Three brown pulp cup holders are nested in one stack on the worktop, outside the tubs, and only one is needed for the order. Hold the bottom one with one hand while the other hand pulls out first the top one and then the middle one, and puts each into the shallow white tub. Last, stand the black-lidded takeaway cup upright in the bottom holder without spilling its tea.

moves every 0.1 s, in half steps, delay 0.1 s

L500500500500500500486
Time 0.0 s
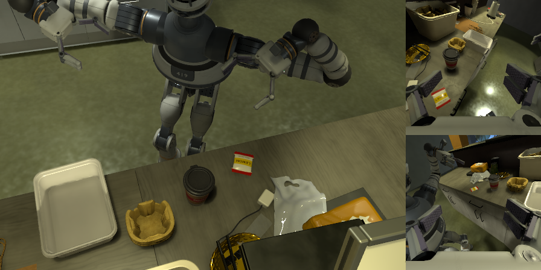C554 R436655428586534461452525416120e377670508 L535656398429549450433475570120e622675442

L499506494497500501500
L498516484496502499500
L495534468491504499500
L492554451486506500500
L490566440481506499500
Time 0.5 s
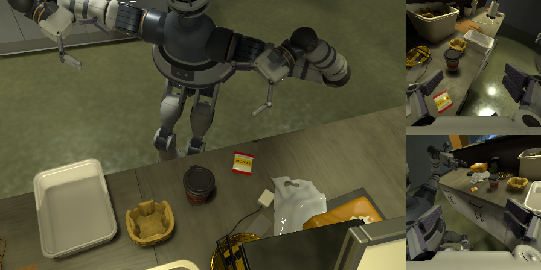C554 R436655428586534461452525416120e377670508 L534661393428547449435478573109e622677443

L491574436478508500500
L490576433478508500500
L491578431478506500500
L490576430478506500500
L490578430477508499500
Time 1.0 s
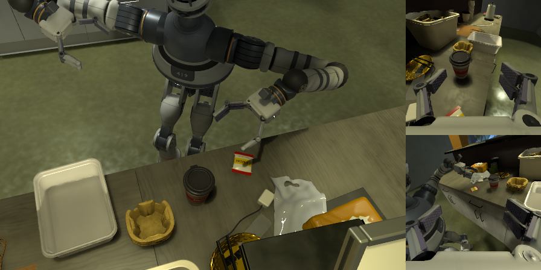C554 R436655428586534461452525416120e377670508 L531680377424539447440492580106e624682447

L491576431479508498500
L493572435479506498500
L494560448484504499500
L497544462488502499500
L499524477493500500500
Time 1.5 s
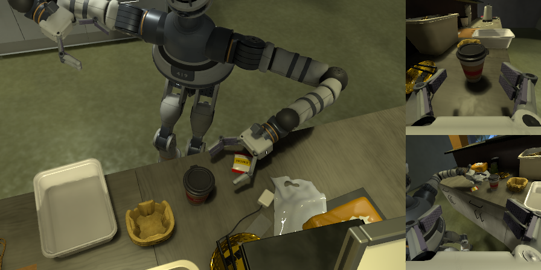C554 R436655428586534461452525416120e377670508 L529697361421531447446506584106e622682441

hold
hold
L500500500500500500500
hold
hold
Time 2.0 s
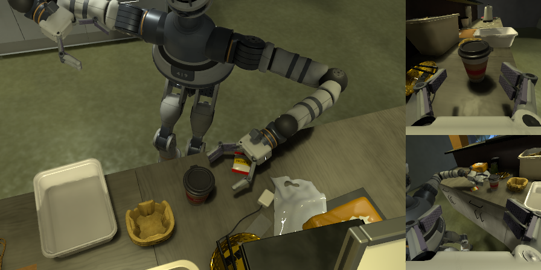C554 R436655428586534461452525416120e377670508 L528699359421529446446508584106e621682439

L493504495
L482508490
L470514480
L461516476
L461512476
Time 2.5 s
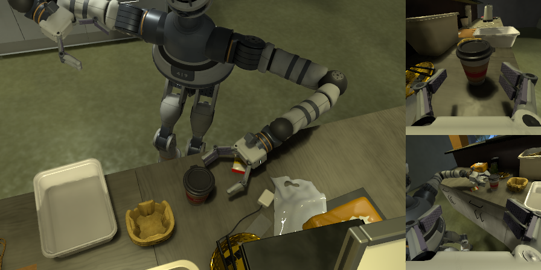C554 R436655428586534461452525416120e377670508 L524701356421529446446508584106e619681435

L464508478
L469504479
L470502480
L477502484
L485502490
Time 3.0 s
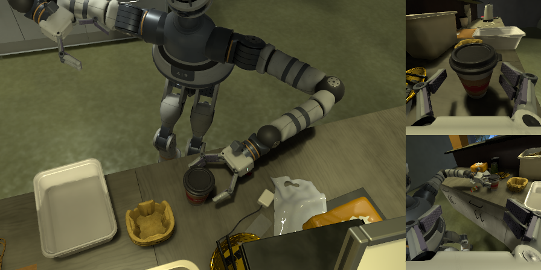C554 R436655428586534461452525416120e377670508 L515702351421529446446508584106e613678425

L493500495
hold
hold
L500500500500500500467
hold
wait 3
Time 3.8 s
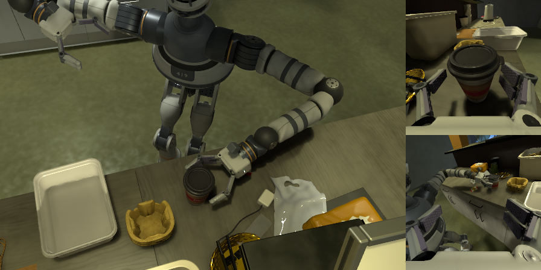C554 R436655428586534461452525416120e377670508 L514703350421529446446508584106e611678423

hold
hold
hold
hold
hold
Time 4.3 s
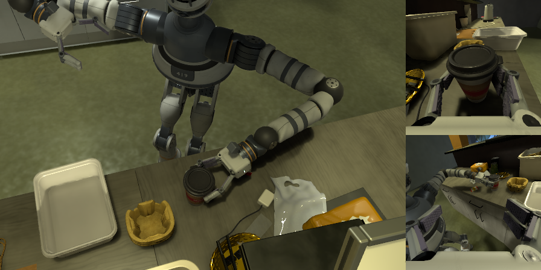C554 R436655428586534461452525416120e377670508 L514702350421529446446508584075e611678423

L502494501
L505488503
L510480514500502500500
L516478526500504500500
L526482540499506502500
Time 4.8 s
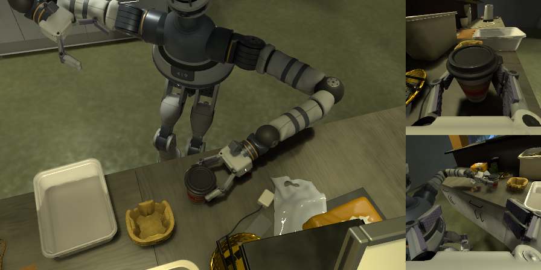C554 R436656428586534461452525416120e377670507 L515701351421530446446508584075e613677424

L533490551499508502500
L535496555499510502500
L533500554500510500500
L523506540
L515510527500504500500
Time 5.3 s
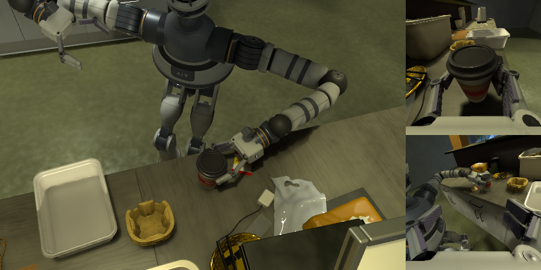C554 R436655428586534461452525416120e377670508 L523699363417529452452508587075e620681437

L509514516
L508514510
L505512506
L502508504
hold
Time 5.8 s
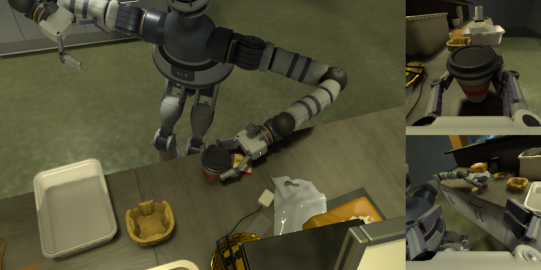C554 R436655428586534461452525416120e377670508 L526702368417529453453508588075e622683442

hold
hold
L500500500
L500502500500500500540
hold
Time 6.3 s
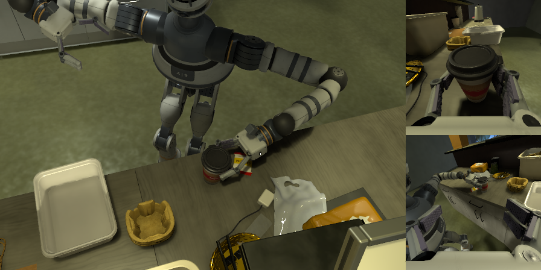C554 R436655428586534461452525416120e377670508 L526702368417529453453508588075e622683442

hold
hold
hold
hold
hold
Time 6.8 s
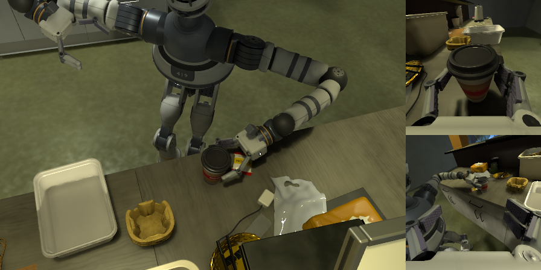C554 R436656428586534461452525416120e377670508 L526703368417529453453508588088e622683442

hold
hold
hold
R505504493500502500500 L507498505
R512508486499504502496 L517498511
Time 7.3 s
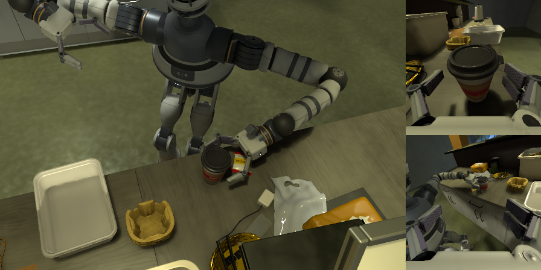C554 R436655428586534461452525416120e377670508 L526703368417529453453508588115e622683442

R521514473498506503500 L532498517
R530522463496508502500 L541496521
R539530449496512502500 L545486523
R546534439495516504500 L540470523
R551538433494518505500 L532444517e507504529
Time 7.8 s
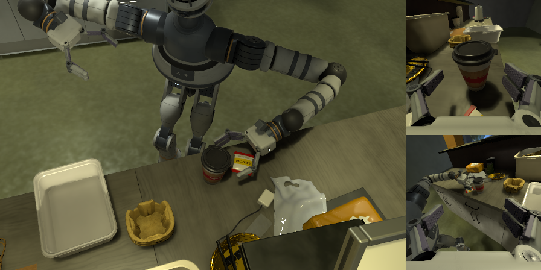C554 R442660420583535456447523418116e377668504 L534701372417529453453508588115e625686451

R554540428492520504500 L520422509e505496511
R554540428492520504500 L501416498e498488484
R553544425494520505500 L481426485e494482459
R553544425493520507500 L454446464
R553544422492522504500 L431466446
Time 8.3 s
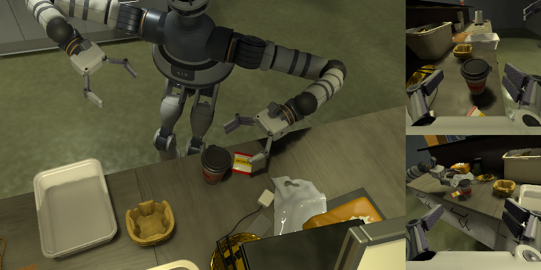C554 R456670402573536442434516426116e379660492 L537684373417530453453508588115e625684452

R547544423492522504500 L416480435
R541546422491522506500 L412488430500500500504e449466400
R531546419490524508500e610392427 L416494431502502497500e444472401
R527550417490526508500e614424418 L418500432506506495500e433474406
R524550415490528508500e605456414 L424506431514510490500
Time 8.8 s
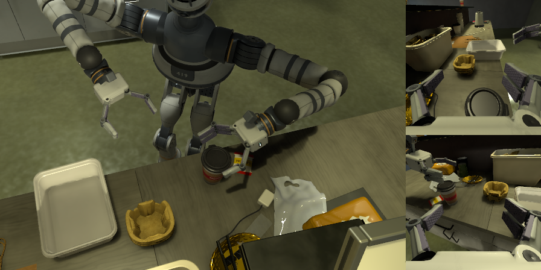C554 R468682382560535429422508438116e396637474 L517679358417532455455507589115e614675427

R526554416492528509500e594488412 L431516431522514486500
R526550416492526509500e582508415 L434516433524516482500
R526554419492526509500e575528415 L436524434525518481500
R525548420490524508500e566538424 L435522436521514483500
R525548425491524506500e569542431 L435528436516512487500
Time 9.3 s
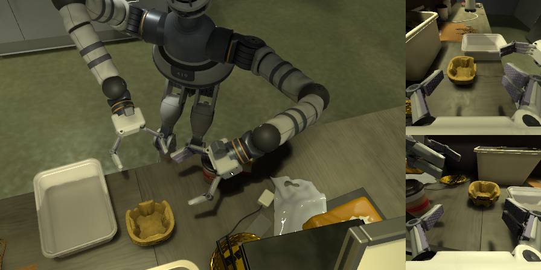C554 R475695361541533415410498456116e418635452 L499681341417549474468496595115e590669405

R521542437494520505500e569536445 L439532437510506492500
R518532449494516505500e564528459 L444530440
R512524465496512502500 L456528455
R509514477497508501500 L468520469
L486508481
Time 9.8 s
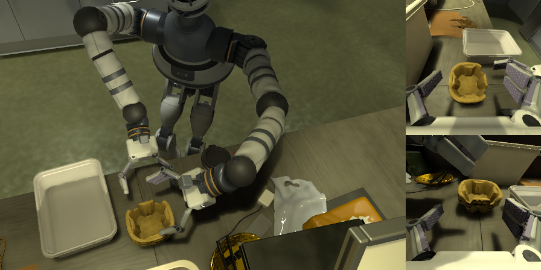C554 R480705346526530408405492470116e434644439 L484689326419556484474488596119e559670396

R502502497 L496504492
hold
hold
hold
L498508499499498494497
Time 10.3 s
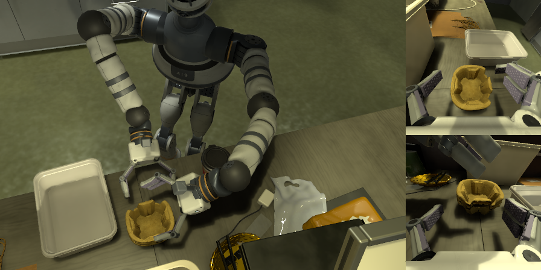C554 R480706344525529408404492472116e435645438 L483690324419556483473489596120e555670395

L498518499497498491500
L494532498496496485500
L495542497496494481500
L494542498497496483500
L498536499498498489500
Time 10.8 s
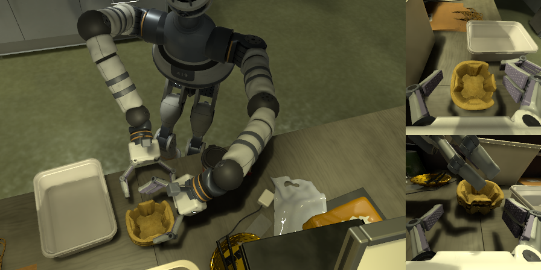C554 R480706344525529408404492472116e435645438 L482696324425563479469494595116e555670395

L500530500
L500524500
L500516500
L500510500
hold
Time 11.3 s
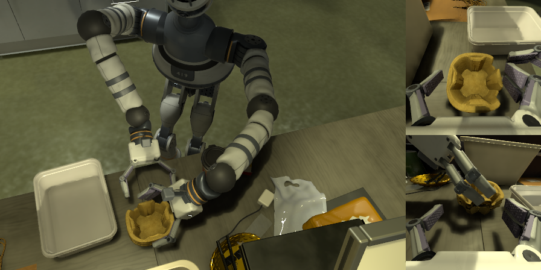C554 R480706344525529408404492472116e435645438 L481703324428566478468497595117e555672395

L500502500
hold
L500500500500498500487
hold
hold
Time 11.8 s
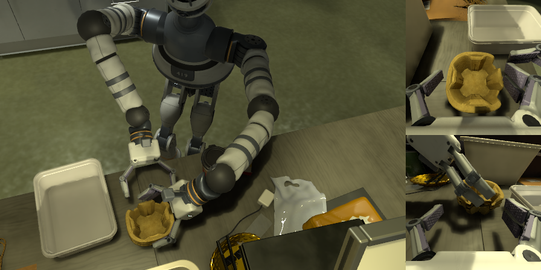C554 R480706344525529408404492472116e435645438 L481703324429566478467497594116e555672395

hold
hold
hold
L500500500501500498496
hold
L500502500
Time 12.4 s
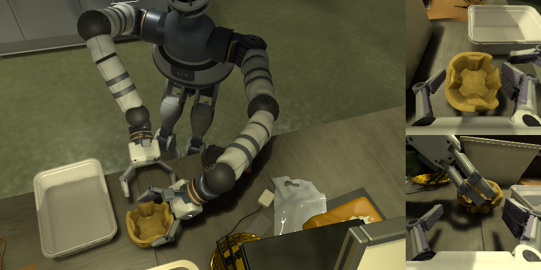C554 R480706344525529408404492472116e435645438 L481703324429567478467497594106e555672395

hold
hold
L502502501
L508502503
R501506496 L515502506
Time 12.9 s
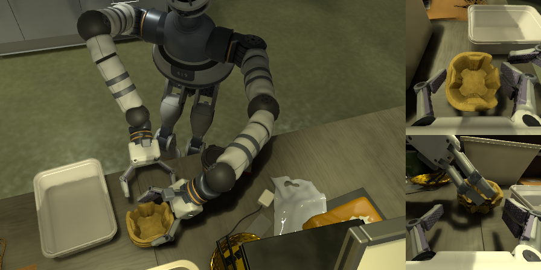C554 R480706344525529408404492472116e435645438 L482703324429567478467497594105e555672395

R502514489499498502500 L519504508
R506524480499496502500 L520504509
R506526473500494500500 L520504509500502500500
R510524468500494500500 L517504507
R511516466 L512504503500500500512
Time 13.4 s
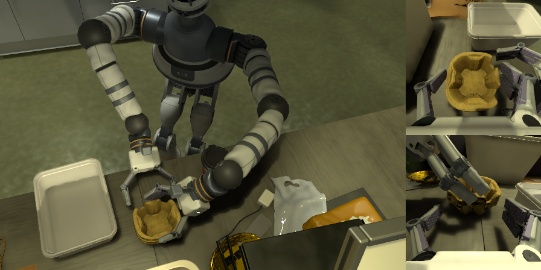C554 R482711340527529408405492469116e435650435 L486703326429566478468497595104e562672396

R511510469
R510506471 L506504499
R509504477
R506504485
hold
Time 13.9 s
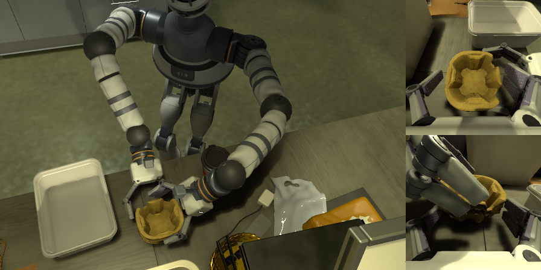C554 R484713332528529409406491468116e438657432 L488704326429567478467497594116e565672396

hold
hold
R500500500500500500484
hold
hold
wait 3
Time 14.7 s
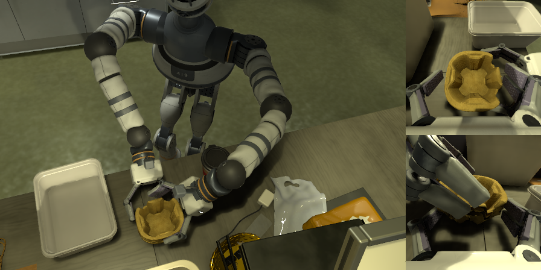C554 R484713332528529409406491468106e438658432 L488703326429567478467497594117e565672396

hold
L498500499
hold
R500502500501500498507
hold
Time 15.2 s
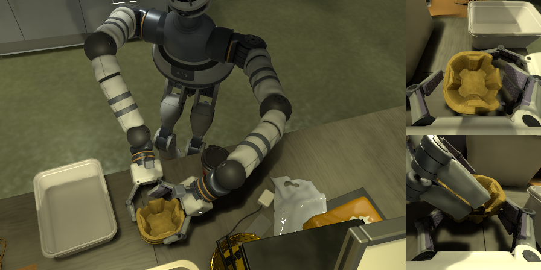C554 R484713332528529408406491468103e438658432 L487703326429567478467497594117e564672396

L500500500500500500484
hold
hold
hold
hold
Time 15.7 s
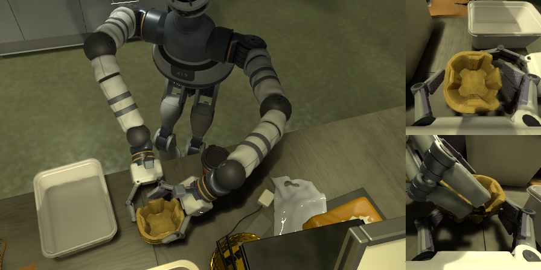C554 R484713332528529408405492468103e438658432 L488703326429566477467497594107e564672396

R503502499
hold
hold
L498502499500500500497
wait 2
L498504499
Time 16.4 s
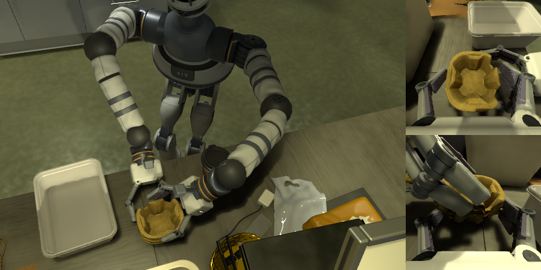C554 R484713332528529408405492469104e438658432 L488703326429567478467497595102e565672396

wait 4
L498502499
L498500499
L498496499
L498492499
L498486499
L498484499
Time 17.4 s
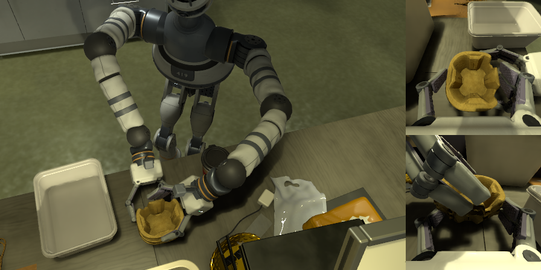C554 R484713332528529408405492469103e438658432 L488702326429567478468497595101e564671396

L498482499
L500482500
L500472500
L500464500
L500456500
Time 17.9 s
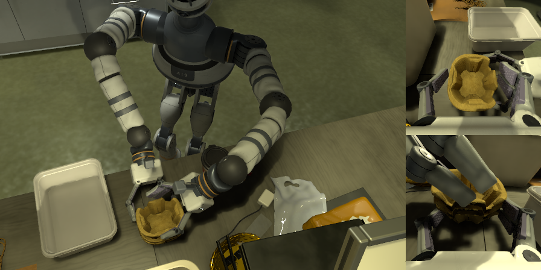C554 R484713332528528408405492468103e438658432 L488698326429567477467497594100e563669396

L500468500
hold
hold
R500500500500500500500
L500500500
hold
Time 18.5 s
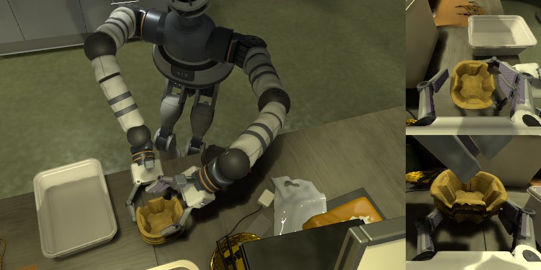C554 R484713332528528408406491468103e438658432 L488691326429567478467497594100e562666397

hold
hold
L500500500500500500517
hold
hold
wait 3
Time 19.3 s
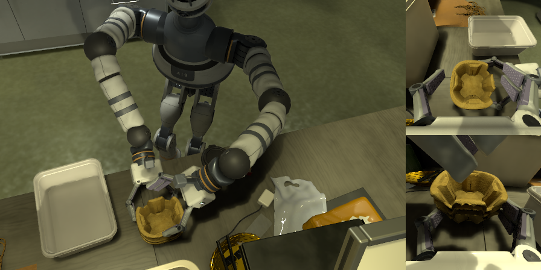C554 R484713332528528408406491468103e438658432 L488691326429567477467497594118e562666397

hold
L501508498498500499500
L501516498497498498500
L501526498494498498500
L501534498492498497500
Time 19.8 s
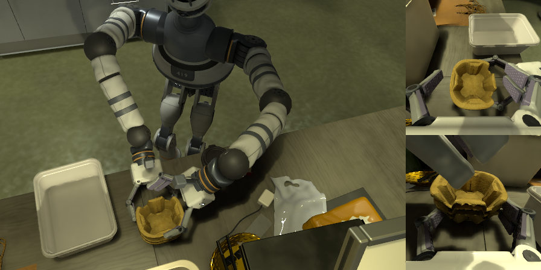C554 R484713332528528408406491468103e438658432 L488693326430567476467499594117e563667397

L504538498494498498500
L501532498
L501524498
L500516500
hold
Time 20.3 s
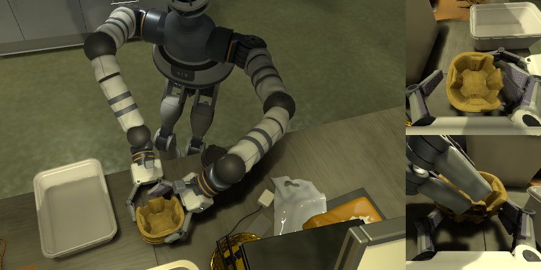C554 R484713332528528408406491468103e438658432 L488701326430566473466503594117e566670397

L499502502
L500502500500500500480
L500500500
hold
hold
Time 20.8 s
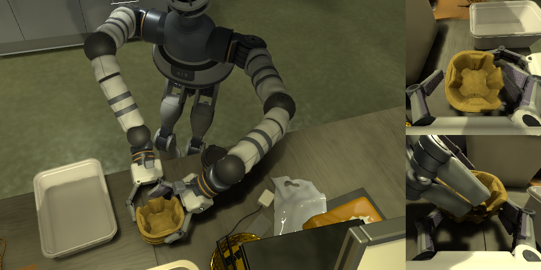C554 R484713332528528408406491468103e438658432 L488702326430566473466502594110e567670396

hold
hold
hold
hold
hold
hold
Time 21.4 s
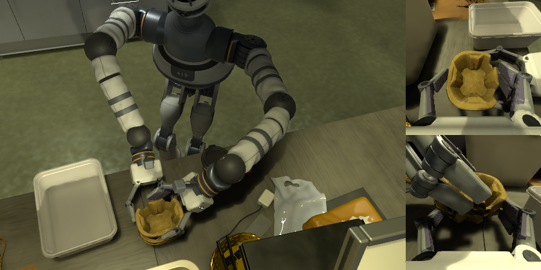C554 R484713332528528408405491469103e439658431 L488701326430567474466502594098e567670397

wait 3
L499500497
L498498499
L498494499
L498490499500498500500
L498486499502498501500
L500484500503500502500
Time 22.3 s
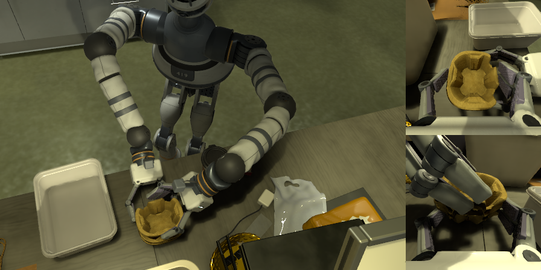C554 R484712332528528408405492469103e438658432 L488700326431567473466502594098e567670397

L500484500503500502500
L500486500503500502500
L500488500504500501500
L501480498504500501500
L499472497506500502500
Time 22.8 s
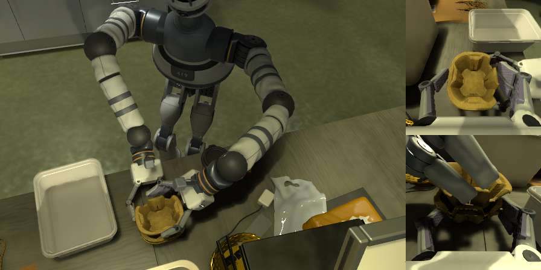C554 R484713332528528408406491468103e438658432 L488697327430567475466498594097e565668397

L498464499
L500460500503500502500
L500464500
L498474499
L499488497
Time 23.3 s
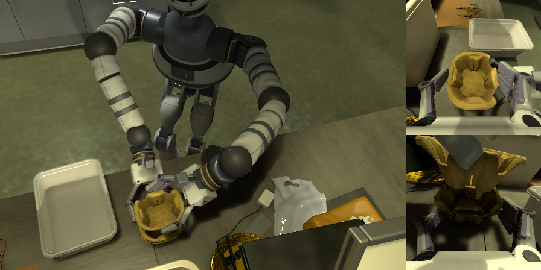C554 R484713332528528408406491468103e438658432 L488688326428566478466494594097e561665397

hold
hold
hold
L486494503500498500500
L471486504502494501500
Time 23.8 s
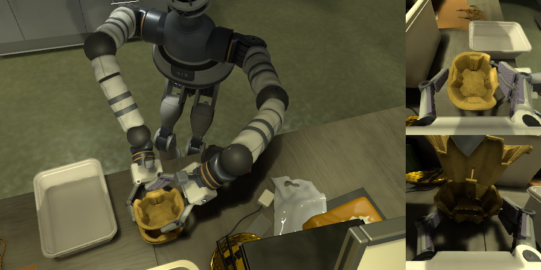C554 R484713332528528408406491468103e438658432 L488686326429566478465495594097e560664397

L446474509501488503500
R500502500500500500510 L424466511499484504500
R500502500500500500507 L408470515498482506500
L399480516498480506500
L397490517498480506500
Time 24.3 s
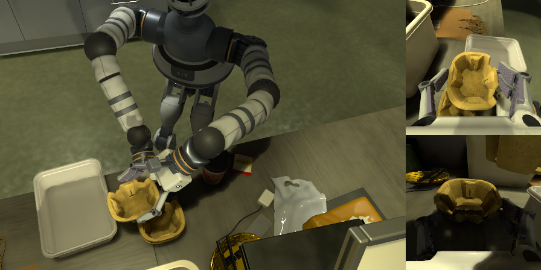C554 R484713332528528408406491468107e438658432 L470680329430564469455493589097e553660398

L394496517498480506500
R500498500 L394502517498478506500
L397508517498478506500
R501500498501500498500 L402518516498480506500
R499502497501500496500 L413530514497482505500
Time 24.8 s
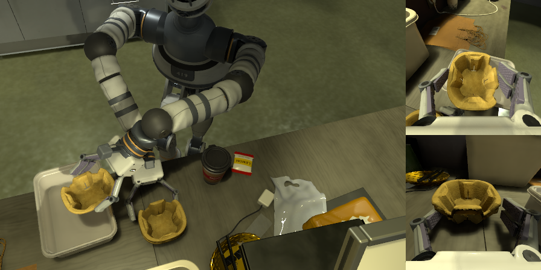C554 R484713332528528408405491468110e438658431 L444680333434561456439491579097e534657401

R502504494503500492500 L433546510499486502500
R502504494504500491500 L455558506503490499500
R503502495504500491500 L477570501506494495500
R502504497503500492500 L493574500507498493500
R501502498501500496500 L498570499507500493500
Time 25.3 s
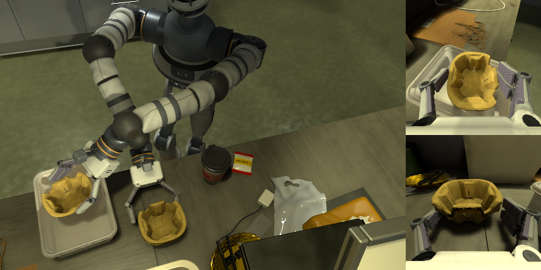C554 R485713331530529409405499468110e437660431 L431694335439563452432490573097e519663406

R501500498498500499490 L500560500505500493500
L500544500
L500532500501500498500
L500520500
L500514500500500500514
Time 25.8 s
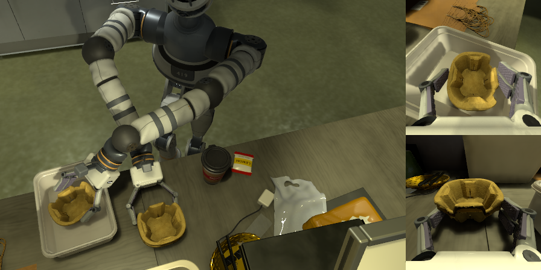C554 R485714330530528409405500468103e437661431 L431706335441566454432490573097e516670406

hold
hold
R500502500500500500496
hold
hold
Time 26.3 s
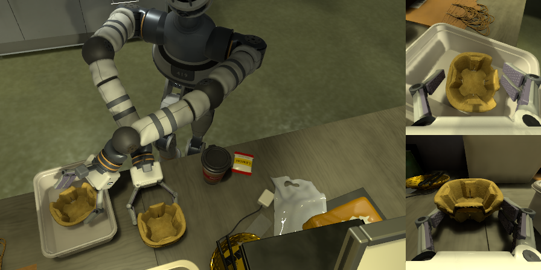C554 R485714331530528409405500468103e437661431 L431707335441566453432491573111e516670406

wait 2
L500490500
L500478500
R500500500 L500454500498500503500
L503434499493502507509
L517420497492504509500
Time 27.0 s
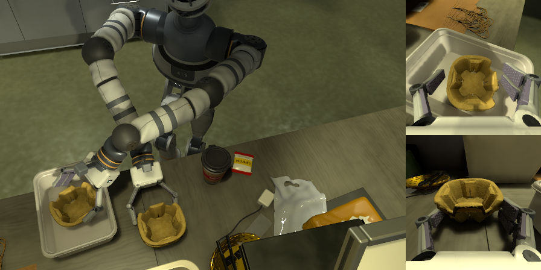C554 R485714331530528409405500468103e436661431 L431703335441565453432490573111e517668406

L533416494492506509500
L552420492495510507500
L568428488499516502500
L585446485502520497500
L593464484503520495500e568488486
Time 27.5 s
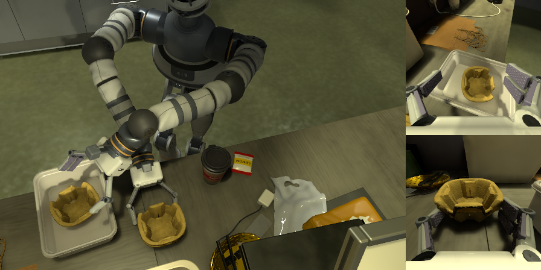C554 R485714331530528409405500468103e436661431 L441682334434559454438491578120e531658402

L602484482503522495500
L606496483503524495500
L607510481505524496500
L602522482506522495500
L593542484505520493500
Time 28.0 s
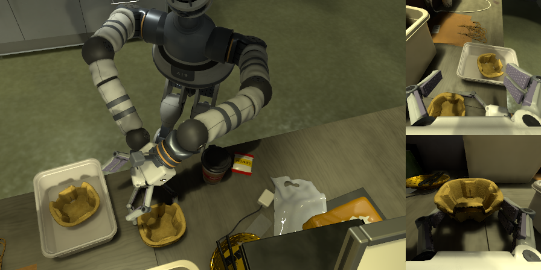C554 R485714331530528409405500468103e436661431 L466678329429563468453491588120e548659398

L585560485503518495500
L571572488502516497500
L554570491502512497500
L532550495
L514532497501502498500
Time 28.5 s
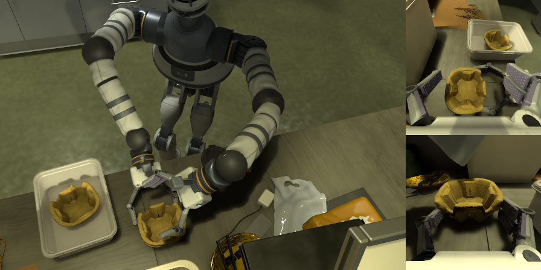C554 R485714330530528409405500468103e437661431 L486692326427566480467491594120e558667396

L504516501
hold
hold
hold
L501508496
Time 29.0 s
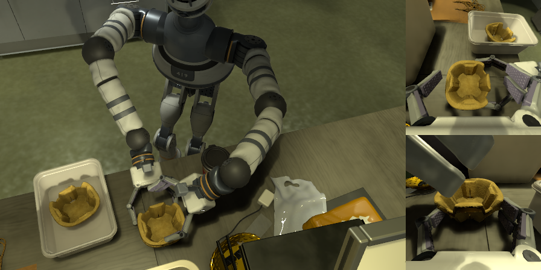C554 R485714331530528409405500468103e437661431 L488696326427566481467491594120e560670396

L503516492498498499500
L505528489497494498500
L506534487497494498500
L506534492498496499500
L502528497
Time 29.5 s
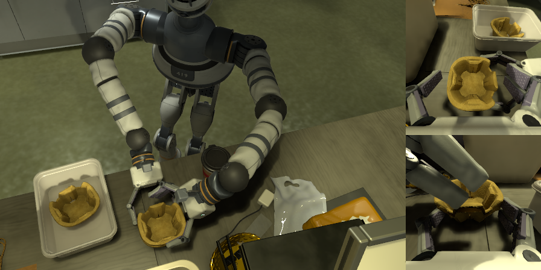C554 R485714331530528409405500468103e437661431 L489702323429567478465493593120e561672395

L501520498
L500514500
L500506500
hold
hold
L500500500500500500477
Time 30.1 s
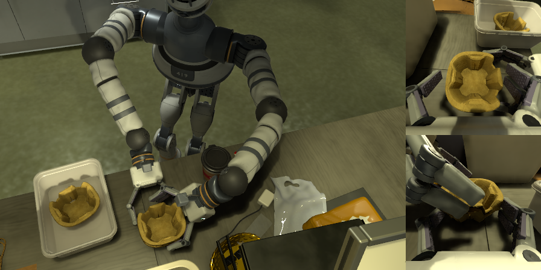C554 R485714331530528409405500468103e437661431 L489706323429567478464493593120e562674395

hold
hold
hold
hold
L499502497498498499500
hold
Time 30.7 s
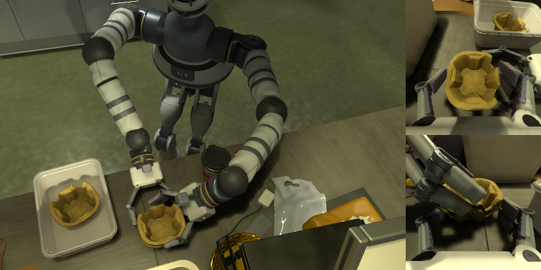C554 R485714330530528409405500469103e437661431 L489705323429567478464492593102e562674395

hold
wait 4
L499504497
L499502497
L498496499
L498492499
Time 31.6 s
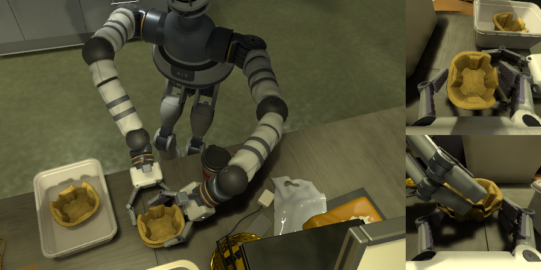C554 R485714330530528409405499469103e437661431 L489705324429567478464493593099e562674395

L498488499
L498486499
L500484500
L500484500
L500484500
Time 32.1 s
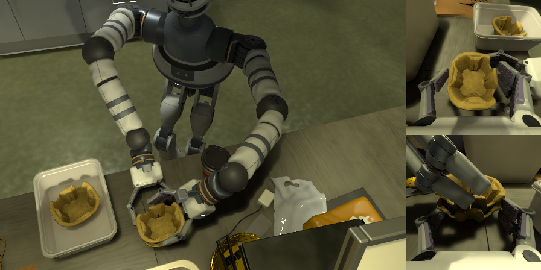C554 R485714331530528409405500468103e437661431 L489702324429567477464493593097e562672395

L500484500
L500480500
L500472500
L500458500
L501450498
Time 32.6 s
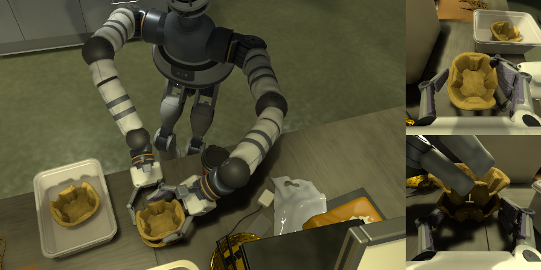C554 R485714330530528409405500468103e437661431 L489696323429567477464493593097e561670396

L500456500
L498470499
L498486499
hold
hold
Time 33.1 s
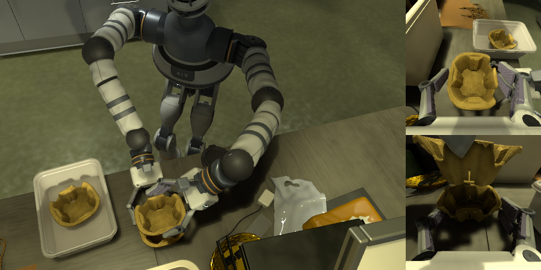C554 R485714331530528409405500468103e437661431 L489688323429567477464493593097e557665396

hold
L489492502500498500500
L472484505501496503500
L449470511499490504500
L431464513498486503500
L414464516498484503500
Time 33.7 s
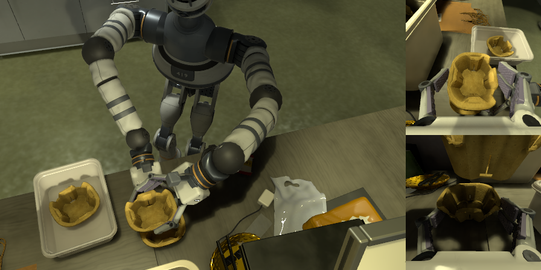C554 R485714330530528409405500468103e437661431 L482684325429565473459493591097e555663397

L406474518499484504500
L402486520498482506500
L400496519498482506500
L400500519498482506500
L398504518497480505500
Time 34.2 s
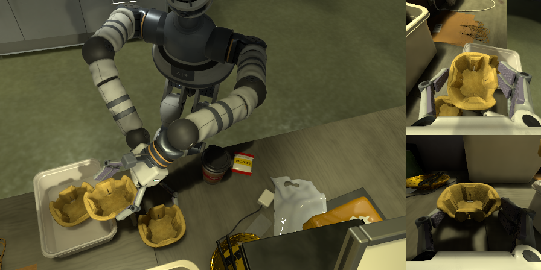C554 R485714331530528409405500468103e437661431 L457679329432563463446492584097e543659399

L400512519497480505500
L404522520497482505500
L421536514499486504500
L440548510502488501500
L463560504505492496500
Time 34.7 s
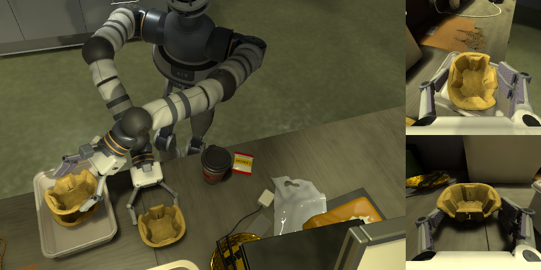C554 R485714331530528409405500468103e437661431 L434685334436560452435490575097e523660405

L484568502506496492500
L496566499507500493500
L498556499506500495500
L500544500503500495500
L500532500
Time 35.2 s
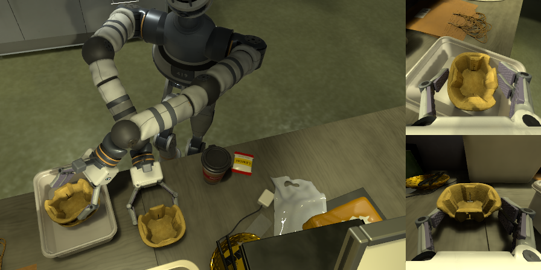C554 R485714331530528409405500468103e437661431 L431700334440566454433490573097e514668408

L501520498
L500514500500500500514
L500508500
hold
hold
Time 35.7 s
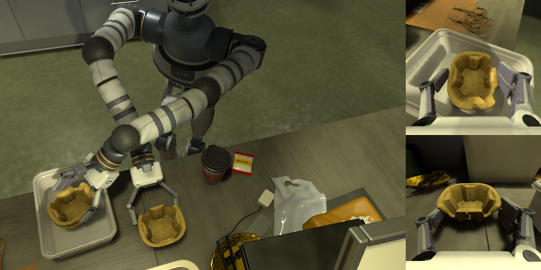C554 R485714331530528409405500468103e437661431 L431704334441566454433491573098e514670407

hold
hold
hold
hold
R500500500500500500513 L500492500500500500506
L500480500
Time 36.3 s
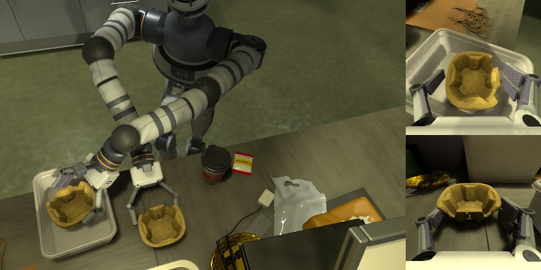C554 R485714331530528409405500468103e437661431 L431704334441566454433491573111e514670407

L500458500498500503500
L504440501495498507500
L521430497492496509500e557442483
L542432495490496510500
R498498506 L569444494495494507500
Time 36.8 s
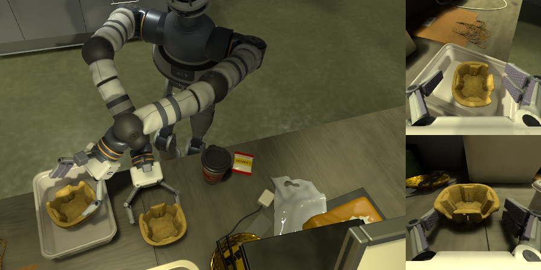C554 R485714331530528409405500468116e437661431 L433691334439561450432491572117e519663406

R497500512 L588458492501492503500
R490496525 L599460490503488499500
R487496537 L602462489504488498500
R485494550 L602462489503488495500
R484492562 L602464489505488496500
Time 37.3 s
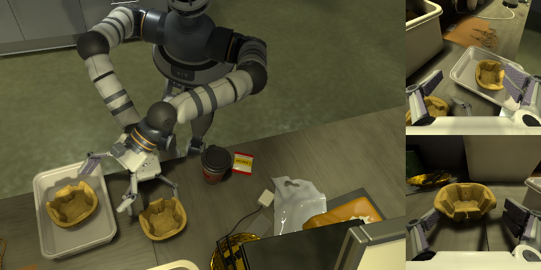C554 R483713337530528409405499469116e433658432 L456679332442560444426490566117e542649403

R484488574e468452529 L603464488505488496500
R484484584 L602464489504490498500
R485480589 L602464489502488497500
R487480590503500499492 L603462490502488497500
R499478584501498498500e482460534 L602462489505488496500
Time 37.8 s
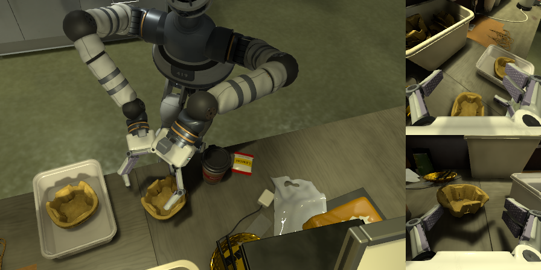C554 R479709357530528409405500469116e425647440 L482670329450562440419490558117e561643406

R516478579501498498500 L604462489505488496500
R543478565502496497500 L603464488505488496500
R568476553503494495500 L603464488504488498500
R585476546503494492500 L600464488502488497500
R593476541503492492500 L594466489502488497500
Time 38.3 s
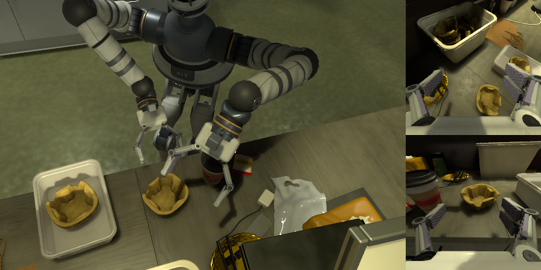C554 R488703375534529410406503466108e425638446 L508661327457565438414490549117e575641410

R595478535502494494500e547496488 L571474492502490497500
R592484531503494495500e552500487 L545482494
R584490526 L522492496
R572494518 L508496498500498500500
R554498513
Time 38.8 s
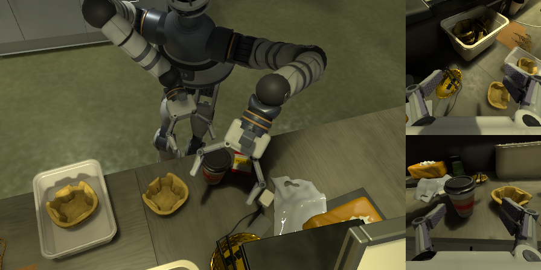C554 R511698383538529412408508463108e439636444 L521655325461566436411490545117e581641413

R534500506
hold
R504500501 L500500500
hold
hold
L491510506503502499500
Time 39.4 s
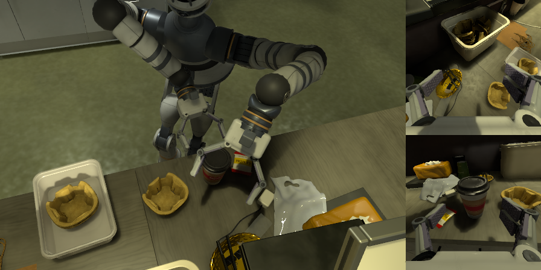C554 R517698384538529412408508462108e446636443 L521655325461566436411490544117e581641413

R500500500 L479524513505506496500
L463544523506510495500
L450562531508514491500
L441572537511516491500
L438574538513516492500e481504489
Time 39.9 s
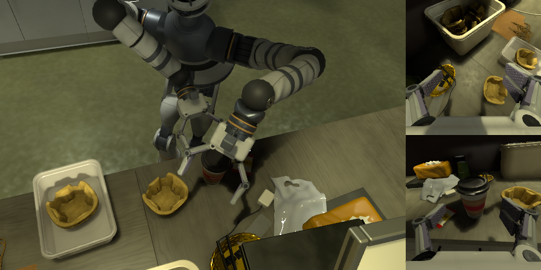C554 R517698384538529412408508462108e446636443 L513665330460571442414492550117e580642412

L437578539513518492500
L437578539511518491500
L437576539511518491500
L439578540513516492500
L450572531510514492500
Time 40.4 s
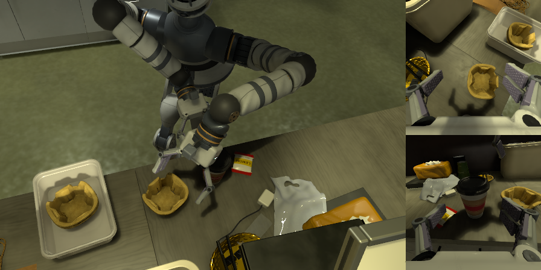C554 R517698384538529412408508462108e446636443 L497685340459580456422493562117e574644408

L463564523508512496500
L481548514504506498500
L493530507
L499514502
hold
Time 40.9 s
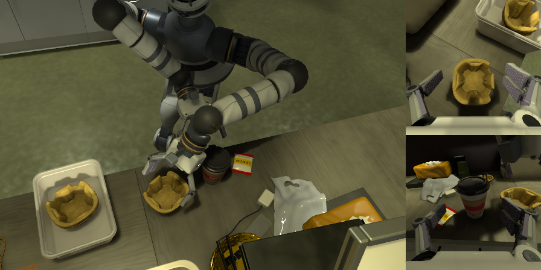C554 R517698384538529412408508462108e446636443 L490698345459583462425493566117e569647405

hold
hold
L503488499
L508474498
L518452495
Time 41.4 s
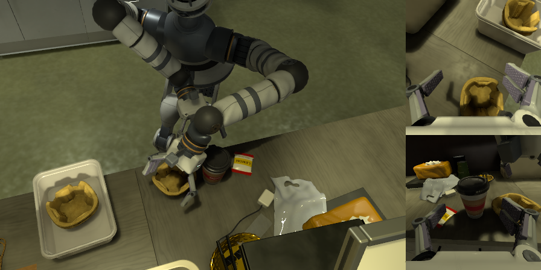C554 R517698384538529412408508462108e446636443 L490697344459583462425493566117e569647405

L523436494
L524426492
L522428493
L519444494
L512462496
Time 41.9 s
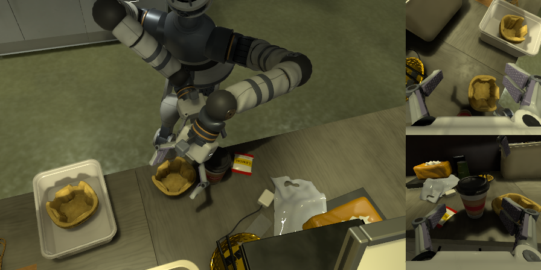C554 R517698384539529412408508462108e446636443 L496680343458583462426493566117e571644407

L506482499
hold
hold
hold
R504502491500498500497 L513494495
R508506481500496500497 L531486487500498500500
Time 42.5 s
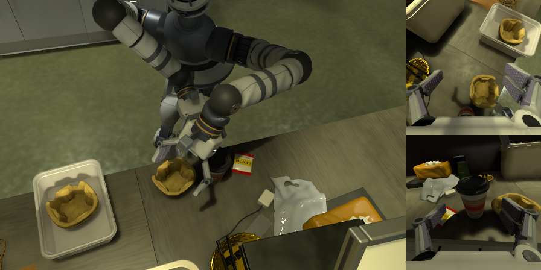C554 R517698384539529412408508462108e446636443 L497677343459583462425493566117e571642408

R513512467500494500500 L558472479500494500500
R516514458500494500500e507524483 L576462474500490500500
R519510457500494500500e509518487 L587456472501490498500
R519506462e512516489 L592456471501490498500
R516506465e515518488 L593458469500488500500
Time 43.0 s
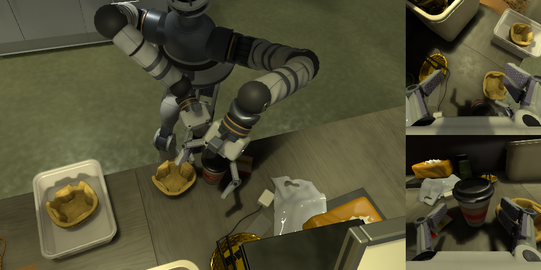C554 R521701375543529414410508458105e447640439 L514668337461583460422493562117e576642410

R514504469e516514491 L585460471500488500500
R511502476 L567466476
R506502485 L545478484499494497500
L522490493
R501500498 L507496497
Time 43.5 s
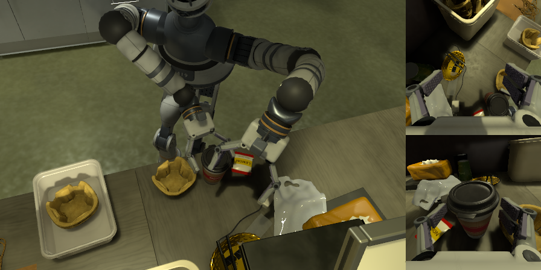C554 R524702368543529414410508458105e450644437 L531660331463583458418492556117e577641411

hold
R500500500500500500470
R500500500
L500500500
hold
hold
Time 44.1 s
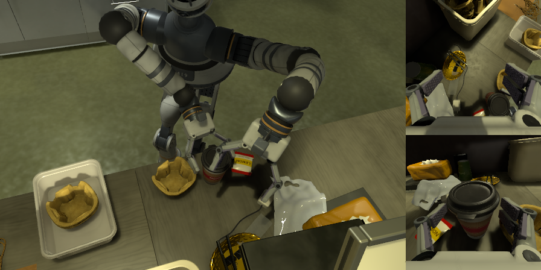C554 R524702368543529414410508458104e450644437 L532660331465583457417493555117e577641411

hold
R500500500500500500497
hold
hold
R500498500500500500496
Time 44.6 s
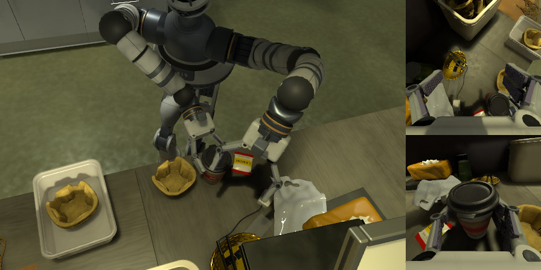C554 R524702368543529414410508458075e450644437 L532660331465583457417493555117e577641411

R500494500500500500509
R500488500500500500490
R500484500
R500488500
R500490500
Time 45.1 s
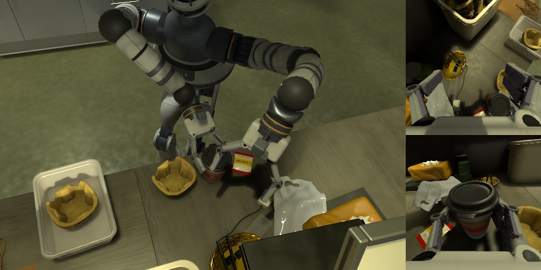C554 R524700368543529415410508458074e450643438 L532660331465583457417493555117e577641411

R500492500498500499510
hold
hold
hold
R500502500500500500490
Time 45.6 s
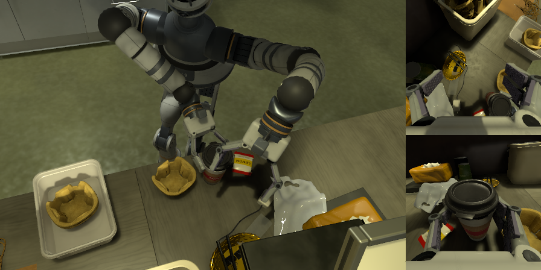C554 R524699368543528414410508458085e449642438 L532660331465583457417493555117e577641411

hold
hold
hold
R500500500
hold
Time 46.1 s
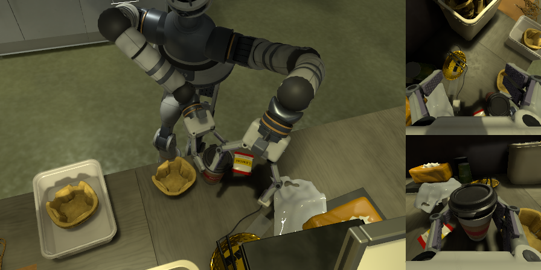C554 R524699368543528414410508458076e449642438 L532660331465583457417493555117e577641411

R500500500500500500497
hold
R500500500500500500496
R500500500500500500508
hold
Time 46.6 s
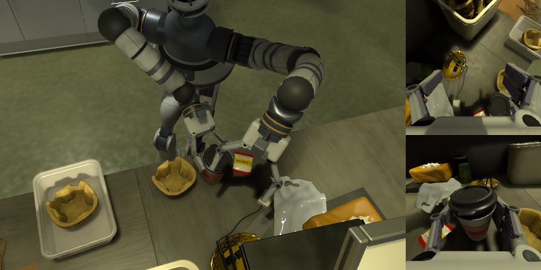C554 R524699368543528414410509458075e449642438 L532660331465583457417493555117e577641411

hold
hold
hold
hold
hold
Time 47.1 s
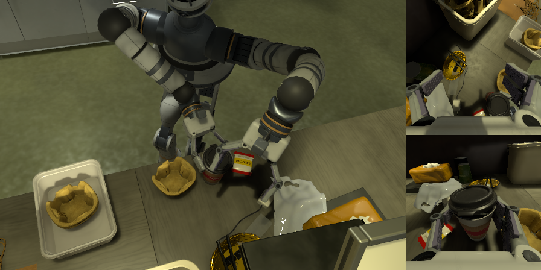C554 R524699368543528414410509458075e449642438 L532660331465583457417493555117e577641411

hold
R500500500500500500510
R500500500500500500505
hold
hold
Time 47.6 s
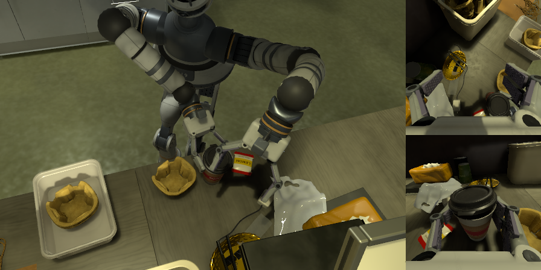C554 R524699368543528414410509458076e449642438 L532660331465583457417493555117e577641411

hold
hold
R500502500
R500506500
R500510500
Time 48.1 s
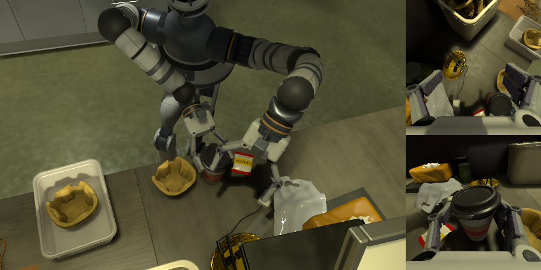C554 R524699368543528414410509458081e449642438 L532660331465583457417493555117e577641411

R500510500
R500510500
R500512500
R500512500
R500508500
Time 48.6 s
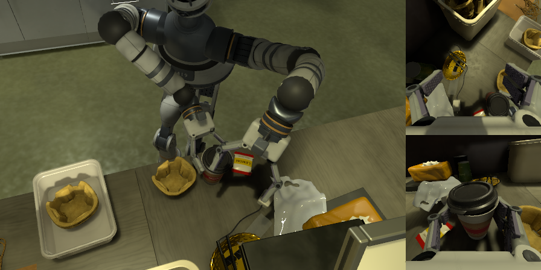C554 R524701368543528414410509458081e449644437 L532660331465583457417493555117e577641411

R500504500
R500504500
R500502500
hold
hold
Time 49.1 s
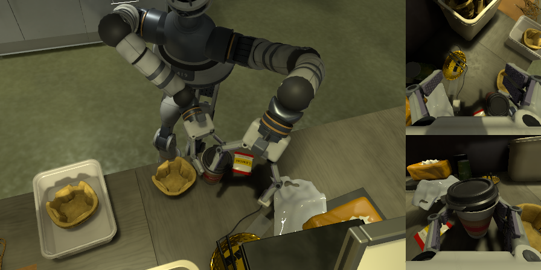C554 R524703368543528414410509458081e449645436 L532660331465583457417493555117e577641411

L504506508504498498460
L510514517509498494460
L519524530516496487460
L526534540523494484500
L529540549528494480500
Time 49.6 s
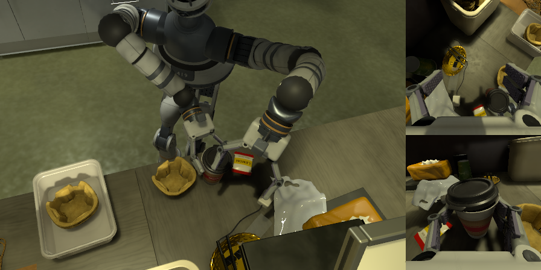C554 R524703368543528414410509458081e449645436 L534663334469587462416494554117e578641412

L533544554529494479460
L533544554529492479472
L533544554532492478500
L533542551532492478500
L529542549529494479500
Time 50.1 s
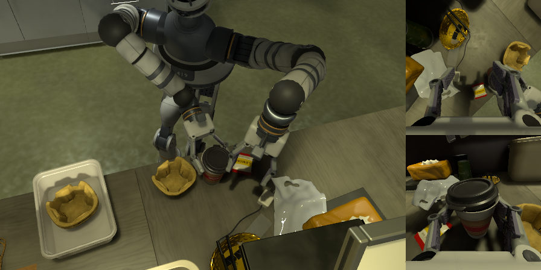C554 R524703368543528414410509458081e449645436 L542673347487598482412497547077e580641413

L524542543523494484500
L516542533518496488500
L508540517512498493500
L500540507
L498538503
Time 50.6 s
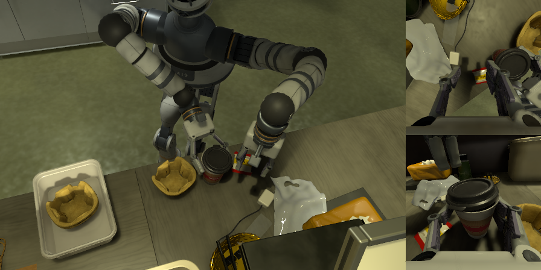C554 R524703368543528414410509458081e449645436 L547684356500600499410500543054e582643412

L496534502
L496526502
L497518501
hold
L500502500
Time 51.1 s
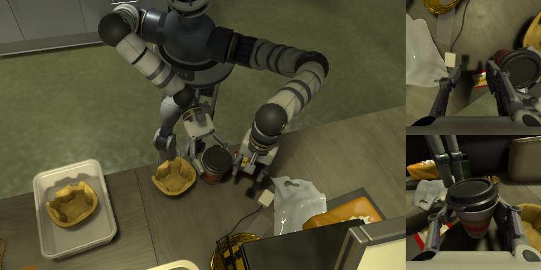C554 R524703368543528414410509458081e449645436 L546692357500600500410500543054e584645412

hold
hold
hold
L497500501
L496500502
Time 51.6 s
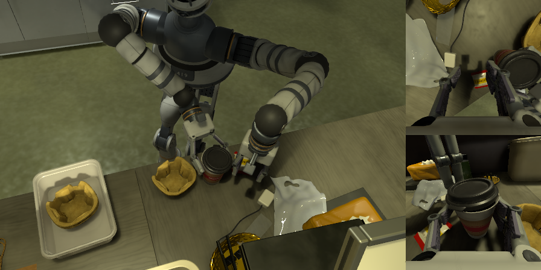C554 R524703368543528414410509458081e449645436 L546692357500600500410500543054e584645412

L493500503
L493500503
L492500504
L492500504
L493500503
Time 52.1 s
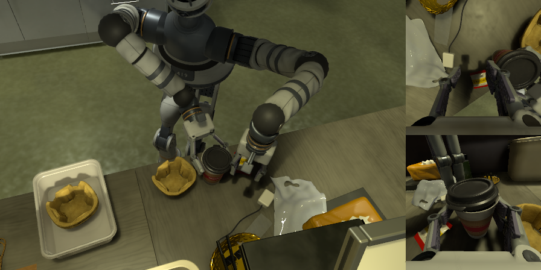C554 R524703368543528414410509458081e449645436 L545692358500600500410500543054e584645412

L494500501
L496500502
hold
hold
hold
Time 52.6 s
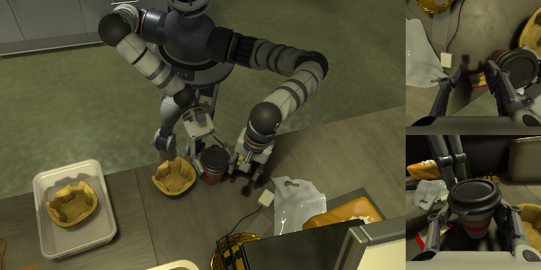C554 R524703368543528414410509458081e449645436 L544692358500600500410500543054e583645412

L503492499
L504484498
L500472500
L492466504
L472468512
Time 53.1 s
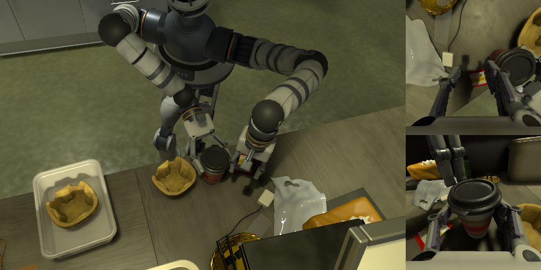C554 R524703368543528414410509458081e449645436 L544689358500600500410500543054e582644412

L455480520
L439492529
L433500532
L439504529
L451506522
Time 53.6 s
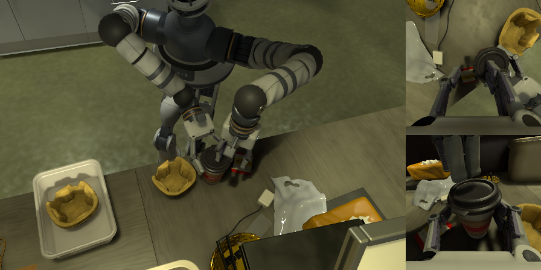C554 R524703368543528414410509458081e449645436 L532684363500600500410500543054e577640412

L468508515
L483506508
L492504504
hold
hold
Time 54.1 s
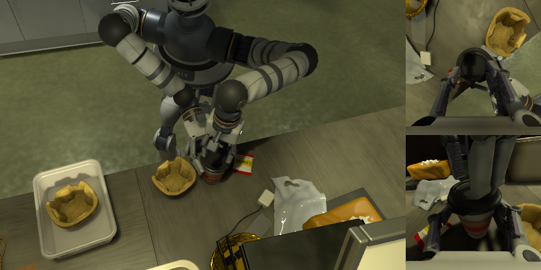C554 R524703368543528414410509458081e449645436 L525686367500600500410500543054e574639412

hold
L500502500
L500508500
L500512500
L501514498
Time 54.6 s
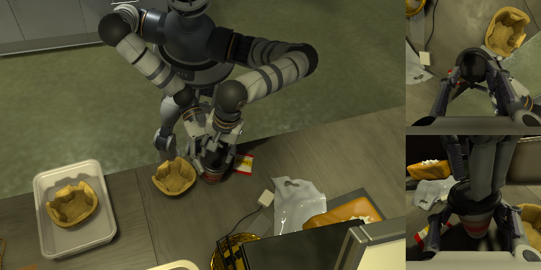C554 R524703368543528414410509458081e449645436 L524687367500600500410500543054e574639412

L500514500
L500516500
hold
hold
L501512498
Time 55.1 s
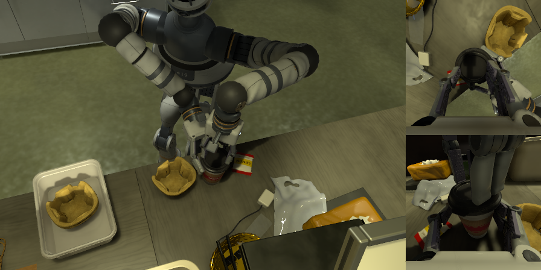C554 R524703368543528414410509458081e449645436 L524688367500600500410500543054e575639412

hold
hold
hold
L501510498
hold
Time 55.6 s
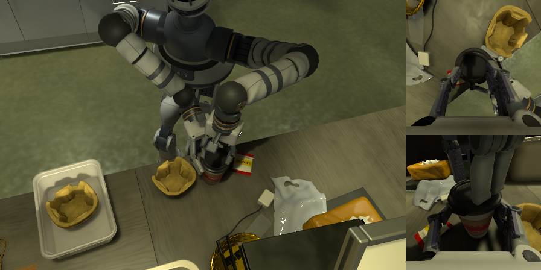C554 R524703368543528414410509458081e449645436 L524688367500600500410500543055e575639412

hold
hold
R499500497502500501500 L501504498
L501494498
R499498497 L505476493497500501500
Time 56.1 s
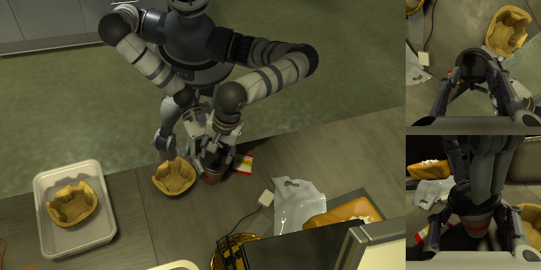C554 R524703368543529414410509458081e449645437 L524688367500600500410500543054e574639412

L509460487495504504500
L526454469488508507500
R500502500500500500493 L539458449482514512500
L552460434475518515500
L558464428472518517500
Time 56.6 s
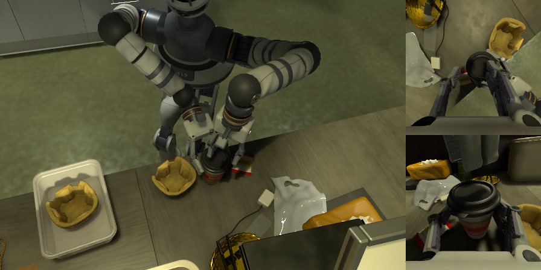C554 R524702368543529414410509458081e449645437 L529679361495600493412499548054e577638413

L560464427472518517500
L554468431473518515500
L543476444478514511500
L529484464486510507500
L515490481
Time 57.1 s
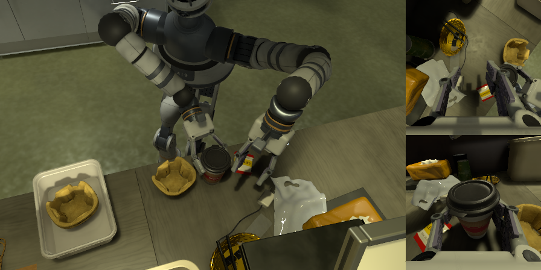C554 R524702368543529414410508458074e449645437 L543670344479594474421499561054e585642414

hold
L498500499497500501500
hold
L500502500500500500500
hold
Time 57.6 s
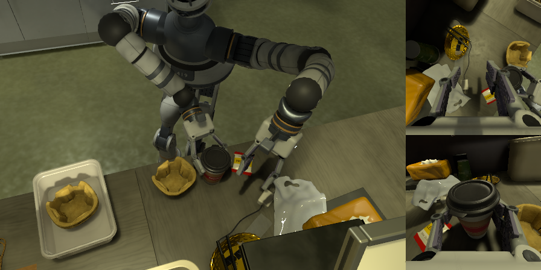C554 R524702368543529414410508458074e449645437 L545669342476593471422500563054e585643414

hold
hold
R500500500502500501503
hold
hold
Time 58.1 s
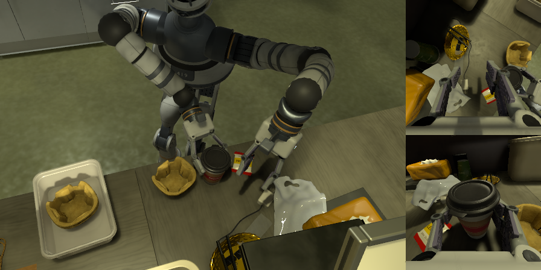C554 R524703368543529415410508458074e449645437 L545669342477593471422500563054e585643414

hold
R500500500500500500495
hold
hold
hold
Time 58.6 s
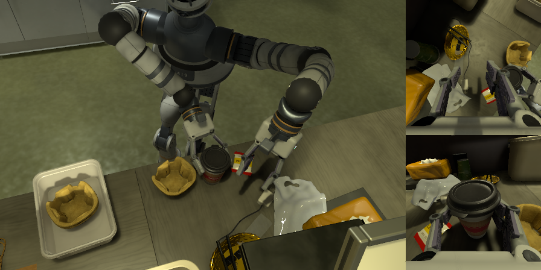C554 R524703368543530415410508458077e449644437 L545669342477593471422500563054e585643414

hold
hold
R502500501500500500497
hold
R502500501500500500496
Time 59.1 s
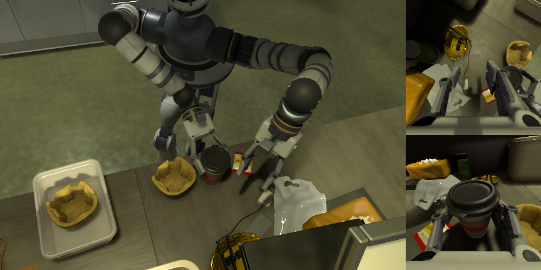C554 R524702368543530415410508458072e449644437 L545669342477593471422500563054e585643414

R500500500500500500509
R500500500500500500490
hold
hold
hold
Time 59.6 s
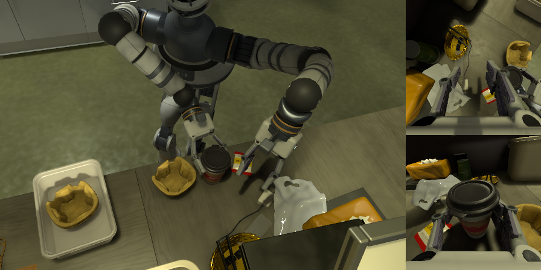C554 R524702368543530415410508458072e449644437 L545669342477593471422500563054e585643414

hold
hold
R500502500499500502505
hold
hold
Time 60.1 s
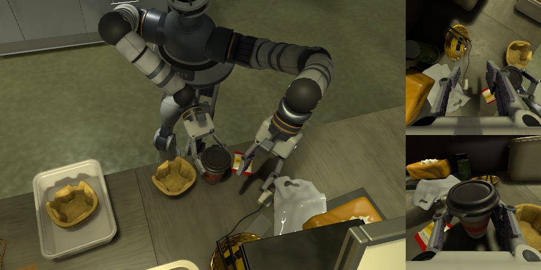C554 R524702368543530414410508458069e450644437 L545669342477593471422500563054e585643414

R499502497500500500500
R501500498500500500496
R500500500500500500517
hold
hold
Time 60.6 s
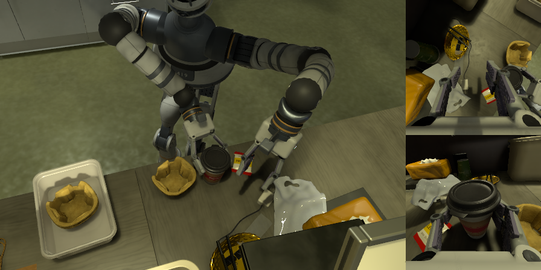C554 R524703368542530414410508458075e450644437 L545669342477593471422500563054e585643414

hold
hold
hold
hold
hold
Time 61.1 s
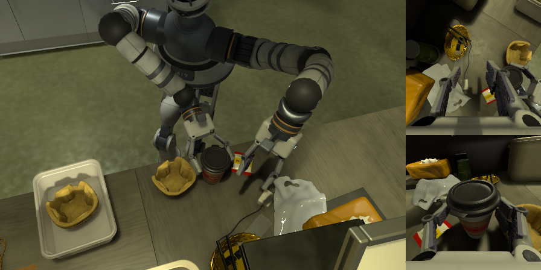C554 R524703368542530414410508458092e450644437 L545669342477593471422500563054e585643414

hold
hold
R498496503 L499500504498502503540
R495494511 L499498512493504507540
R488490525 L498498525485508514540
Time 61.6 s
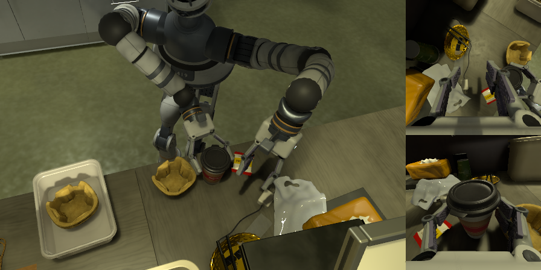C554 R524702368542530414410508458092e449644437 L544669342476593471423500563054e586643414

R480486540 L495498535482512519540
R471484546e474470521 L495498543480516523540e578552534
R462480545500500500528e467468524 L495498543478516526530e577566533
R445472523e448470527 L497500544476516525500e571572534
R430462496e433472532 L496498545476516525500e560568536
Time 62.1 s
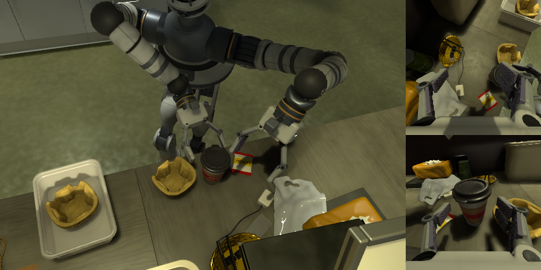C554 R518699378543530414410508458092e444638441 L543669351458581460430499571106e603653422

R415458476e422478536 L494500544478518526500
R409452470e416478545 L496498545478518526500
R406454482502496504500e416478556 L496500545478516526500
R402458498505492506500 L496506545479516524500
R398460515508490510500 L496528541480516523500
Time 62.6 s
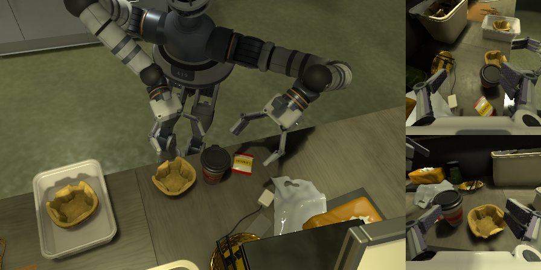C554 R497688374543530415410507457120e424632451 L542668362437560451440501580106e617669433

R401462525508490510500 L495548535481514521500
R415470525508490510500 L497562529486512517500
R430476520506492509500 L500562522489508512500
R437480515506494509500e476488556 L499560516492506509500
R445484513506496509500e472500544 L500552514493506507500
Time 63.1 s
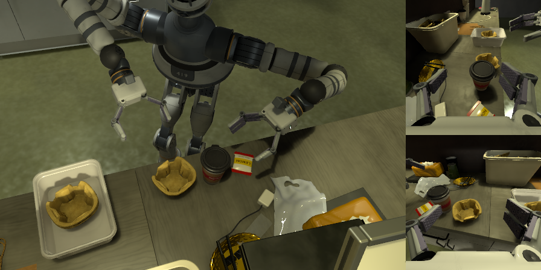C554 R474679379548538421414503449120e407628471 L541680371423541451448505585106e624684447

R462488510504496505500e474508528 L499536512497504505500
R474490506502498504500e476512518 L500528507498504503500
R477492506502498504500e478514514 L499526504498502503500
R477492506e471524514 L499524504498502503500
R476492508503496502500e462536510 L500524507498502503500
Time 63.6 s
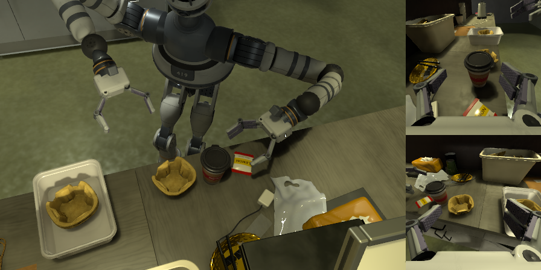C554 R464676382549543424415501447120e400630479 L541689373420535452451507587106e625690453

R477492509502496504500 L500524507496502502500
R477490509502494504500 L500524507496502502500
R473492508502496504500e458554505 L500530507497504505500
R467490509503496502500e459558506 L499532509497504505500
R474492506503496502500 L498522506496502502500
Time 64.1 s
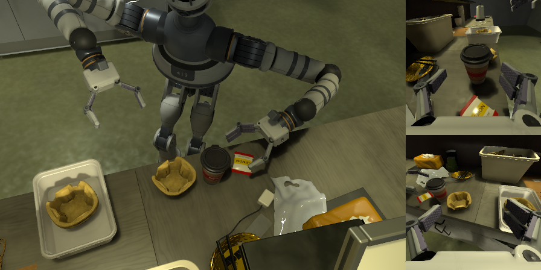C554 R457674384550546426417500444120e390641482 L541696375418531453452508588106e625693457

L499510504
hold
hold
hold
L492504494
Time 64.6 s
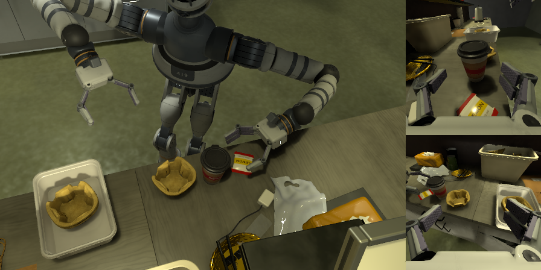C554 R454673385551547428418500442120e387646482 L541699376417529453453509588106e625695459

L483510489
L469514481502500501500
L460516477
L458512476
L463508480
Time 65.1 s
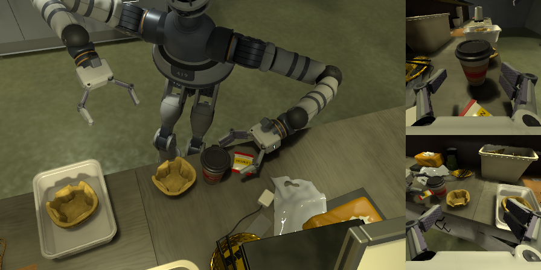C554 R454673385551547428418500442120e387646482 L535701373417529453453508588106e625691452

L466502482
L470500484
L476500486
L484500492
L492500497
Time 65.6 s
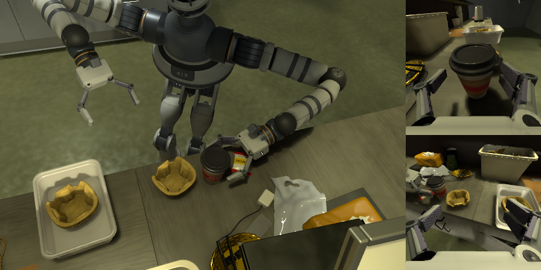C554 R454673385551547428418500442120e387646482 L527703368417529453453508588106e622684443

hold
hold
L500500500500500500467
hold
hold
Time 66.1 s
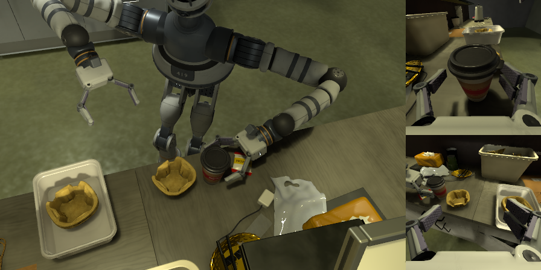C554 R454673385551547428418500442120e387646482 L526703368417529453453508588106e622683442

hold
hold
hold
hold
hold
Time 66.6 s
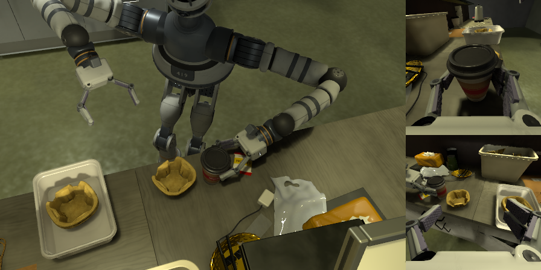C554 R454673385551547428418500442120e387646482 L526702368417529453453508588076e622683442

hold
hold
hold
hold
hold
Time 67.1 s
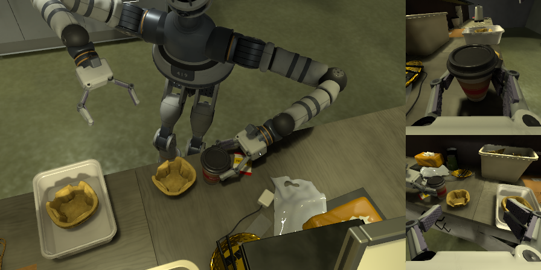C554 R454673385551547428418500442120e387646482 L526702368417529453453508588075e622683442

hold
L499498497
L499494497
L498482499
L497468501
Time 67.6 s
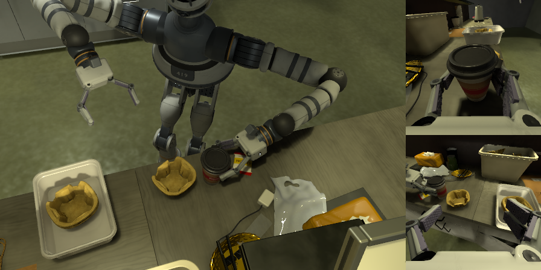C554 R454673385551547428418500442120e387646482 L526702367417529453453508588075e622683441

L494454501
L489444498
L477446494500498500500
L462458491499496502500
L446474490499492502500
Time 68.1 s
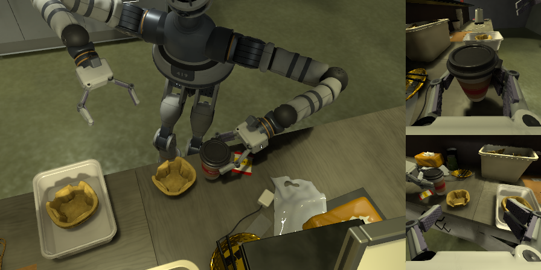C554 R454673385551547428418500442120e387646482 L523691367417530453453508588075e621680439

L434486487500490500500
L427492487500488500500
L426494488500488500500
L430496489499492502500
L439498490499494502500
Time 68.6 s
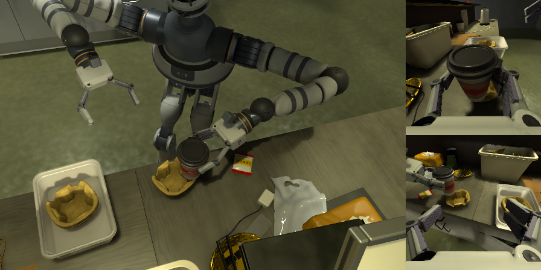C554 R454673385551547428418500442120e387646482 L507687363422530446445508583075e612669425

L457502492
L473502496
hold
hold
hold
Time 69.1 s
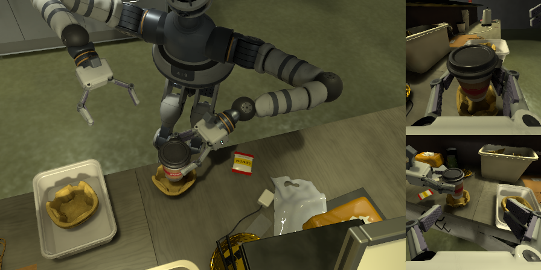C554 R454673385551547428418500442120e387646482 L497688362423530443443508582075e605667417

hold
L500506500
L500512500
L500524500
L500534500
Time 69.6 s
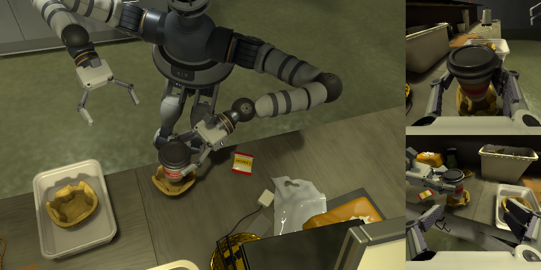C554 R454673385551547428418500442120e387646482 L497689362423530444443508582075e605668417

L500540500
L500538500
L501532503
L501526503
L500520500
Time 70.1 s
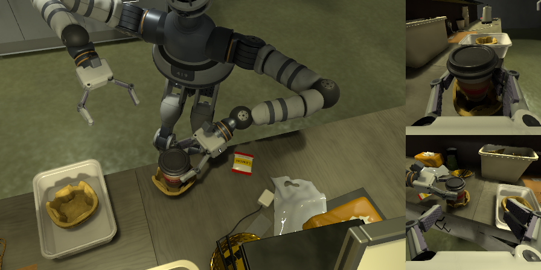C554 R454673385551547428418500442120e387646482 L497698362423529444443508582075e605673416

L500514500
L500510500
L500508500
hold
hold
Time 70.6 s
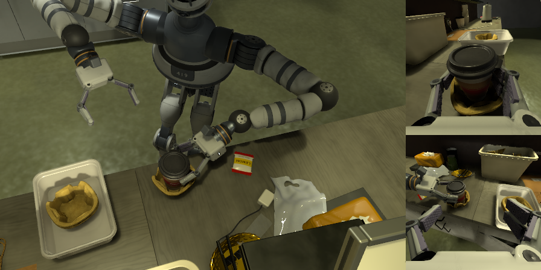C554 R454673385551547428418500442120e387646482 L497702362423529444443508582075e605675415

hold
hold
L499500497
L497500493
L496498488500502500500
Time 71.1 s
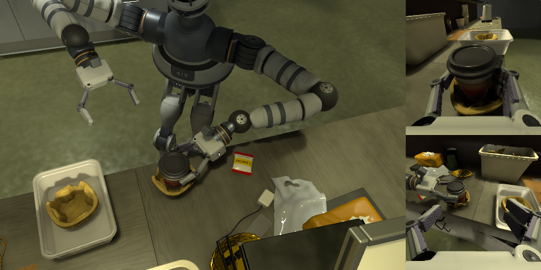C554 R454673385551547428418500442120e387646482 L497702361423529444443508582075e604676415

L494498481500506500500
L491498477500508500500
L489498470500510500500
L488498465500510500500
L487498462499512502500
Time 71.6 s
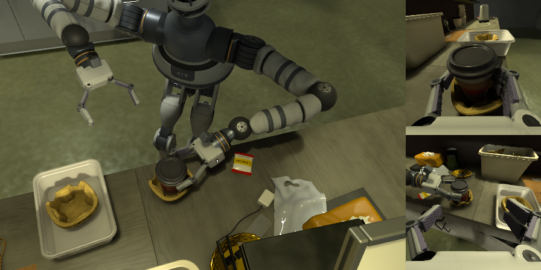C554 R454673385551547428418500442120e387646482 L495702356420530448448508585075e602673413

L487498462499512502500
L489498463500512500500
L487498462500512500500
L487498462500512500500
L487498462500512500500
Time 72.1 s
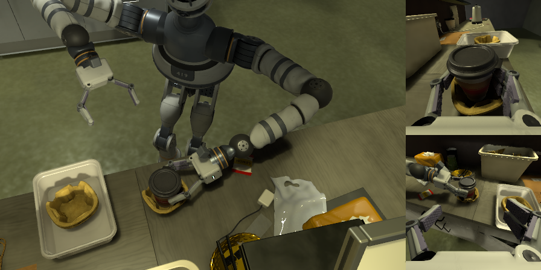C554 R454673385551547428418500442120e387646482 L491702347414529458458507590075e593665408

L487498462500510500500
L487498462498510499500
L489500463498510499500
L489500466500510500500
L490500469500510500500
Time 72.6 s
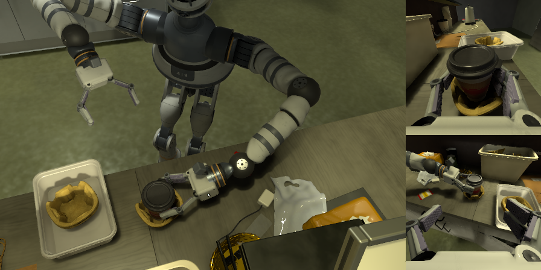C554 R454673385551547428418500442120e387646482 L488702337410529467468508594075e581660403

L491498474500508500500
L494498484
L497498491499502502500
hold
hold
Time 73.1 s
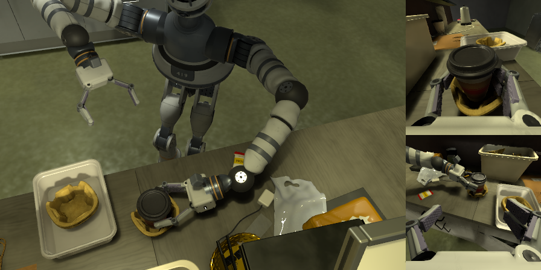C554 R454673385551547428418500442120e387646482 L486702331408529474475507596075e573661400

hold
L500500500
L500502500
hold
hold
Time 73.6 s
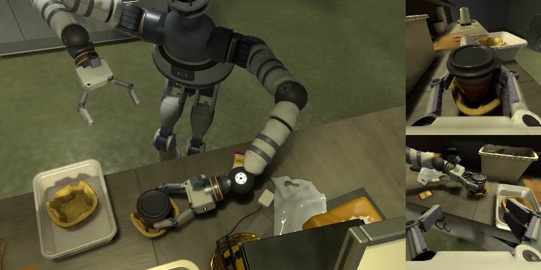C554 R454673385551547428418500442120e387646482 L486702331408529473475508596075e573662400

L500502500500500500540
hold
hold
hold
R500500500
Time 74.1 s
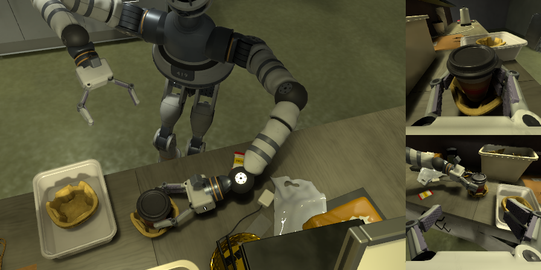C554 R454673385551547428418500442120e387646482 L486702331408529473475508596075e573662400

hold
L500498500
hold
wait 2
L502498501
L508494503
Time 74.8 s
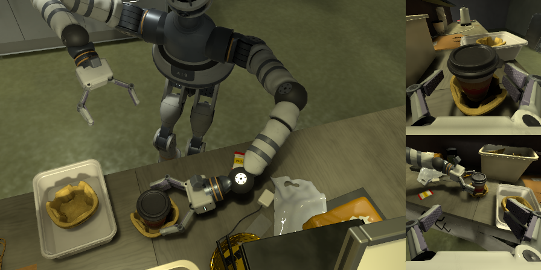C554 R454673385551547428418500442120e387646482 L486702331408529473475508596115e573662400

L521490505
L535488509
L547488513
L553486514
L556474514
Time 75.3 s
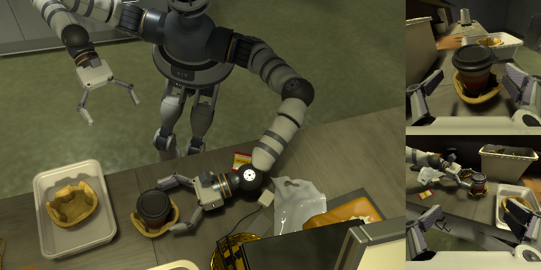C554 R454673385551547428418500442120e387646482 L491700333408529473474508596115e579660402

L558460515
L555442516
L550434515
L538444511
L527460506
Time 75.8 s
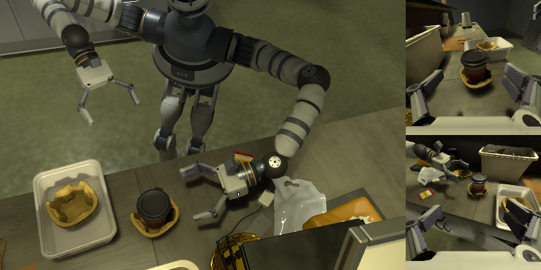C554 R454673385551547428418500442120e387646482 L506689337408529473474508596115e589653410

L512480503
hold
hold
hold
hold
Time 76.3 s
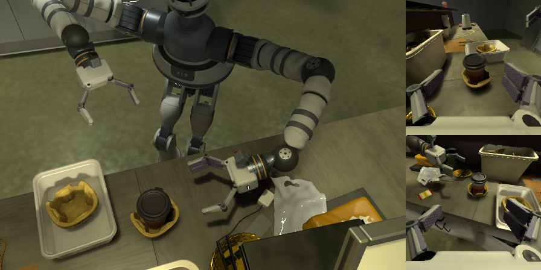C554 R454673385551547428418500442120e387646482 L510683338408529473474508596115e590650413

hold
hold
hold
hold
hold
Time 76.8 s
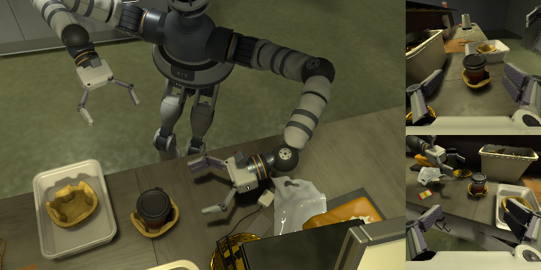C554 R454673385551547428418500442120e387646482 L510683338408529473475508596115e590650412

done
